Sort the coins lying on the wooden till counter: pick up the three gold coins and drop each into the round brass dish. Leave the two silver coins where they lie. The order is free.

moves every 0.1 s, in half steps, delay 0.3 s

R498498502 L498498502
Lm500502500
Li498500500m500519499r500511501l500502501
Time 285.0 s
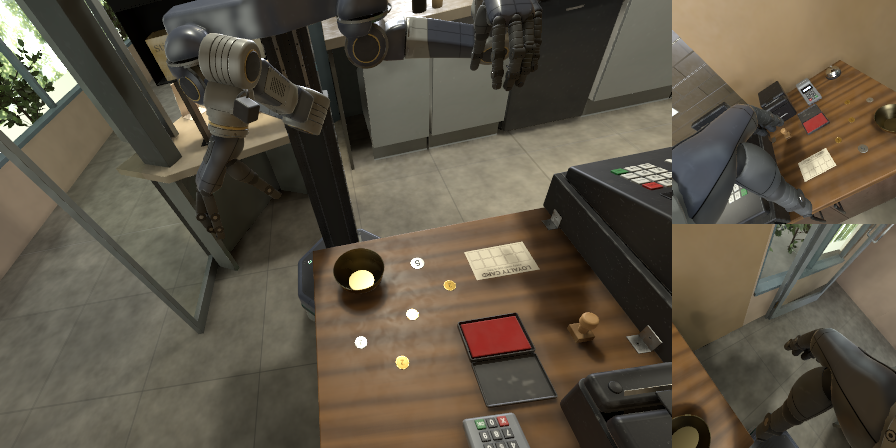C546 R443592353520598495415515449096t515488623i521606624m504606625r487607622l472604602e465588429 L552568393486598485494514599096t515512623i521394624m504394625r487393622l472396602e579584468

Li496500500m500544485r500542494l502524507
Li495500500m502555462r502563467l506554496
Lm502540456r503550448l507561468
Li498500500l505538455
Ll501511465
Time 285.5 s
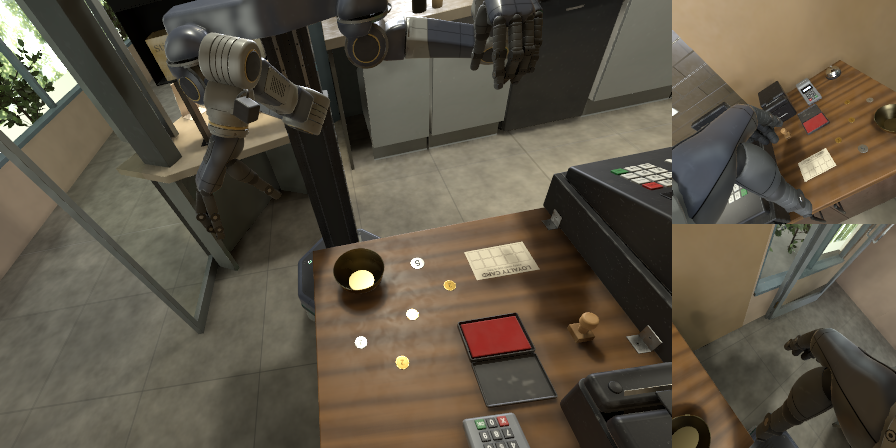C546 R443592353520598495415515449096t515488623i521606624m504606625r487607622l472604602e465588429 L552568393486598485494514599085t515512623i518395624m504428617r487423620l473411608e579583468

Lm500501494l500500486
Lt500499500i500501500m500500495r500500495l500499494
L494508499499498504500t500491501i500509501
L493522493499494510500t500487501i500511501
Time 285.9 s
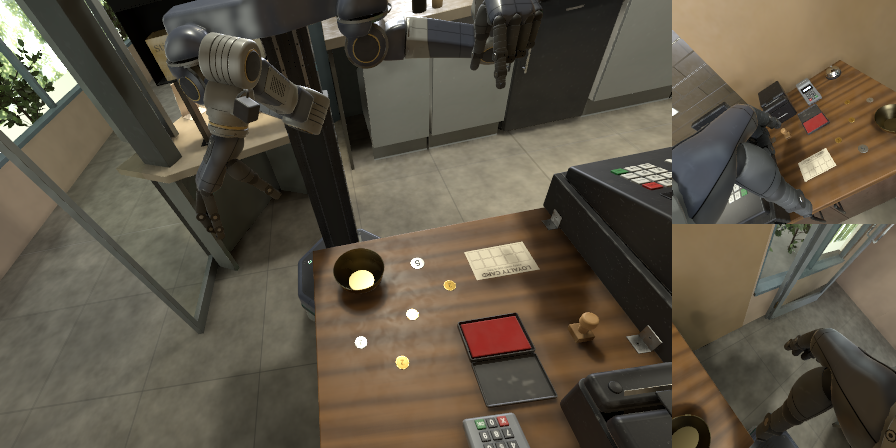C546 R443592353520598495415515449096t515488623i521606624m504606625r487607622l472604602e465588429 L552568393486598485494514599071t515512623i515395624m506457579r490460571l478462564e579583468

L490538484497488518500t500486499i500515495
L487554476495484523500t500488493i500514489
L484560469494482527500t500487486i500514483
L482562469496482530500t501489485i501511488
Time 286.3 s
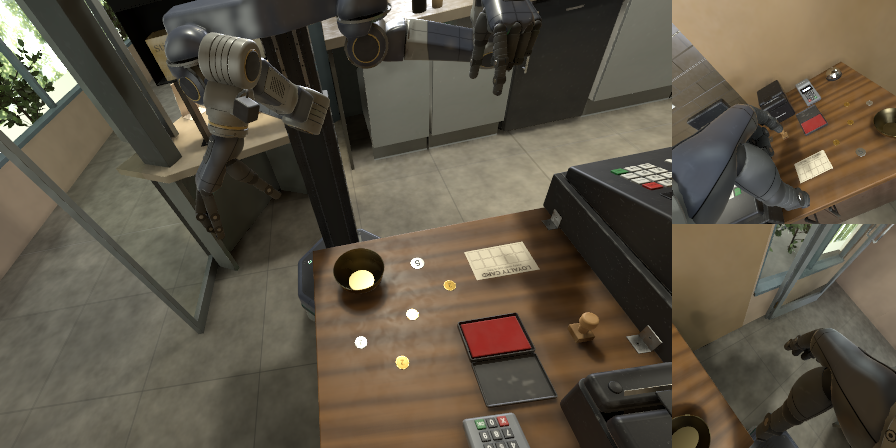C546 R443592353520598495415515449096t515488623i521606624m504606625r487607622l472604602e465588429 L551572391481597484490514598055t515502624i516405625m506457574r490460566l478461560e578586468

L484564469496480530500t501488489i501510494e469572508
L484564469494480529500t500495495i500503499e464572511
R497500504 L484564469494480529500i500503500e456574508
L484564469494480529500t500500499e449574505
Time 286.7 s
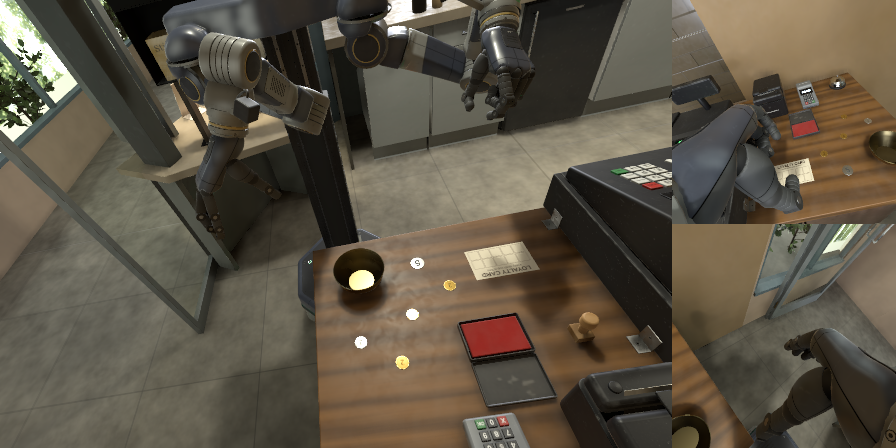C546 R443592353520598495415515449096t515488623i521606624m504606625r487607622l472604602e465588429 L548585384463590477474513596030t516485610i516424608m506457574r490460566l478461560e574602468

L482564469494480529500t500495499i501506498m500500499r500499498l500499498e445570506
L482564469496480530500t501497500i500501500m501500500r500499500l501500500
L484564469496480530500t501496499i501504498m500500499r500500499l501500499
L484566469494480527500t501493498i501507497m500500497r500500497l500500498
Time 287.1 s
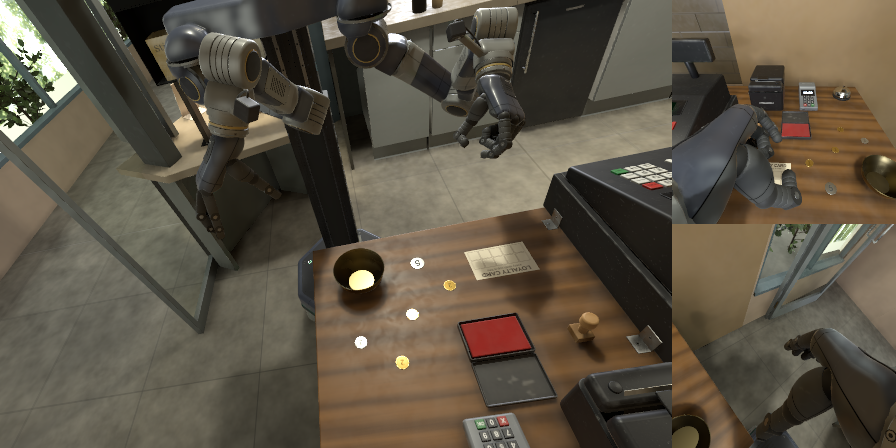C546 R443592353520598495415515449096t515488623i521606624m504606625r487607622l472604602e465588429 L544600376448578467457509590023t516481606i517428608m506457574r490460566l478461560e564618470

L482564469497482518500t500500501i500498500m500500501r500500501l500500501
L480562469504482503500t500502501i499495502l500500501
L482564471507480493500r500500502e468520495
L482564471508480489500
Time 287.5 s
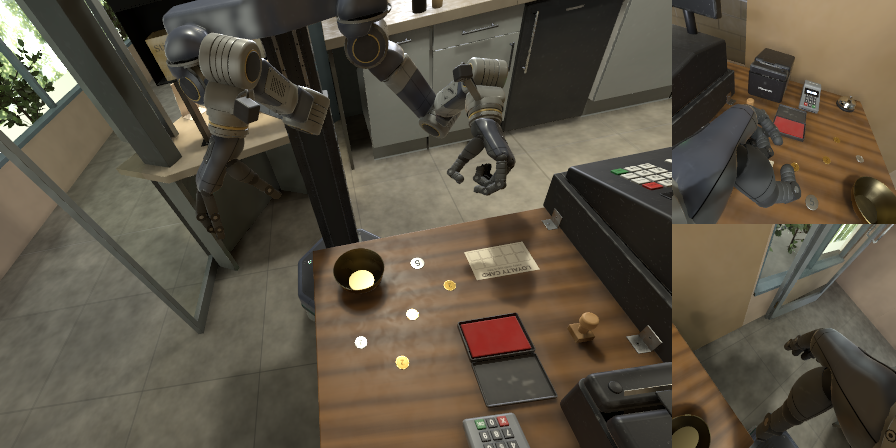C546 R443592353520598495415515449096t515488623i521606624m504606625r487607622l472604602e465588429 L540614368438564456443501582013t517474605i518435605m506457572r490460564l479461558e550632471

L482562471508480489500
L482562471509480491500
L484560473509482491500
L485554478507484493500
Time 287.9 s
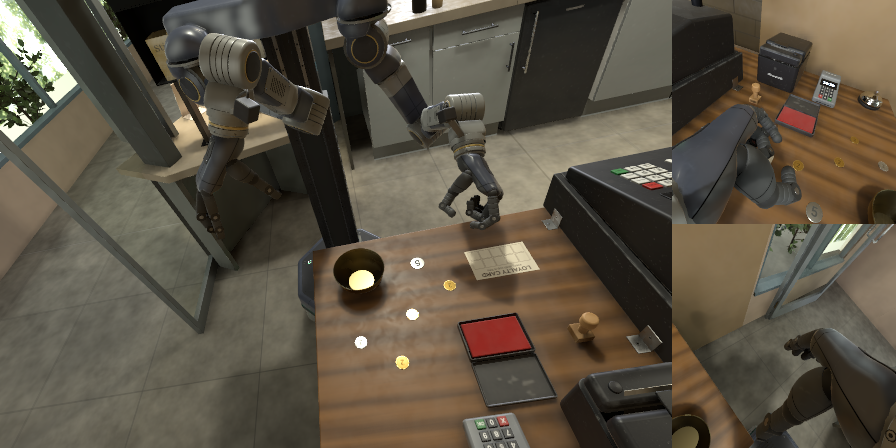C546 R443592353520598495415515449096t515488623i521606624m504606625r487607622l472604602e465588429 L537629361447569451431500573019t517477606i517428608m506457575r490460566l479461559e541638471

L488542484505488493500
L489530490503490494500
L492516497
hold
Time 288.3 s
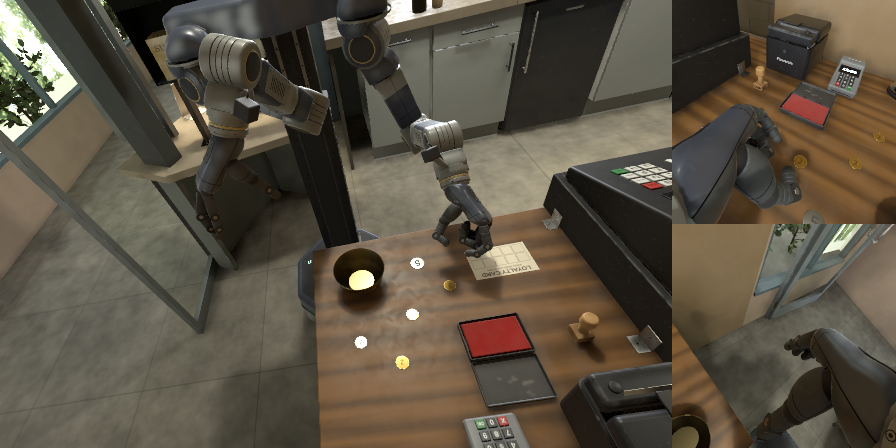C546 R443592353520598495415515449096t515488623i521606624m504606625r487607622l472604602e465588429 L534642355458575449423499563020t517477606i517428608m506457575r490460566l479461559e534641468

hold
hold
hold
hold
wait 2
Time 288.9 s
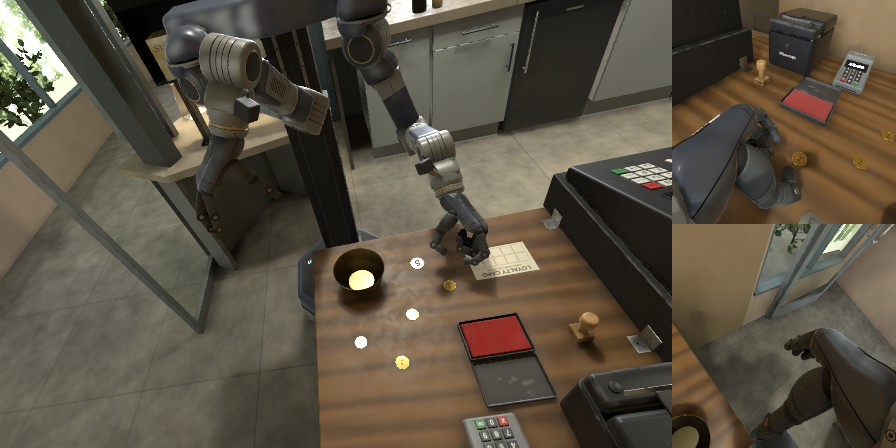C546 R443592353520598495415515449096t515488623i521606624m504606625r487607622l472604602e465588429 L533645354461576449421500561020t517477606i517428608m506457575r490460566l479461559e532642467

L492510487507500495500
L486524474514500490500t500497499i500503499m500500498r500500499l500500499e538478461
L484530469516500486500t500499500i500502500m500500499r499500500l500500501
L488532472516500488500t500498500i500502500l501500500
L489530480514500490500t500501500i500500501m500500501r500500501l500500501
L492526489512498490500t500500501
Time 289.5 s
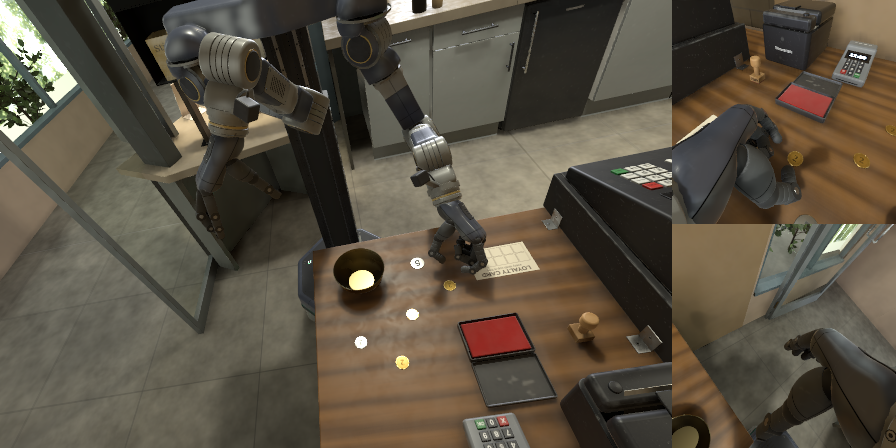C546 R443592353520598495415515449096t515488623i521606624m504606625r487607622l472604602e465588429 L532649350465581454421500561018t517476606i517430607m506456574r490460566l479461559e536640463

L494522497
L498516500
hold
Lt500500499
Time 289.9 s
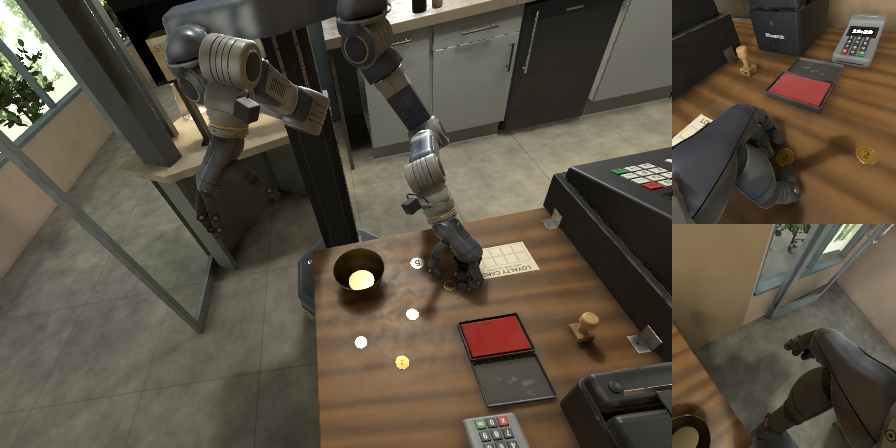C546 R443592353520598495415515449096t515488623i521606624m504606625r487607622l472604602e465588429 L530656346472588462420500560017t517476607i517430608m506457574r490460566l478461560e539637455

L498504502t500496500i501504500
Lt500495500i501505500
Li500505500
Li500505500
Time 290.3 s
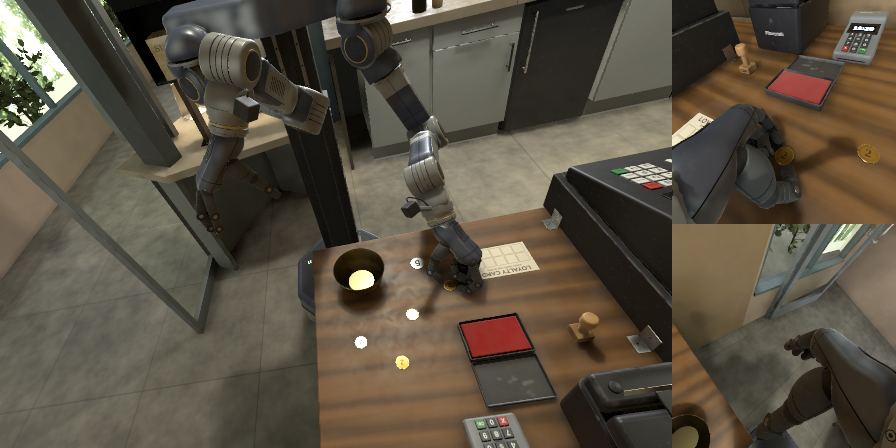C546 R443592353520598495415515449096t515488623i521606624m504606625r487607622l472604602e465588429 L530657346472588462420500560017t518476606i517431608m506457574r490460566l478461560e539637455

Li500505500
Lt499498500i500505500
Lt499500499i500501499r500500499l501500499
Lt499497498i500503498m500500497r500500497l501500497
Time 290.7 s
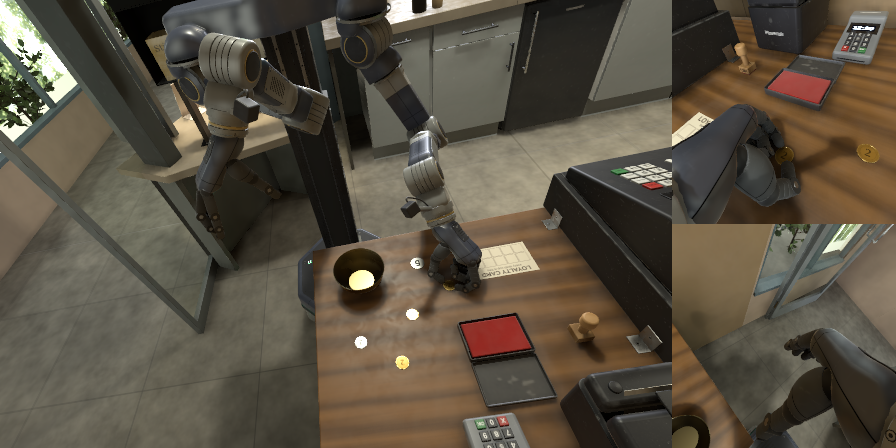C546 R443592353520598495415515449096t515488623i521606624m504606625r487607622l472604602e465588429 L530657346472588462420500560010t518472606i518436608m506457574r490460566l478461560e538637455

hold
L497494504t500496499i501505499m500500497r500500497l501500497
L500486502m500500497r500500497l500500497
L500480502t500498499i501505498m500500497r500500497
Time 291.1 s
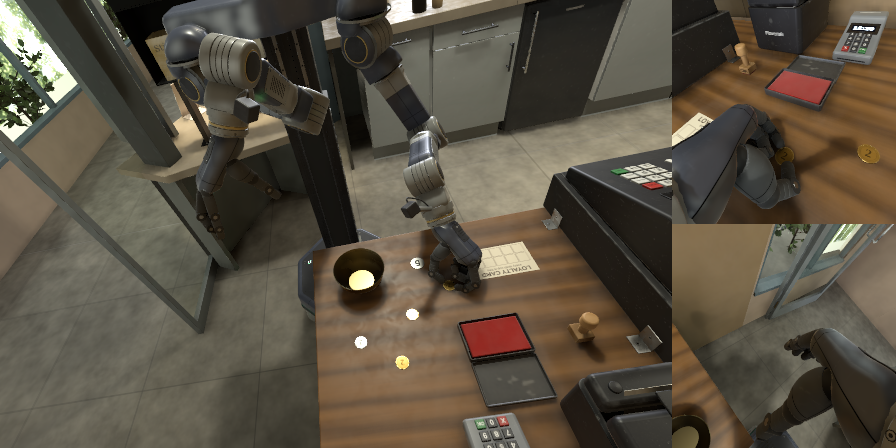C546 R443592353520598495415515449096t515488623i521606624m504606625r487607622l472604602e465588429 L530657346472588462420500560010t518472606i518437608m506456573r490460565l479461558e538637455

L498478502i501504498m500500497r500500497l500499498
L496474501r500499498
L498474502
L498484502r500499500
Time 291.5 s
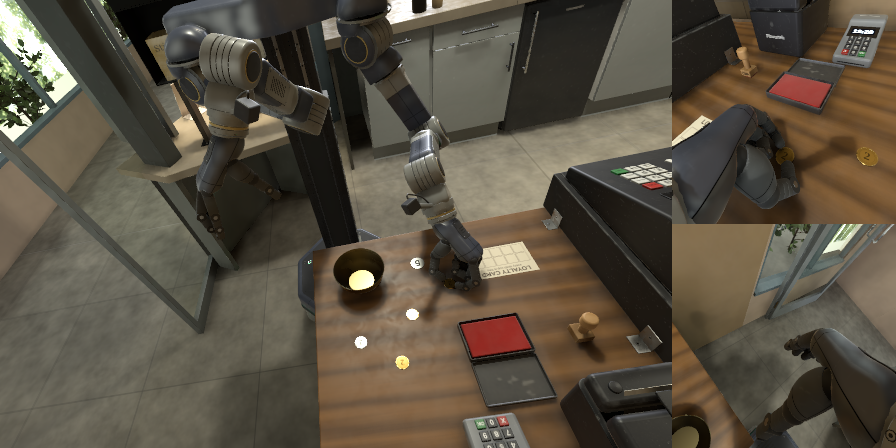C546 R443592353520598495415515449096t515488623i521606624m504606625r487607622l472604602e465588429 L531655346472588462420500560009t518471607i518437609m506456569r490460561l479461555e539637455

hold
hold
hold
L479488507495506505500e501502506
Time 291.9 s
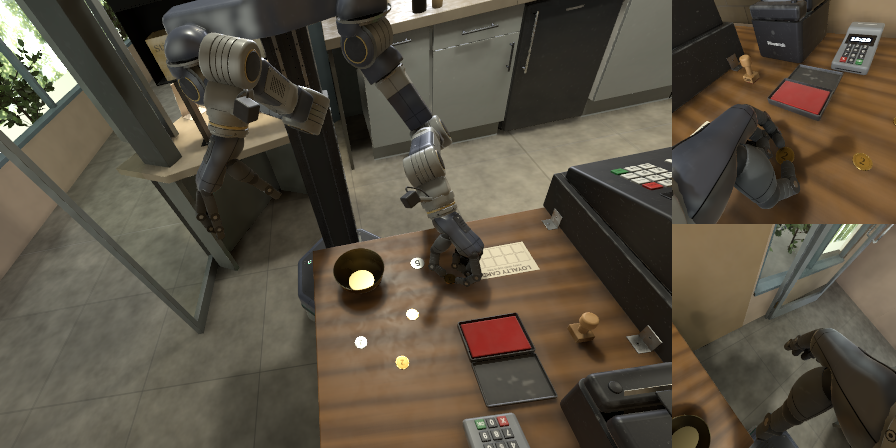C546 R443592353520598495415515449096t515488623i521606624m504606625r487607622l472604602e465588429 L530651346472588462420500560009t518471607i518437609m506456567r491459560l479460554e540636453

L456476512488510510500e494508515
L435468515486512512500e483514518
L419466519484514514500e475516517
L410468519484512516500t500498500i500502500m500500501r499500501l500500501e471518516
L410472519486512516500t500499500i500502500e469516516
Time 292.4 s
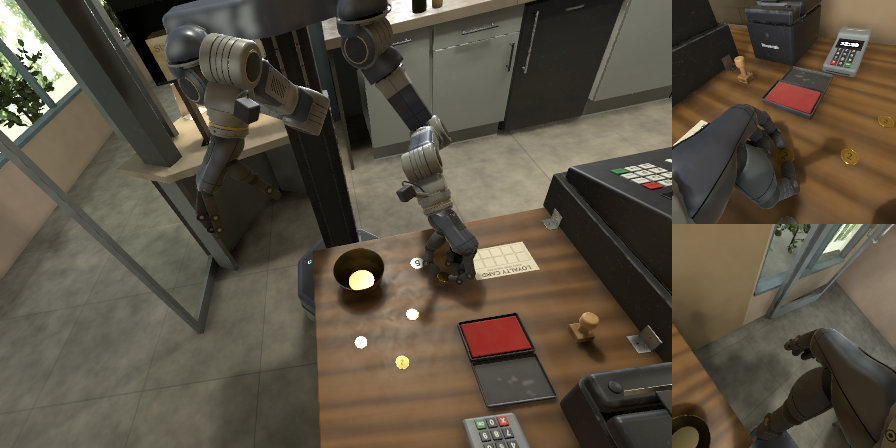C546 R443592353520598495415515449096t515488623i521606624m504606625r487607622l472604602e465588429 L526648347467585460423499563009t518471607i518437609m506456567r491459560l479460554e540636455

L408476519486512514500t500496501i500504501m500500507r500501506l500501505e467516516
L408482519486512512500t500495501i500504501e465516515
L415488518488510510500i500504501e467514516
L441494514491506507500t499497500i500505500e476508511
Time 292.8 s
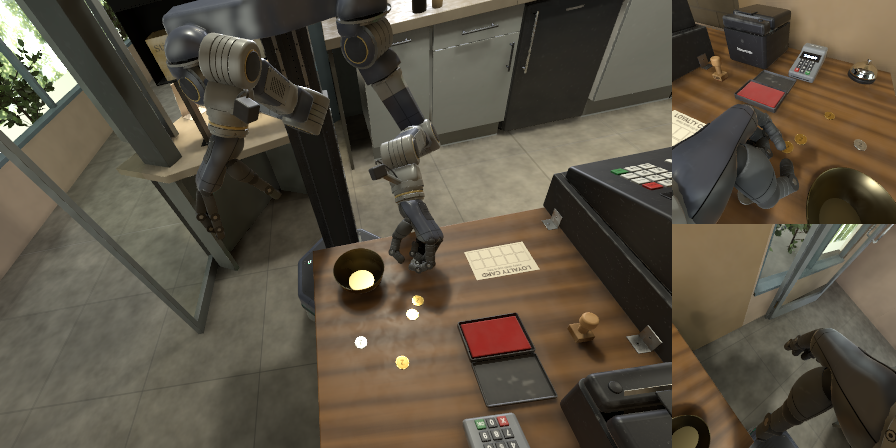C546 R443592353520598495415515449096t515488623i521606624m504606625r487607622l472604602e465588429 L507641350453576454429499571004t518469606i519441607m506457568r490459561l479460555e533640459

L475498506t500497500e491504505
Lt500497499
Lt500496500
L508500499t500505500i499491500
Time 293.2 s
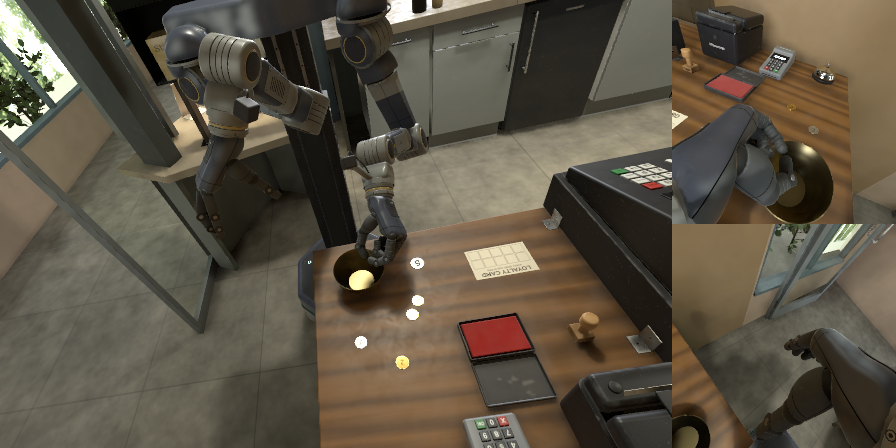C546 R443592353520598495415515449096t515488623i521606624m504606625r487607622l472604602e465588429 L489638354445568452434500575000t518464607i519446608m507457574r490460566l479461559e526643462

L527498494502498498500t499514500i498482500
L553502485505496495500t499514499i498482500
L578512477507496493500t499511500
L589522472507494493500t500505500e540482488
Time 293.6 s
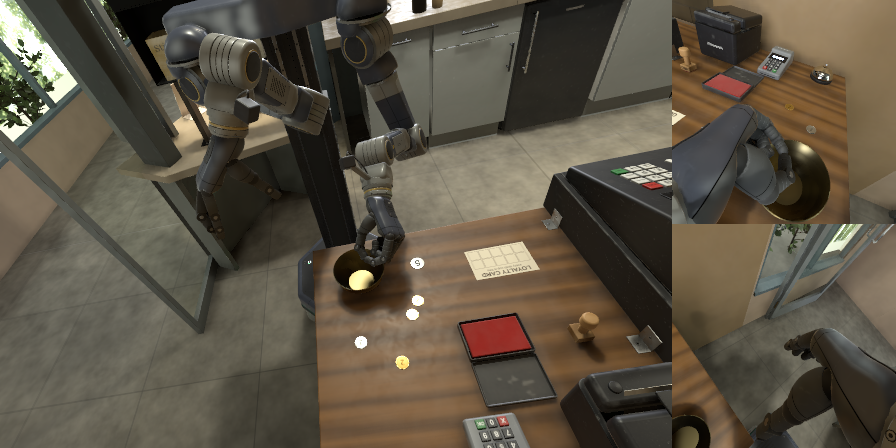C546 R443592353520598495415515449096t515488623i521606624m504606625r487607622l472604602e465588429 L490638353444567451434500575000t518464607i518444608m507456574r490460566l479461559e527643462

L582530475507494491500
L565534483507494491500
L544530490505496495500
L525522494503498496500
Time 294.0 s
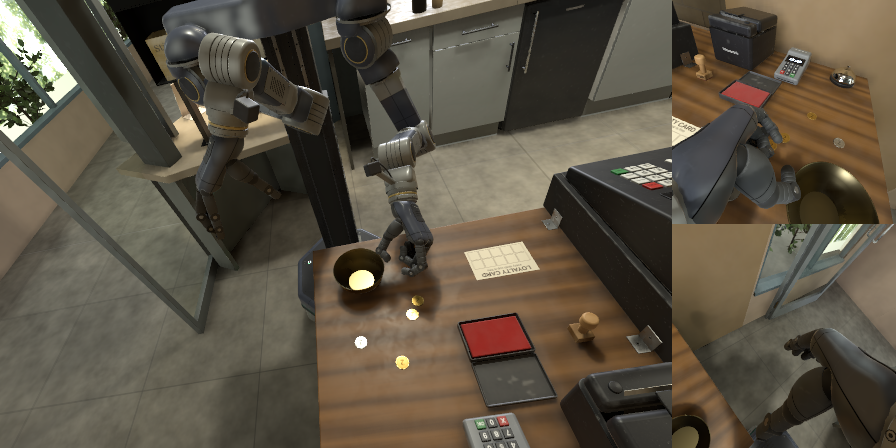C546 R443592353520598495415515449096t515488623i521606624m504606625r487607622l472604602e465588429 L506641348449572453432500573019t517477607i517429608m506456574r490460566l479461559e533641460

hold
L500500502
hold
hold
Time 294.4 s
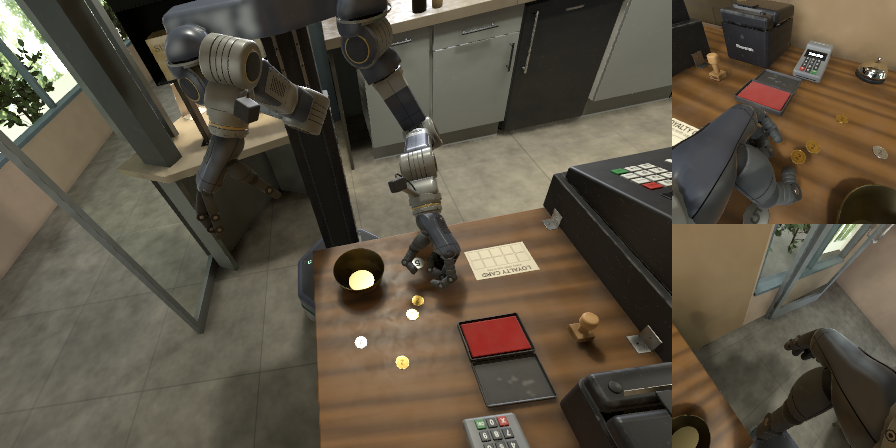C546 R443592353520598495415515449096t515488623i521606624m504606625r487607622l472604602e465588429 L517648345454576455430500571020t517477607i517429608m506456574r490460566l479461559e536639460

hold
hold
L496498501
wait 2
L486514484510498489500t500499500i500502500
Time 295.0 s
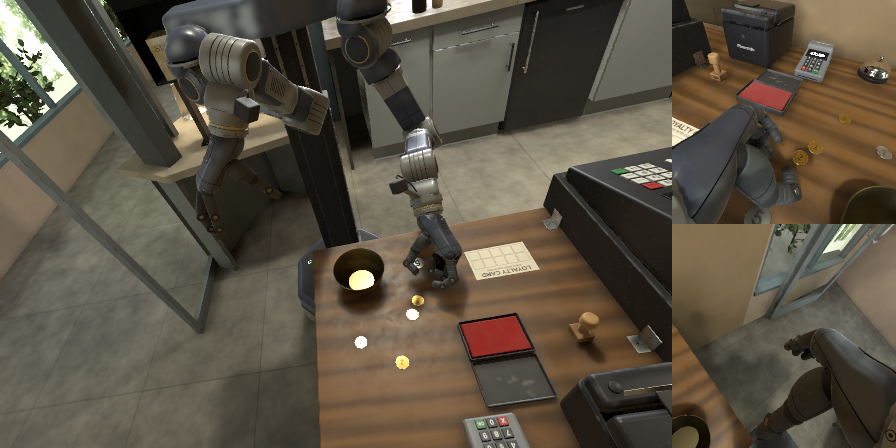C546 R443592353520598495415515449096t515488623i521606624m504606625r487607622l472604602e465588429 L517649345454576455430500571020t517477607i517429608m506456574r490460566l479461559e536639460

L475528466519498480500t500497499i500503499m500500499r500500499
L476532468519500480500t500499500i500501500m499500500r499500500
L485532480516500484500
L491524491509500491500r500500501e506486473
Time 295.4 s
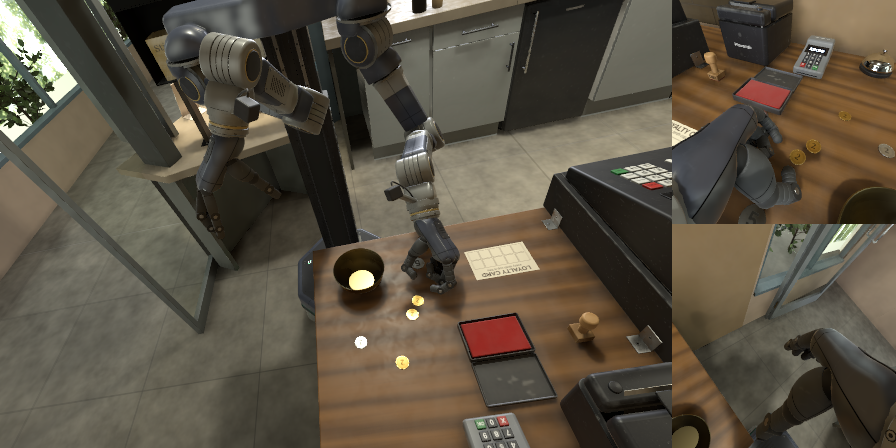C546 R443592353520598495415515449096t515488623i521606624m504606625r487607622l472604602e465588429 L515651343458581458429500571019t517477607i517430608m506456574r490460566l479461559e537638457

L496514499e505494493
Lm501500500
L497508504
hold
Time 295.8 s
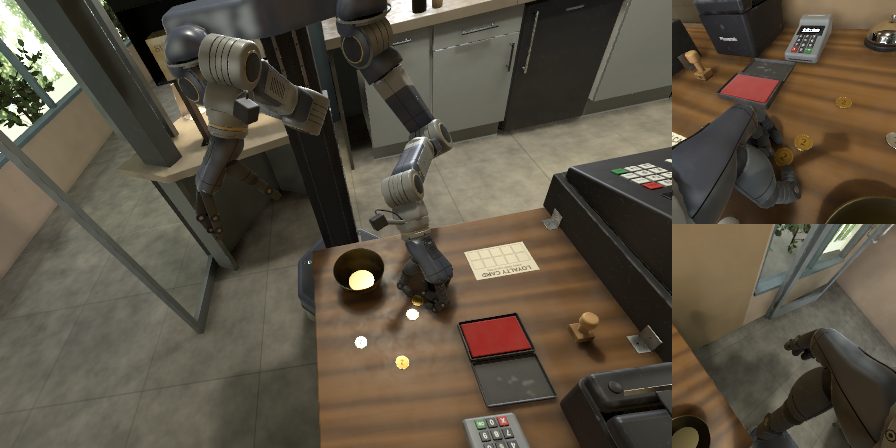C546 R443592353520598495415515449096t515488623i521606624m504606625r487607622l472604602e465588429 L513657338466588466429500571017t517476606i517431608m506457574r490460566l479461559e539634446

Lt499496500i500504500
Li500505500
Lt500495500
Li500504501
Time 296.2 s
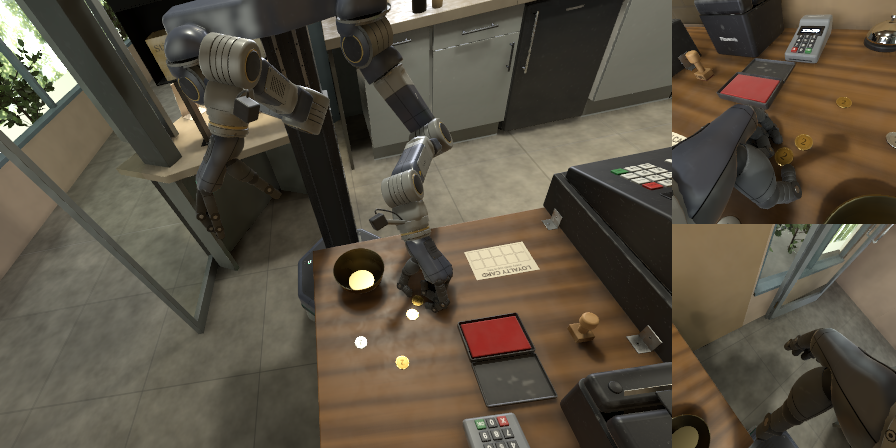C546 R443592353520598495415515449096t515488623i521606624m504606625r487607622l472604602e465588429 L513657338466588466429500571017t518476606i517430607m507456574r490460566l479461559e539634446

Li500504501
Lt499498501i500504501
Lt499501500i500500501
Lt499499499i500502499m500500499r500500499
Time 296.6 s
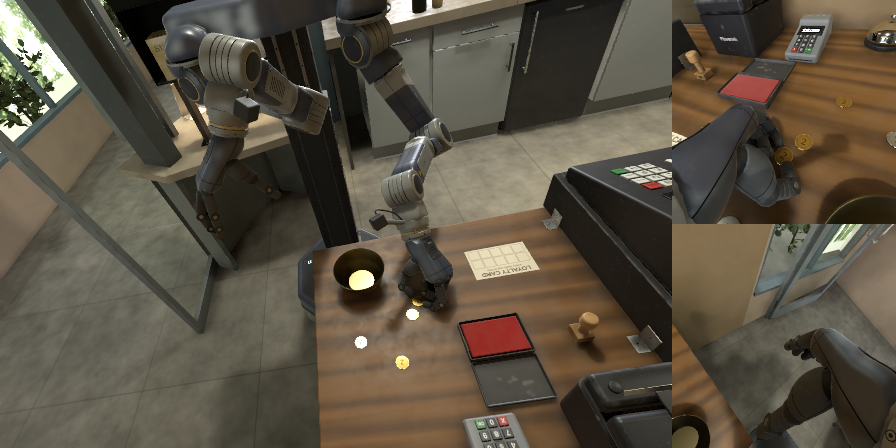C546 R443592353520598495415515449096t515488623i521606624m504606625r487607622l472604602e465588429 L513657338466588466429500571010t518471606i518435607m507457574r490460566l479461559e539634446

L495506503t499498498i500503498m500500497r500500497l501500497
L495498503
L495488505500500500500t500497499i501504499m500500497r500500497
L497482504m500500497r500500497l500500498
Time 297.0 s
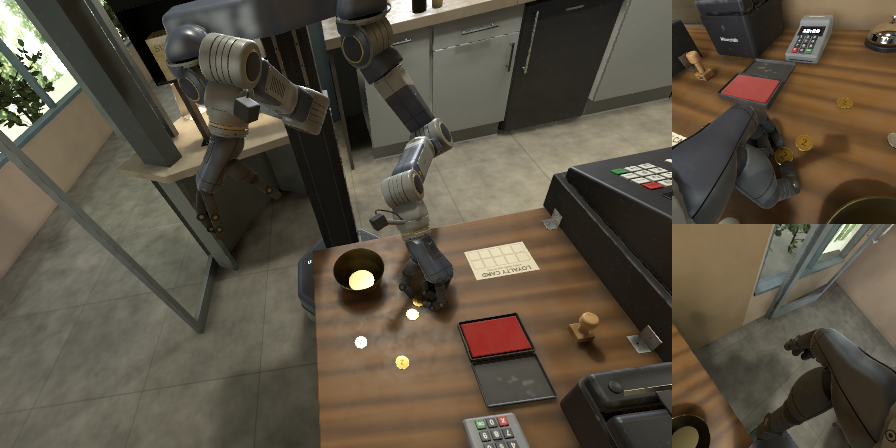C546 R443592353520598495415515449096t515488623i521606624m504606625r487607622l472604602e465588429 L513657338467588466429500571010t518472606i518436607m507457574r490460566l479461559e539634446

L498478502t500499500i501503499m500500497r500500497l500500498
L498476502i500503499m500500497r500499498l500499498
L497476504
L498484502l500499500
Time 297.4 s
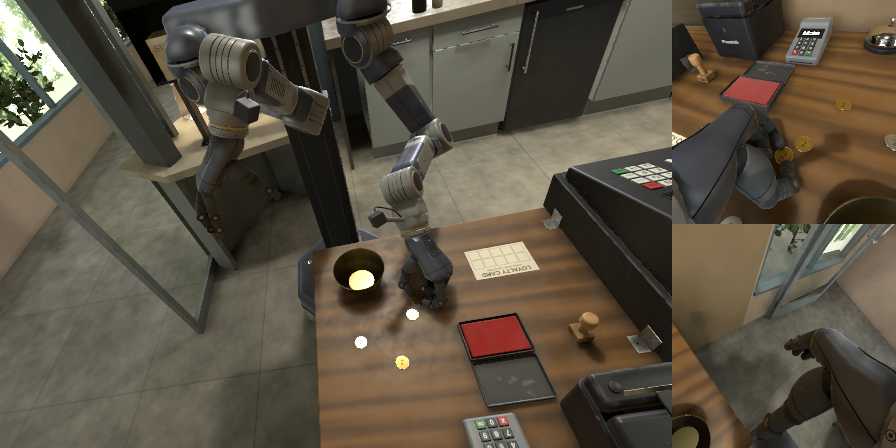C546 R443592353520598495415515449096t515488623i521606624m504606625r487607622l472604602e465588429 L513655339467588466429500571009t518471606i518436608m507456570r490460562l479461556e539633446

L498494502
hold
hold
L493476505495504507500
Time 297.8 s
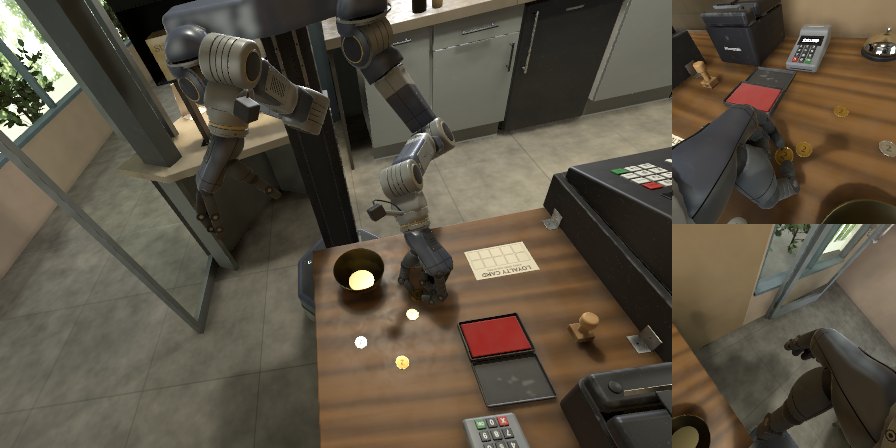C546 R443592353520598495415515449096t515488623i521606624m504606625r487607622l472604602e465588429 L513651339467588466429500571009t518471607i518436608m507456567r490460560l479460554e540632444

L482454512488506514500
L460446525483508518500e497512522
L438450536483510520500e488518529
L423464544483510518500e471528536
L417480547483508518500e457534544
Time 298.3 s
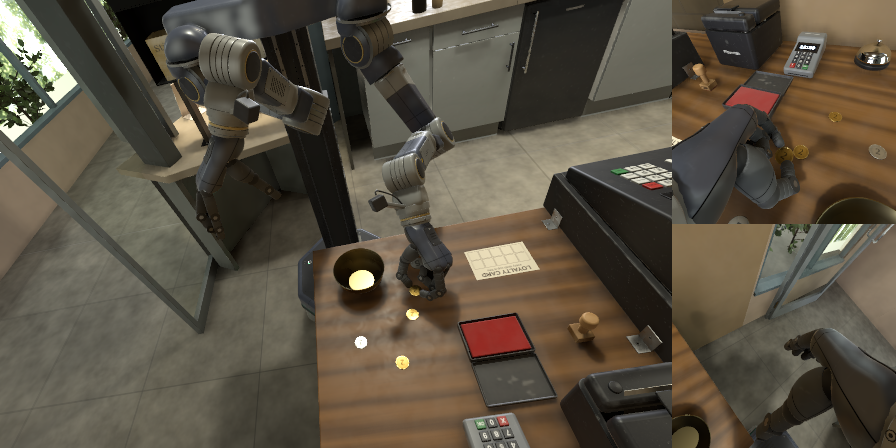C546 R443592353520598495415515449096t515488623i521606624m504606625r487607622l472604602e465588429 L511647339461584463431499572009t518471607i518436608m507456567r490459561l479459555e540633446

L421494543486508516500e453532548
L434500539488506512500e453528546
L449502531493504509500
L465502521495504507500
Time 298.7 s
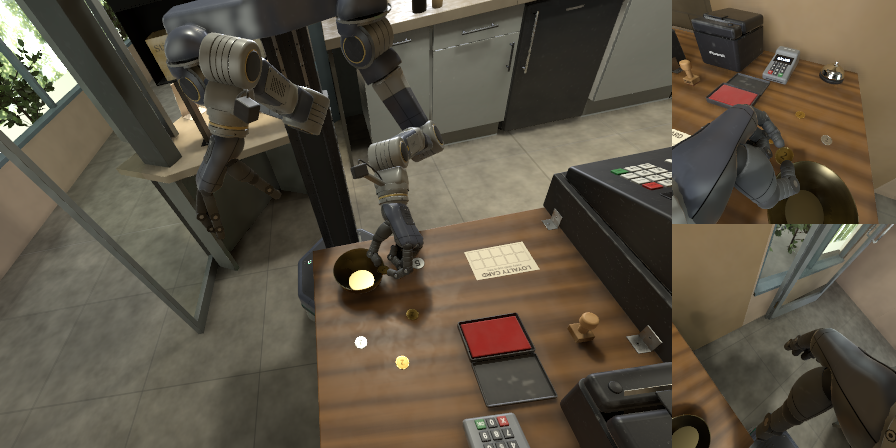C546 R443592353520598495415515449096t515488623i521606624m504606625r487607622l472604602e465588429 L495638348447572456436500577009t518471607i518436608m507456567r490459561l479459555e534639455

L482502510
hold
L498500502
hold
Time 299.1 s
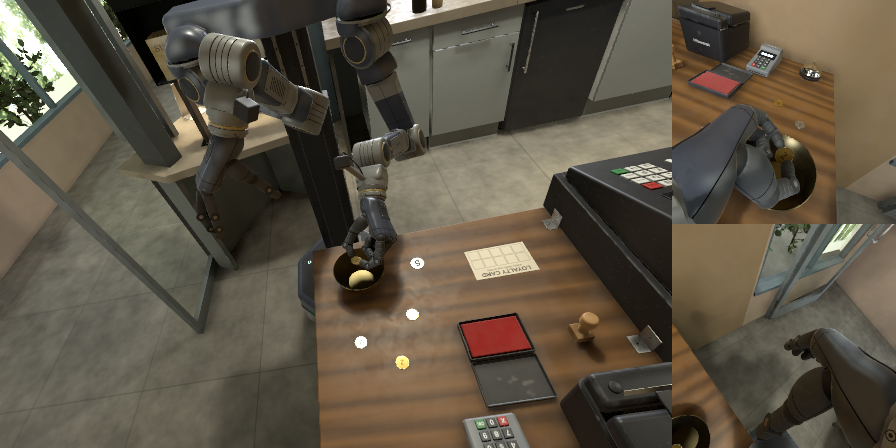C546 R443592353520598495415515449096t515488623i521606624m504606625r487607622l472604602e465588429 L483638354440565454439500579009t518471607i518436608m507456567r490459561l479459555e525644463

Li500502499m500500501
L497500504i500501500m500500501
L497504504t500501500i500499500m500500499
L498504502t500503500i500498500m500500499
Lt500504500i500496500
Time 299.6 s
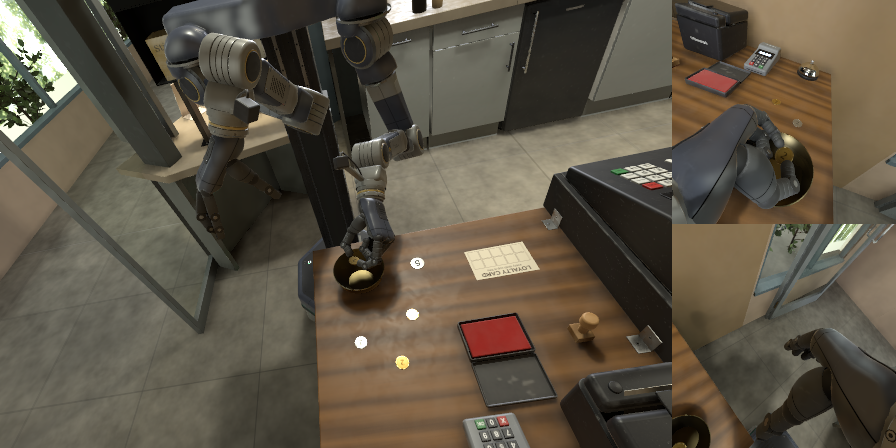C546 R443592353520598495415515449096t515488623i521606624m504606625r487607622l472604602e465588429 L483639355439565454439500579009t518471607i518436608m507456568r490459561l478459555e524644464

L500496502t499506500i499493500m500500503r500500502l500500502
L502492500m500500505r500500503
L515488492500500498500m500500506r500499503
L535488481501500496500r500500502l500500502
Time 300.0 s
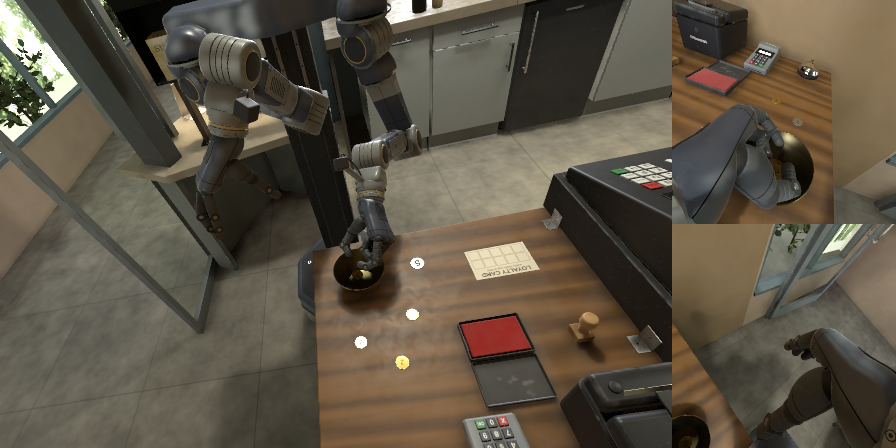C546 R443592353520598495415515449096t515488623i521606624m504606625r487607622l472604602e465588429 L483639355439565454439500580014t518474606i518433608m507456567r490459561l478459555e524644464

L557494468505500495500r500500502
L573502458507500493500e558470464
L579512455505500491500m500500501r500500502l500501501e555468467
L579522457505500491500
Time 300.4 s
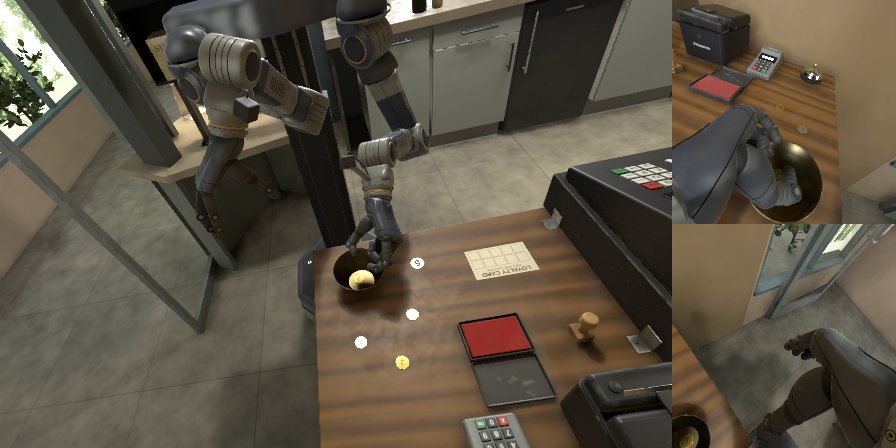C546 R443592353520598495415515449096t515488623i521606624m504606625r487607622l472604602e465588429 L489637351440566454439500579020t517478607i517428608m507457573r490459564l478460557e527643461

L566532465507500491500
L552536473505500491500l501501501
L535532481503500492500
L522526489503498496500
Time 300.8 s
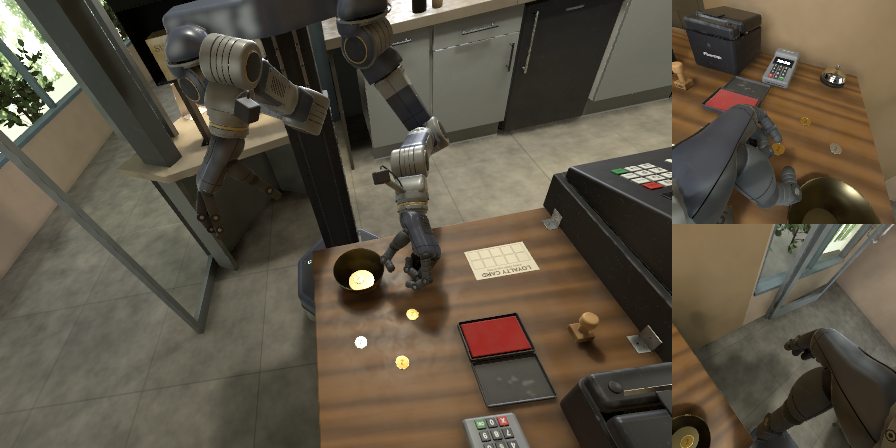C546 R443592353520598495415515449096t515488623i521606624m504606625r487607622l472604602e465588429 L506642341445572458440500580020t517478607i517428608m507457574r490459566l478460559e539637454

L509514495
L500502500500500498500
hold
hold
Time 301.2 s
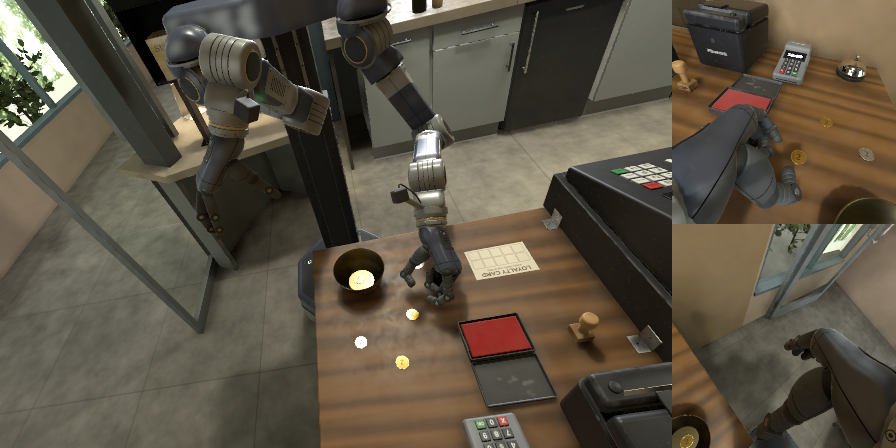C546 R443592353520598495415515449096t515488623i521606624m504606625r487607622l472604602e465588429 L514649337448576460439500579020t517478607i517428608m507457574r490459566l479461559e541635452

L484512486508500489500t500499500i500501500
L472526470515500480500t500497499i501503499m500500499r500500499l500500499
L474532470517500478500t500499500i500501500m499500500l500499500e505470438
L482532481515498482500t500498499i500502499m500500499e501476454
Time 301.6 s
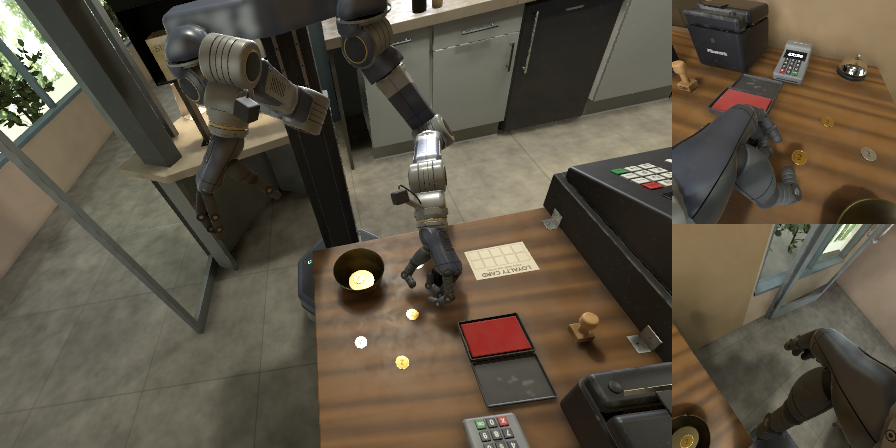C546 R443592353520598495415515449096t515488623i521606624m504606625r487607622l472604602e465588429 L514649337449577461439500580020t517478607i517428608m507457574r490459566l479461559e541634452

L491524493508498489500t500500501i499500500m500500501l500500501
L496514501r500500501
L497506504i500499501
Lt499501500
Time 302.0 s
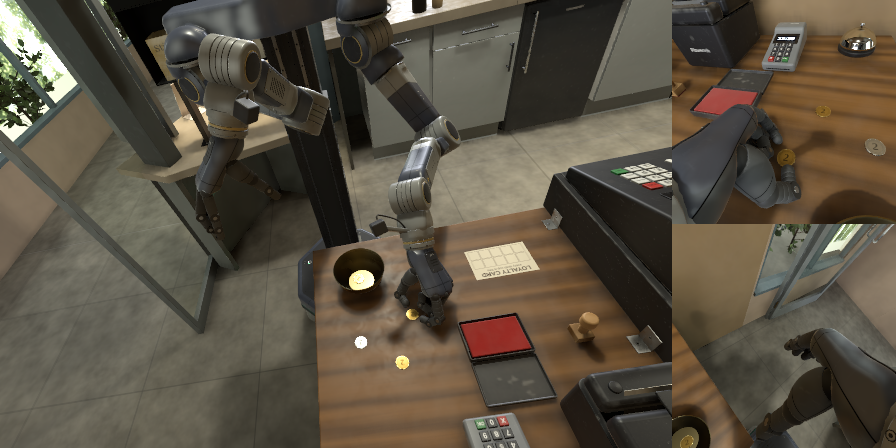C546 R443592353520598495415515449096t515488623i521606624m504606625r487607622l472604602e465588429 L509657331462588471439500579016t517475606i517431607m506457574r490459566l479461559e542629440

hold
L498506502t499497500i500504500
Li500504501
Li500504501
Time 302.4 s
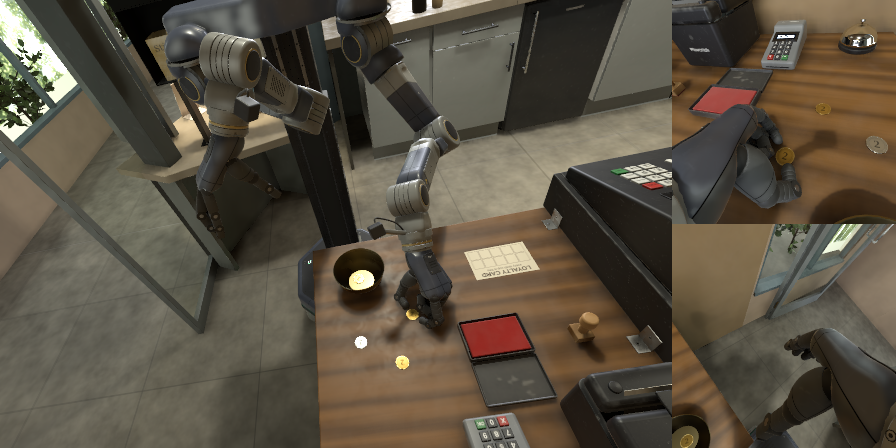C546 R443592353520598495415515449096t515488623i521606624m504606625r487607622l472604602e465588429 L509657331462588470439500579016t518475606i517431607m506457575r491459566l479461560e541629440

Lt500497500i501504500
Lt500497500i501505500
hold
Lt499500500i499500500
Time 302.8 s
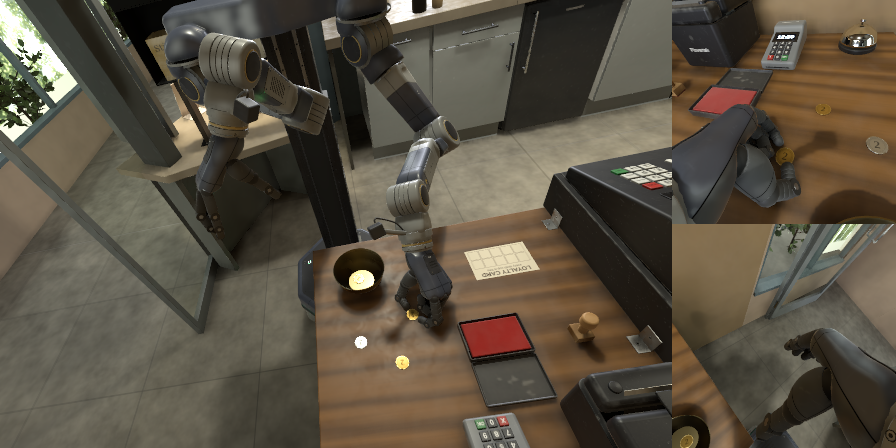C546 R443592353520598495415515449096t515488623i521606624m504606625r487607622l472604602e465588429 L509657331462588470439500579012t518473606i517434608m506457575r491459566l479461560e541629440

Li500502499m500500499r500500499l500500499
Lt499498499i500503498m500500497r500500497l501500497
L497496504
L497488504t500497499i501504499m500500497r499500497l501500497
L498480502t500498499m500500497r499500497l500500497
L497478504t499499499i500503499m500500497
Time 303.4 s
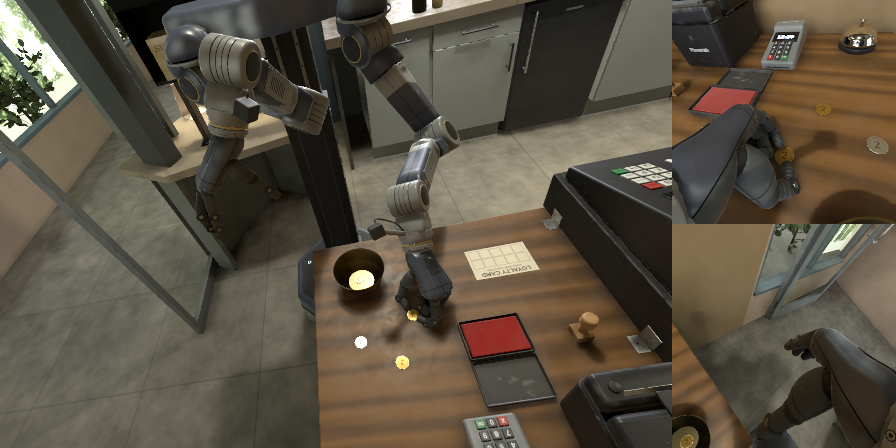C546 R443592353520598495415515449096t515488623i521606624m504606625r487607622l472604602e465588429 L509658331462588470439500579010t518472606i518436607m506457573r491459565l479461559e541629440

L497476504i500503499m500500497r500499498l500499499
L498476502l500499499
L498484502t500499499l500499500
hold
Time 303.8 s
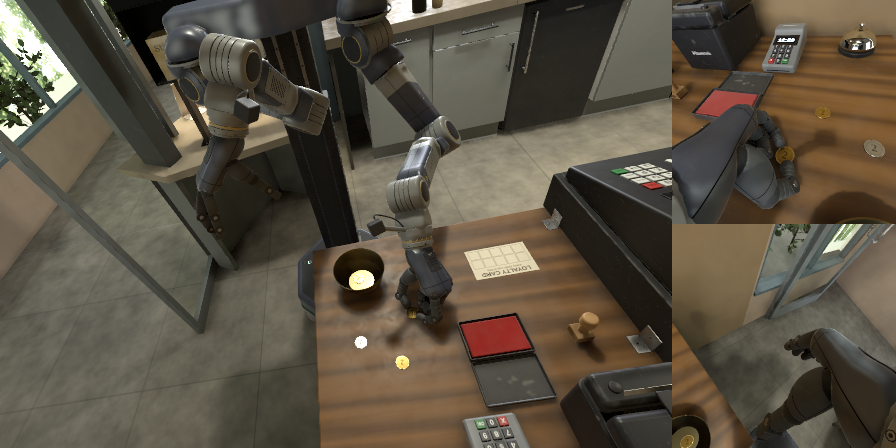C546 R443592353520598495415515449096t515488623i521606624m504606625r487607622l472604602e465588429 L509655331462588471439500579009t518471606i518436608m506456569r490460561l479461555e542628439

hold
hold
L493476507495502507500
L484456514488502514500e506506515
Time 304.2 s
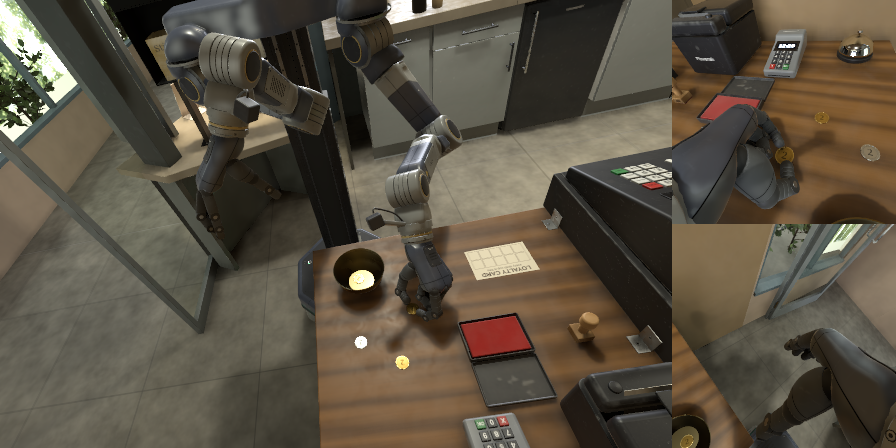C546 R443592353520598495415515449096t515488623i521606624m504606625r487607622l472604602e465588429 L509651331462588471439500579009t518471606i518436608m506456568r490459560l478460555e542628438

L467448532485502518500
L449450547485502520500
L437464558485502520500
L430482563485502518500
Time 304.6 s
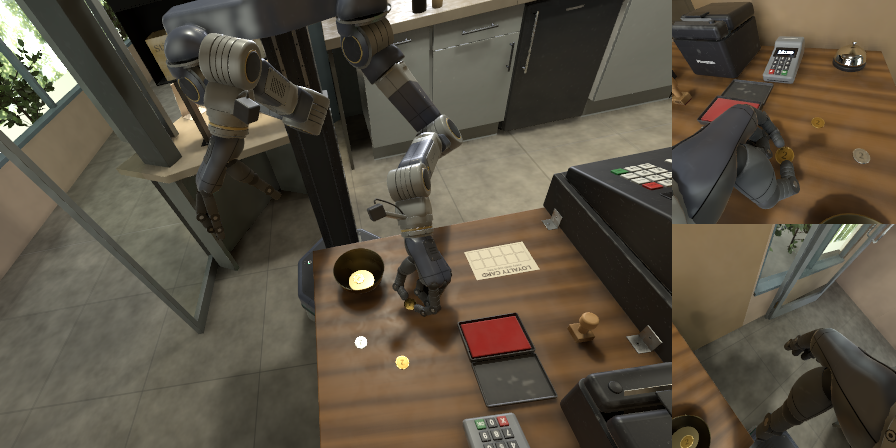C546 R443592353520598495415515449096t515488623i521606624m504606625r487607622l472604602e465588429 L508647332457584467440500580009t518471606i518436608m506456568r490459560l478460555e543628440

L433494557488502516500
L442502550490502515500i501504498r500500499e456532554
L456502538492502511500t500498500i501504499l500500499
L470502526495502507500
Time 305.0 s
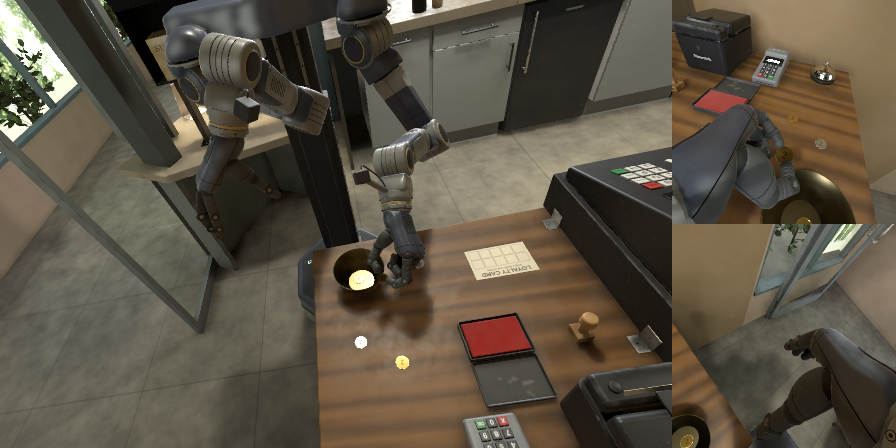C546 R443592353520598495415515449096t515488623i521606624m504606625r487607622l472604602e465588429 L495638344445572459441500581009t518471606i518436608m506456568r490459560l478460555e536637451

L484502514t500498499l501500500
Lr500500501
hold
hold
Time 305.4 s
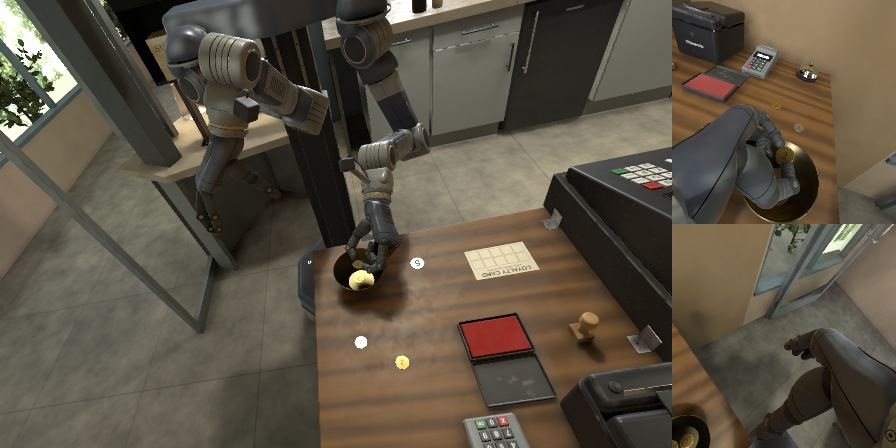C546 R443592353520598495415515449096t515488623i521606624m504606625r487607622l472604602e465588429 L485638352438565455442500581009t518471607i518437608m506456568r490459560l478460554e528643462

hold
hold
hold
L499500504
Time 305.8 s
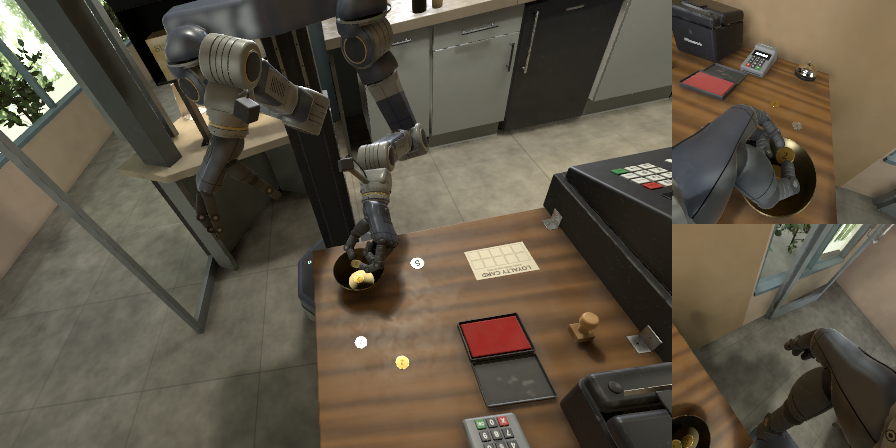C546 R443592353520598495415515449096t515488623i521606624m504606625r487607622l472604602e465588429 L484639353438564456442500581009t518471607i518437608m506456568r490459561l479460555e527643462

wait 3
L498500502t500499499i500502499
L498504502t499500500i500501500
L498504502t500502500i500498500
Lt500503501i500497500
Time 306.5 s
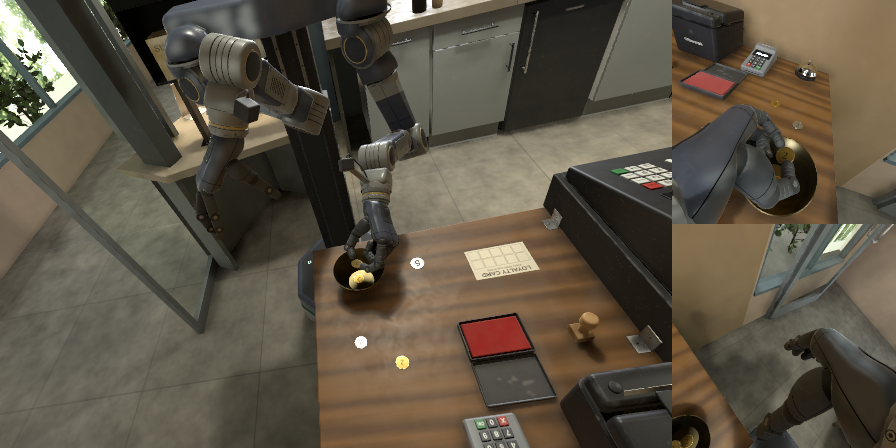C546 R443592353520598495415515449096t515488623i521606624m504606625r487607622l472604602e465588429 L484639353438564456442500581009t518471607i518437608m506456568r490459561l479460555e527643463

L498496502t500505500i500494500m500500501
L500492500t499505500i499493499m500500503r500500502l500500502
L508490485500498498500t499504499m500500505r500501503l500500503
L517494466m500500505r500502503
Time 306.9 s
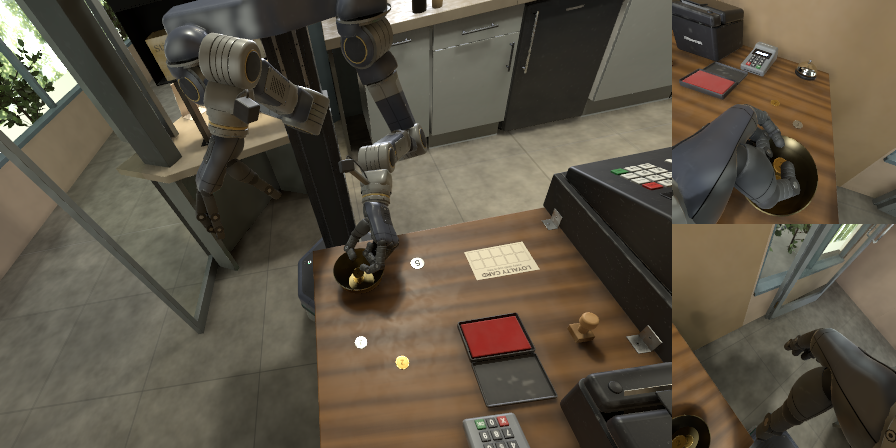C546 R443592353520598495415515449096t515488623i521606624m504606625r487607622l472604602e465588429 L484640353438564456442500581012t518473607i518435608m506456568r490459561l479460555e526643463

L528498447503498496500r500501503
L536500432505496495500l500500501e546462434
L539504425505496495500e542458431
L541510425503496492500r500499501l500501501e529460436
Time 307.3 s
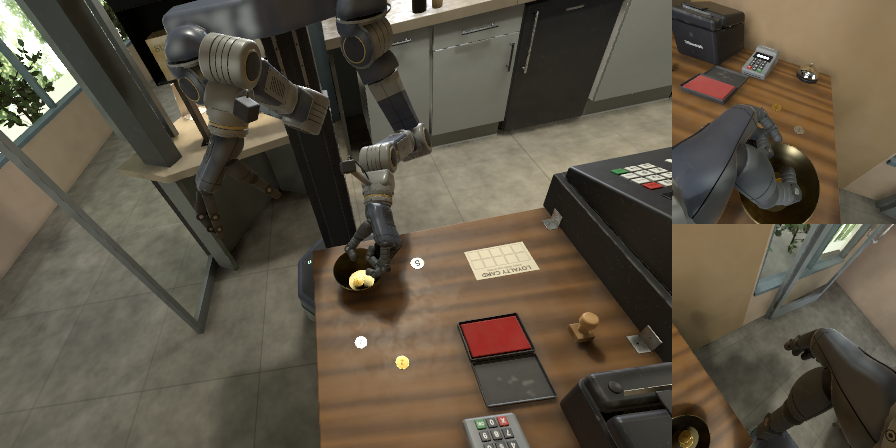C546 R443592353520598495415515449096t515488623i521606624m504606625r487607622l472604602e465588429 L486638349439565455441500581020t517478606i517428607m506457572r490460563l479460557e530641458

L541516425505494493500e521462440
L538522429505494493500l500501501e512462443
L533526436503496492500m500500501
L528528447503496494500
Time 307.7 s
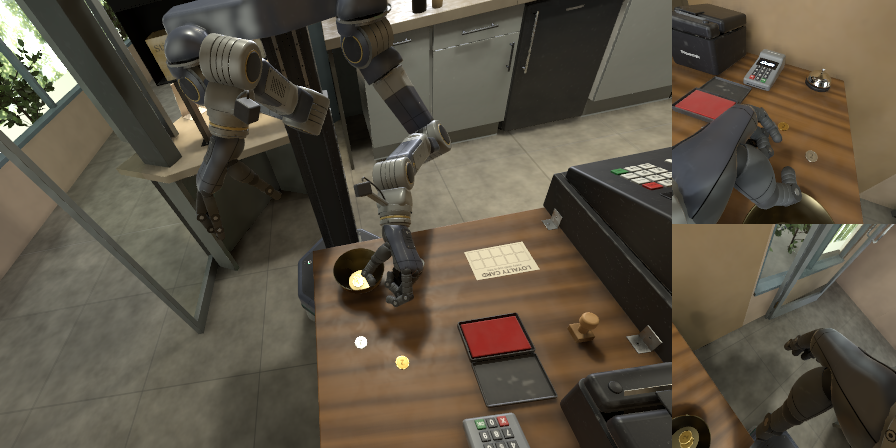C546 R443592353520598495415515449096t515488623i521606624m504606625r487607622l472604602e465588429 L495640332443569456439500579020t517478606i517428607m506457574r490460565l479460558e539633444

L521524465503496496500
L513518478503498496500
L505510491
hold
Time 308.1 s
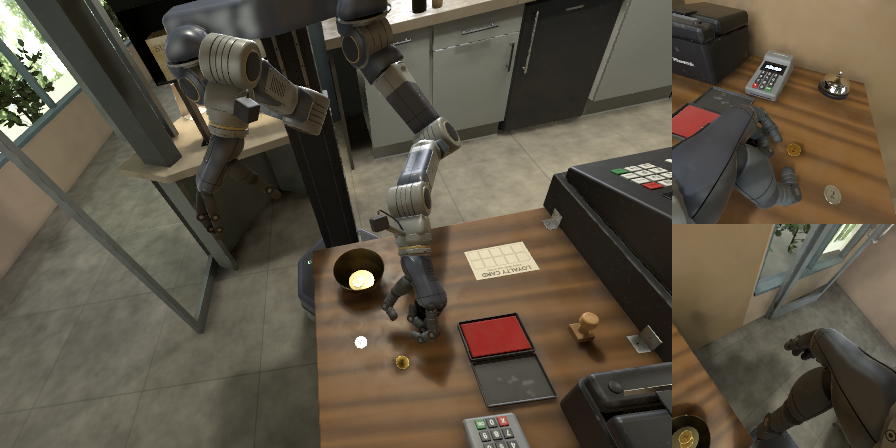C546 R443592353520598495415515449096t515488623i521606624m504606625r487607622l472604602e465588429 L503646317447574457437500577020t517478606i517428607m506457574r490460566l478461559e540626433

hold
hold
L486514484508498489500t500499500i500501500
L474526468517498478500t500496499i500504499m500500497r500500498l501500499
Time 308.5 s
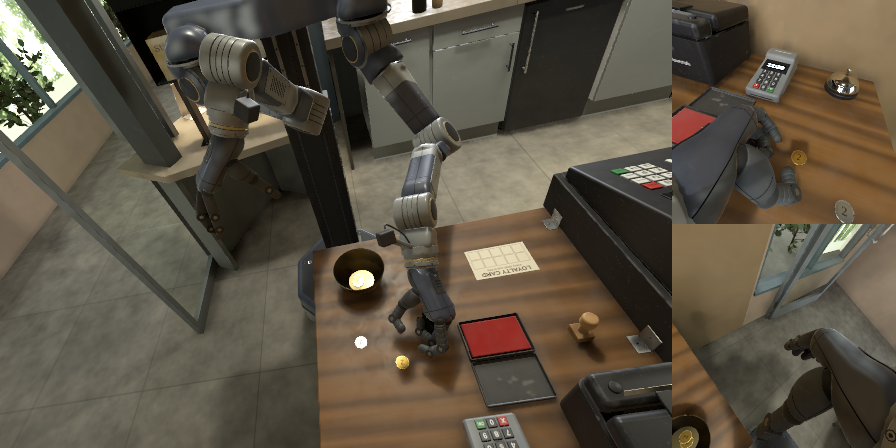C546 R443592353520598495415515449096t515488623i521606624m504606625r487607622l472604602e465588429 L505649314449575458436500577020t517478606i517428607m506457575r490460566l478461559e539624431

L474530470517500478500t500499500i500501500m500500499r499500500l501500500
L482530481515500482500t500497499i500503499m500500498r500500499l500500499
L491524495508500489500t500501500i500500501m500500501r500500501l500500501
L498514502t500498500i500503500m500500499r500500499l500500499
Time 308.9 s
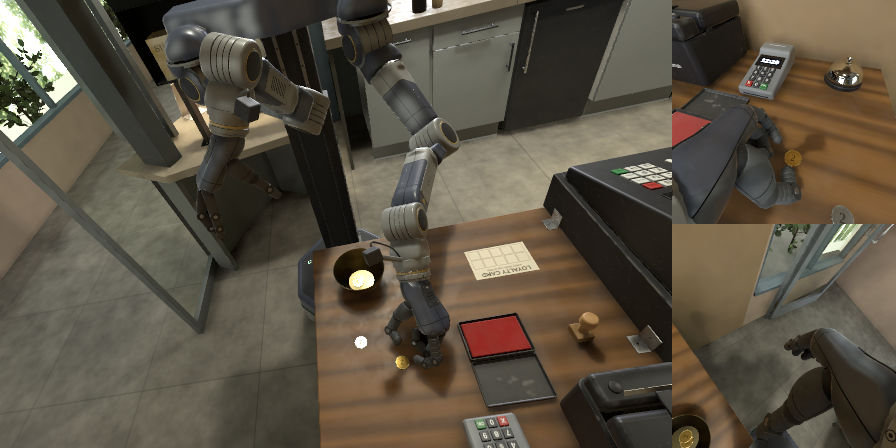C546 R443592353520598495415515449096t515488623i521606624m504606625r487607622l472604602e465588429 L503653310457583464436500577017t517476606i517430607m506457573r490460565l479461559e536621424

L499506504t500501501i500499501m500500502r500500501l500500501
hold
hold
Lt499497501i500503501
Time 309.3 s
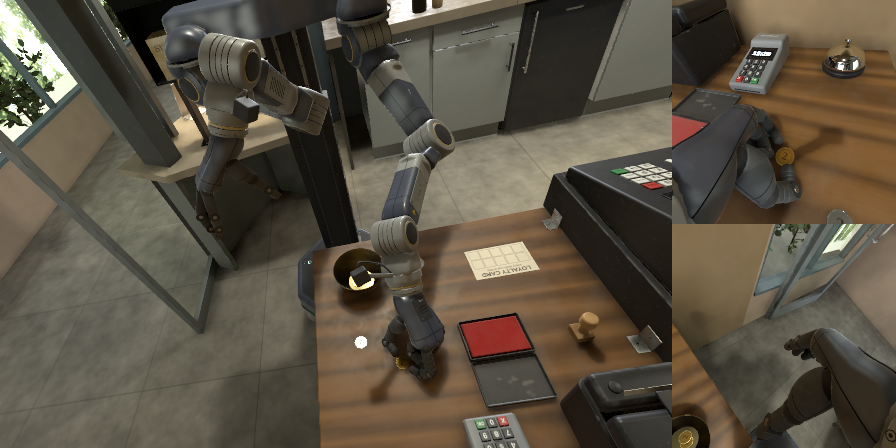C546 R443592353520598495415515449096t515488623i521606624m504606625r487607622l472604602e465588429 L501657308462587468436501577015t518475606i517432607m506457573r490460565l479461559e533618419

Li500504501
Lt500496500i501505500
Lt500496500i501505500
Li501505500
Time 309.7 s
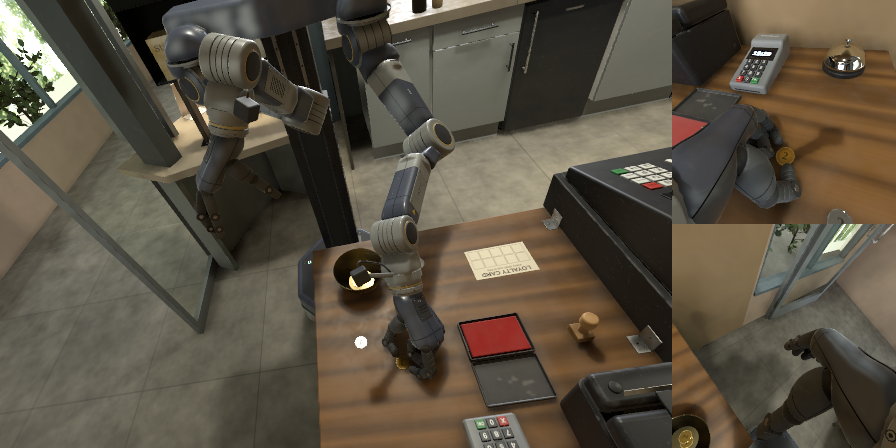C546 R443592353520598495415515449096t515488623i521606624m504606625r487607622l472604602e465588429 L501657308462587468436501577014t518474606i517433608m506457575r490460566l478461560e532617419

Lt499499500i500502500
Li500502499m500500499r500500499
Lt499498499i500503498m500500497r500500497l501500497
hold
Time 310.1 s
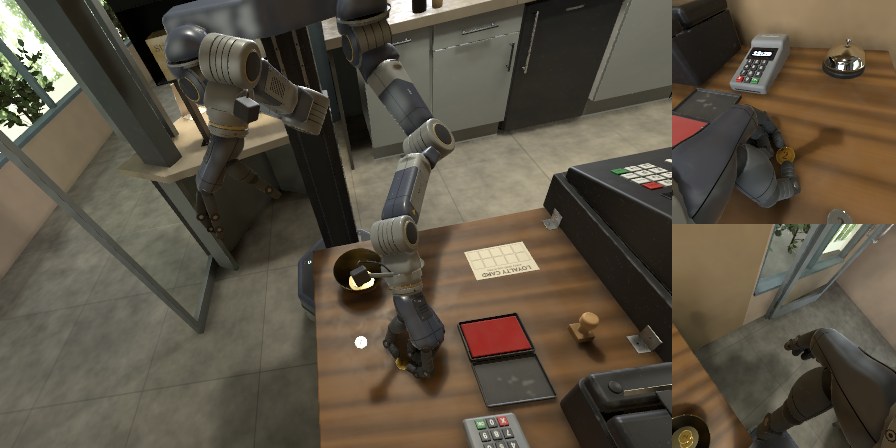C546 R443592353520598495415515449096t515488623i521606624m504606625r487607622l472604602e465588429 L501657308462587468436501577010t518472606i518437608m506457575r490460566l478461560e532617419

L499496504t500497499i501505498m500500497r500500497
L500488502m500500497r500500497l501499498e505490495
L498480502m500500497l501499498
L497476504t499499499i500504499m500500497r500499497l500499498
L497476504
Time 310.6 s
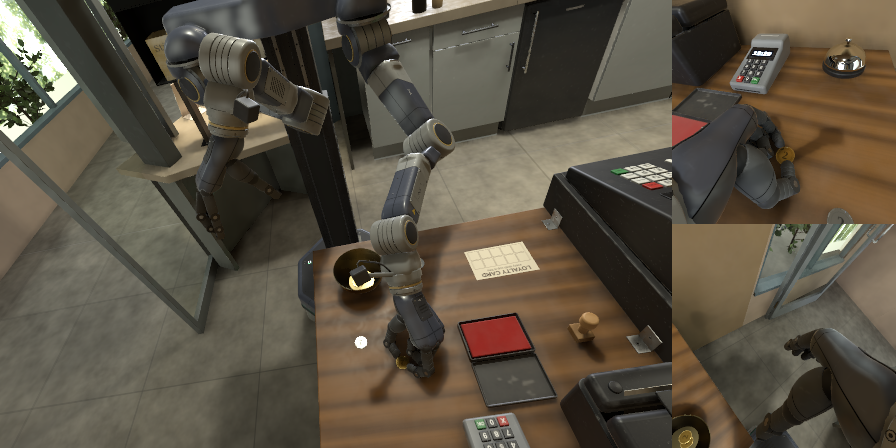C546 R443592353520598495415515449096t515488623i521606624m504606625r487607622l472604602e465588429 L501657308462587468436500577009t518471607i518437608m507456571r490460563l479461557e533618419

L498476502r500499499
L500484502
hold
hold
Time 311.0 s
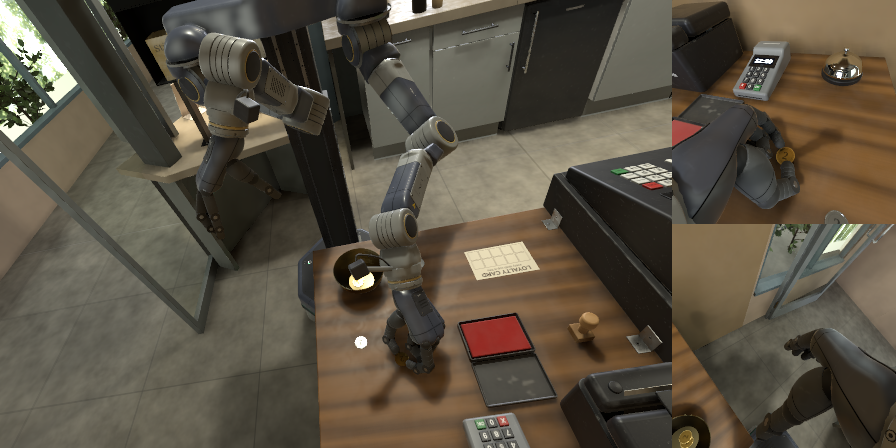C546 R443592353520598495415515449096t515488623i521606624m504606625r487607622l472604602e465588429 L501652308462587468436501577009t518471607i518437608m507456568r490459560l479460554e534616418

hold
hold
hold
L496496501
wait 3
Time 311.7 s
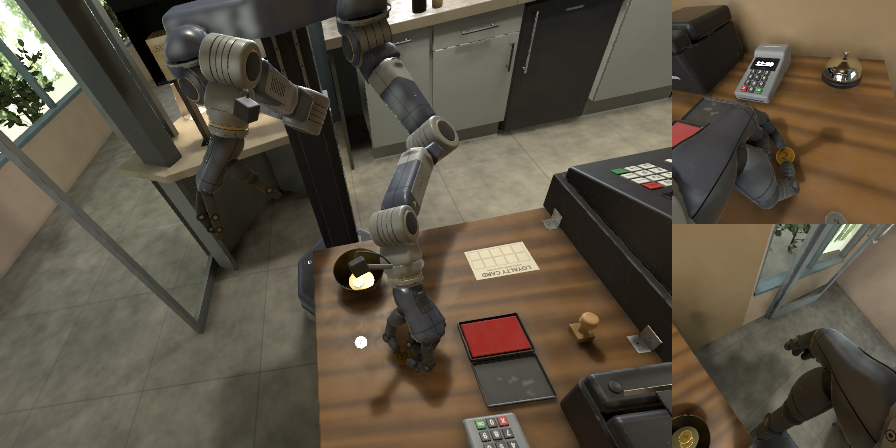C546 R443592353520598495415515449096t515488623i521606624m504606625r487607622l472604602e465588429 L501651308462587468436500577009t518471607i518437608m507456567r490459560l479460554e534615418

L493488523495500505500
L485476546492502511500
L478466568490504515500e525540554
L472462583488504516500e523546566
L469464590488504516500t500498498e512550572
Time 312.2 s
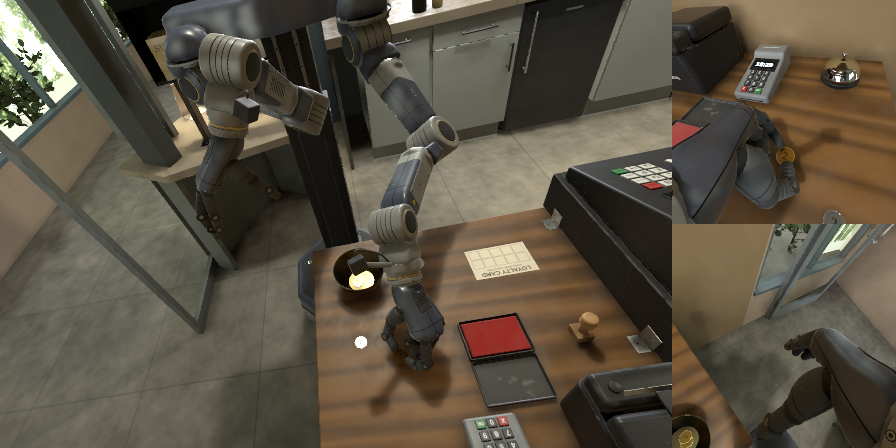C546 R443592353520598495415515449096t515488623i521606624m504606625r487607622l472604602e465588429 L501650310461586467436501577009t518471607i518437608m507456567r490459560l479460554e535617420

L469470592488504514500t500497498i501504498e499550577
L466478594490504515500i501505498m500499499e488552581
L466486594490504513500t500497498m500499498r499499499l500500499e476552585
L469494587492504511500r499499498l500499498e465548586
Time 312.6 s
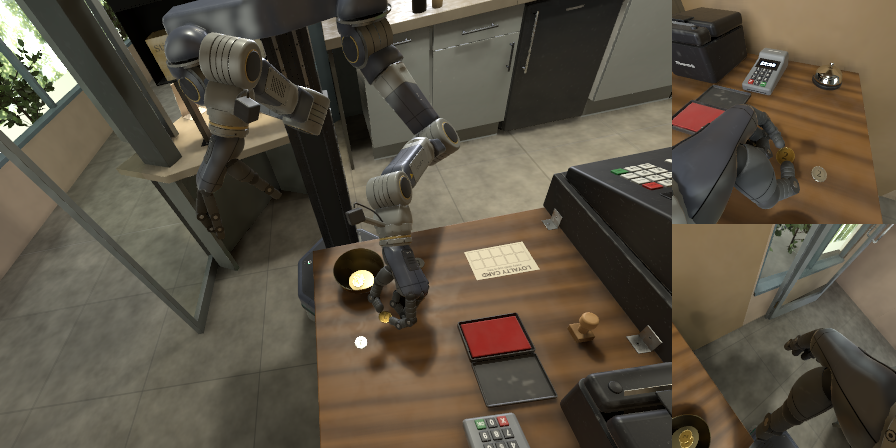C546 R443592353520598495415515449096t515488623i521606624m504606625r487607622l472604602e465588429 L495642326450577460438500578009t518471607i518437608m507456567r490459560l479460554e539627434

L473500575492504511500m500500498e456540581
L480504558495502507500
L484504540497502506500
L489504521
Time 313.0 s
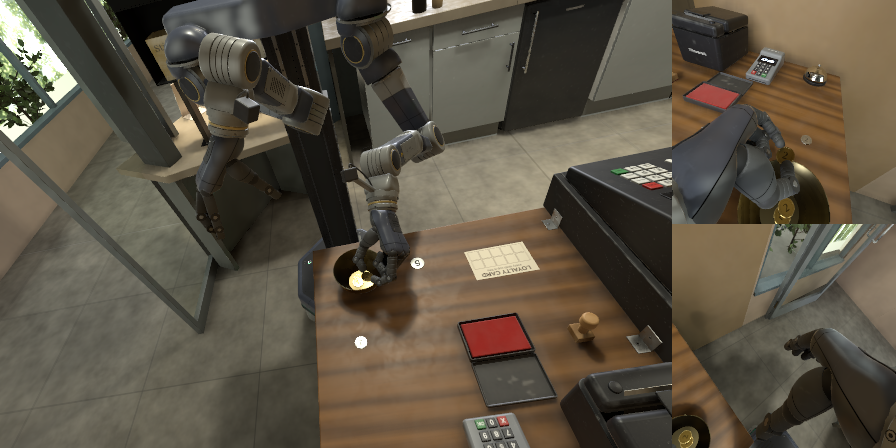C546 R443592353520598495415515449096t515488623i521606624m504606625r487607622l472604602e465588429 L489638346442569456439500579009t518471607i518437609m507455566r490458559l478459553e534639453

Lt500499499i501504498m500500501r500500501l500500501
L498500502m500500502l501501501
Lr500501502l501501502
Li500503498
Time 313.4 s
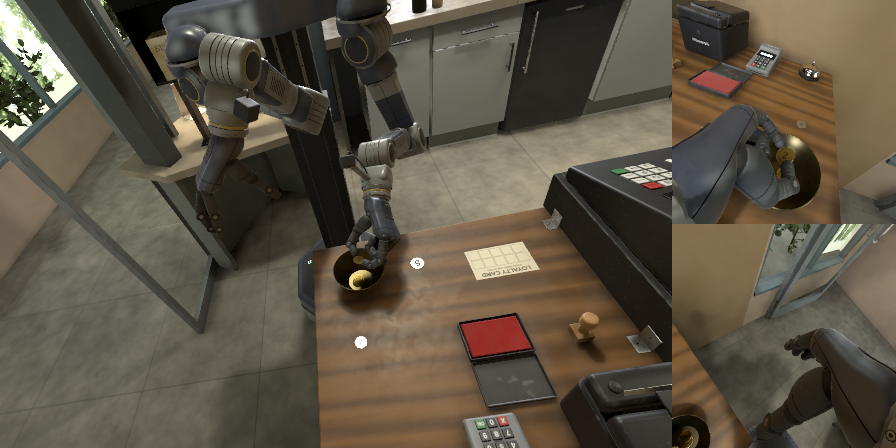C546 R443592353520598495415515449096t515488623i521606624m504606625r487607622l472604602e465588429 L486639355439565454440500580009t518471607i518437609m507456565r490458558l478459552e526644465

L498500502t500499500i500501500m500500499r500500499l500499500
L498502502t500501500i500499500l500499499
L498504502t500502500i500498500
Lt500504500i500496500l500500499
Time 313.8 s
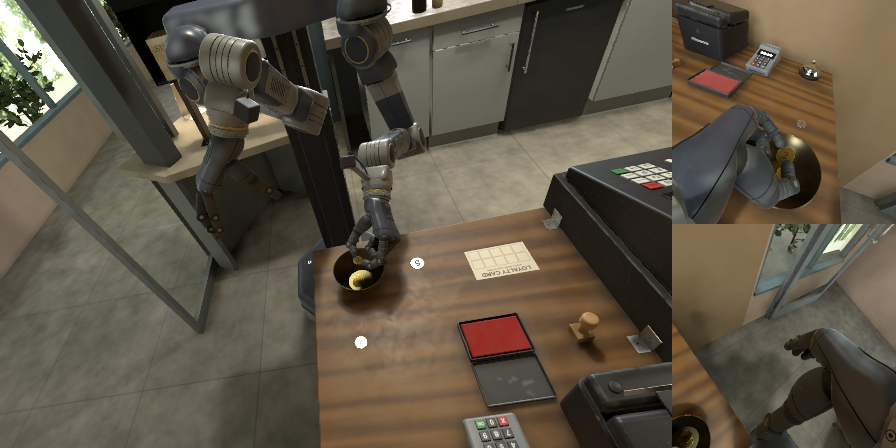C546 R443592353520598495415515449096t515488623i521606624m504606625r487607622l472604602e465588429 L486639355439565455440500580010t518471607i518437609m507456566r490459560l479460554e526644465

L497496504t499507501i499492500m500501504r500500502l500501502
L497488504t499502500i499496500m500500506r500502503l501502503
L499470506498500502500t498508500i498490499m500500506r500503504l500501502
L500448512495500503500t497513507i498485509m500500505r500502503l500500502
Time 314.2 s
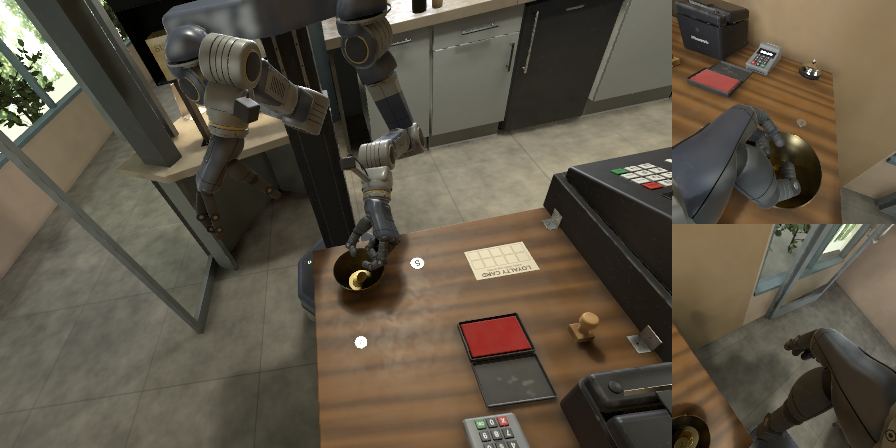C546 R443592353520598495415515449096t515488623i521606624m504606625r487607622l472604602e465588429 L485640355439565455440500580013t518473607i518434609m507456565r490458558l478459553e525644465

L504426529495500503500t498513509r500500502l500500502e522490485
L505414547495500505500r500500502e522492489
L506420559495500505500t499502503r500500502l501500502e510498501
L505436561497500506500t500502502r500500502e501500510
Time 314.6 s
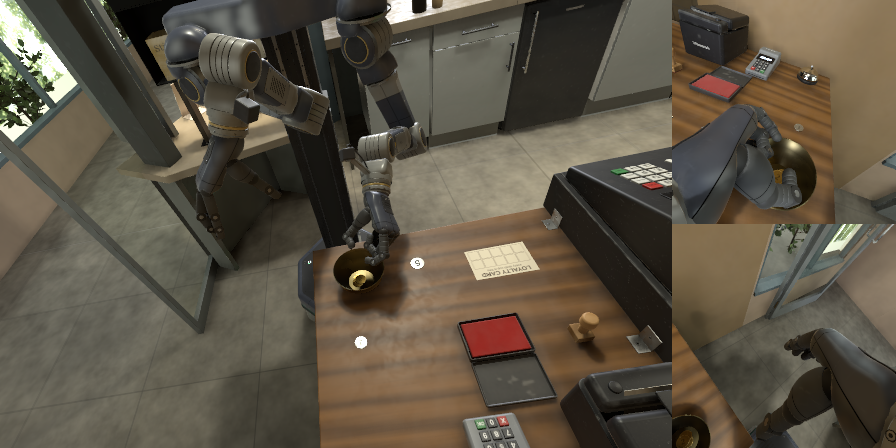C546 R443592353520598495415515449096t515488623i521606624m504606625r487607622l472604602e465588429 L486633356438563454440500580028t516483609i516422611m507456572r490461562l478460556e527643464

L505454551497500506500r500499501e496502512
L503470537r500499501l500500501e497502510
L499486518l500501501e499500504
L497496506
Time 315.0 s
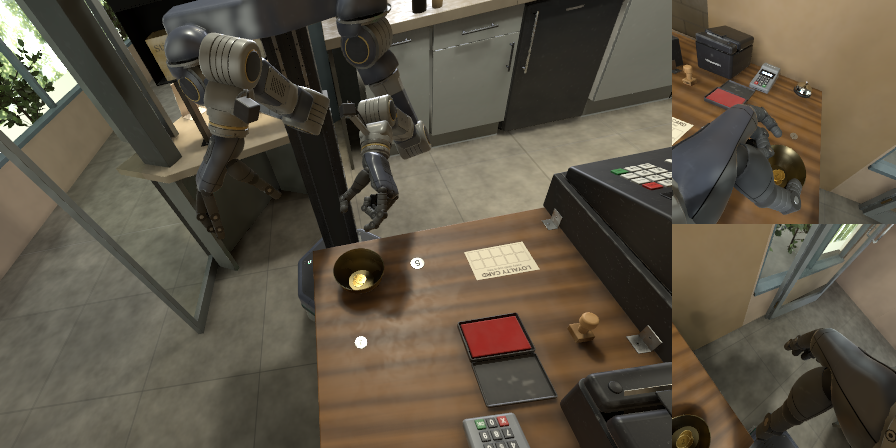C546 R443592353520598495415515449096t515488623i521606624m504606625r487607622l472604602e465588429 L487616367436559451440500580040t514491616i515415618m507456574r490461565l479460558e529643464

hold
hold
hold
hold
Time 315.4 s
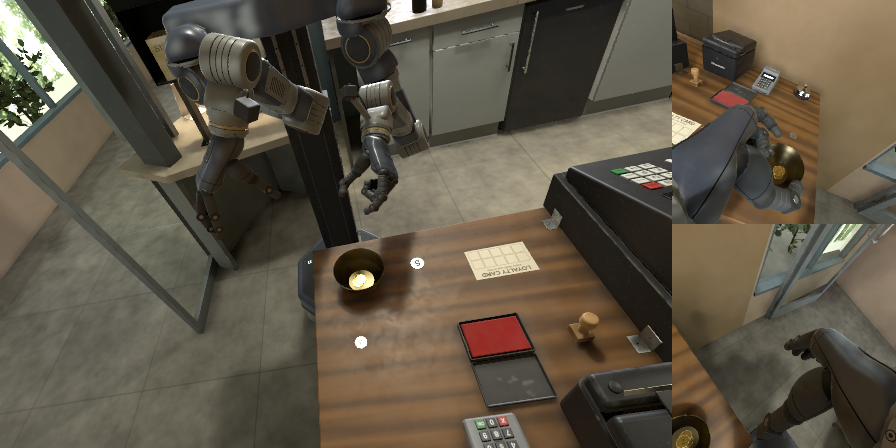C546 R443592353520598495415515449096t515488623i521606624m504606625r487607622l472604602e465588429 L488612372435558451440500580041t515492617i515415618m507456574r490460566l478461560e528643465

hold
hold
hold
hold
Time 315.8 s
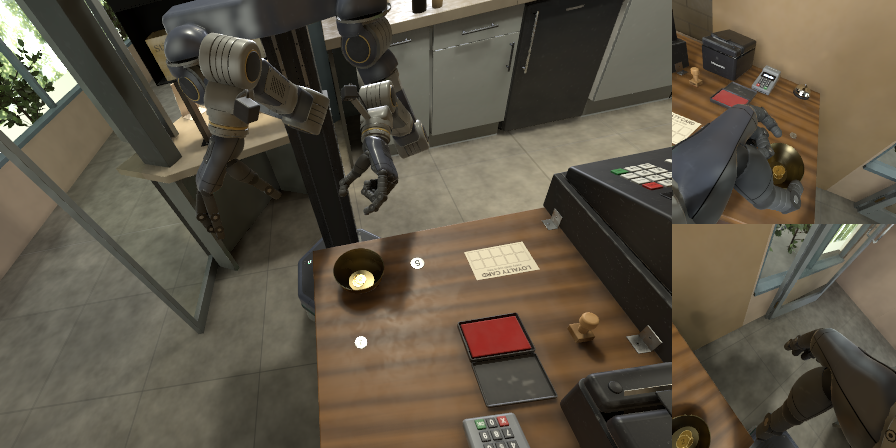C546 R443592353520598495415515449096t515488623i521606624m504606625r487607622l472604602e465588429 L488612372435558451440500580041t515492617i515415618m507456574r490460566l478461560e528643465

hold
hold
hold
hold
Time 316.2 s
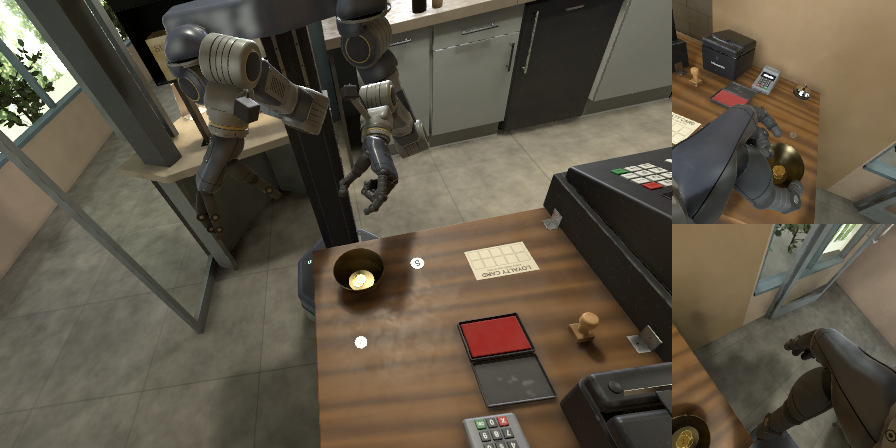C546 R443592353520598495415515449096t515488623i521606624m504606625r487607622l472604602e465588429 L488612372435558451440500580041t515492617i515415618m507456574r490460566l478461560e528643465

done
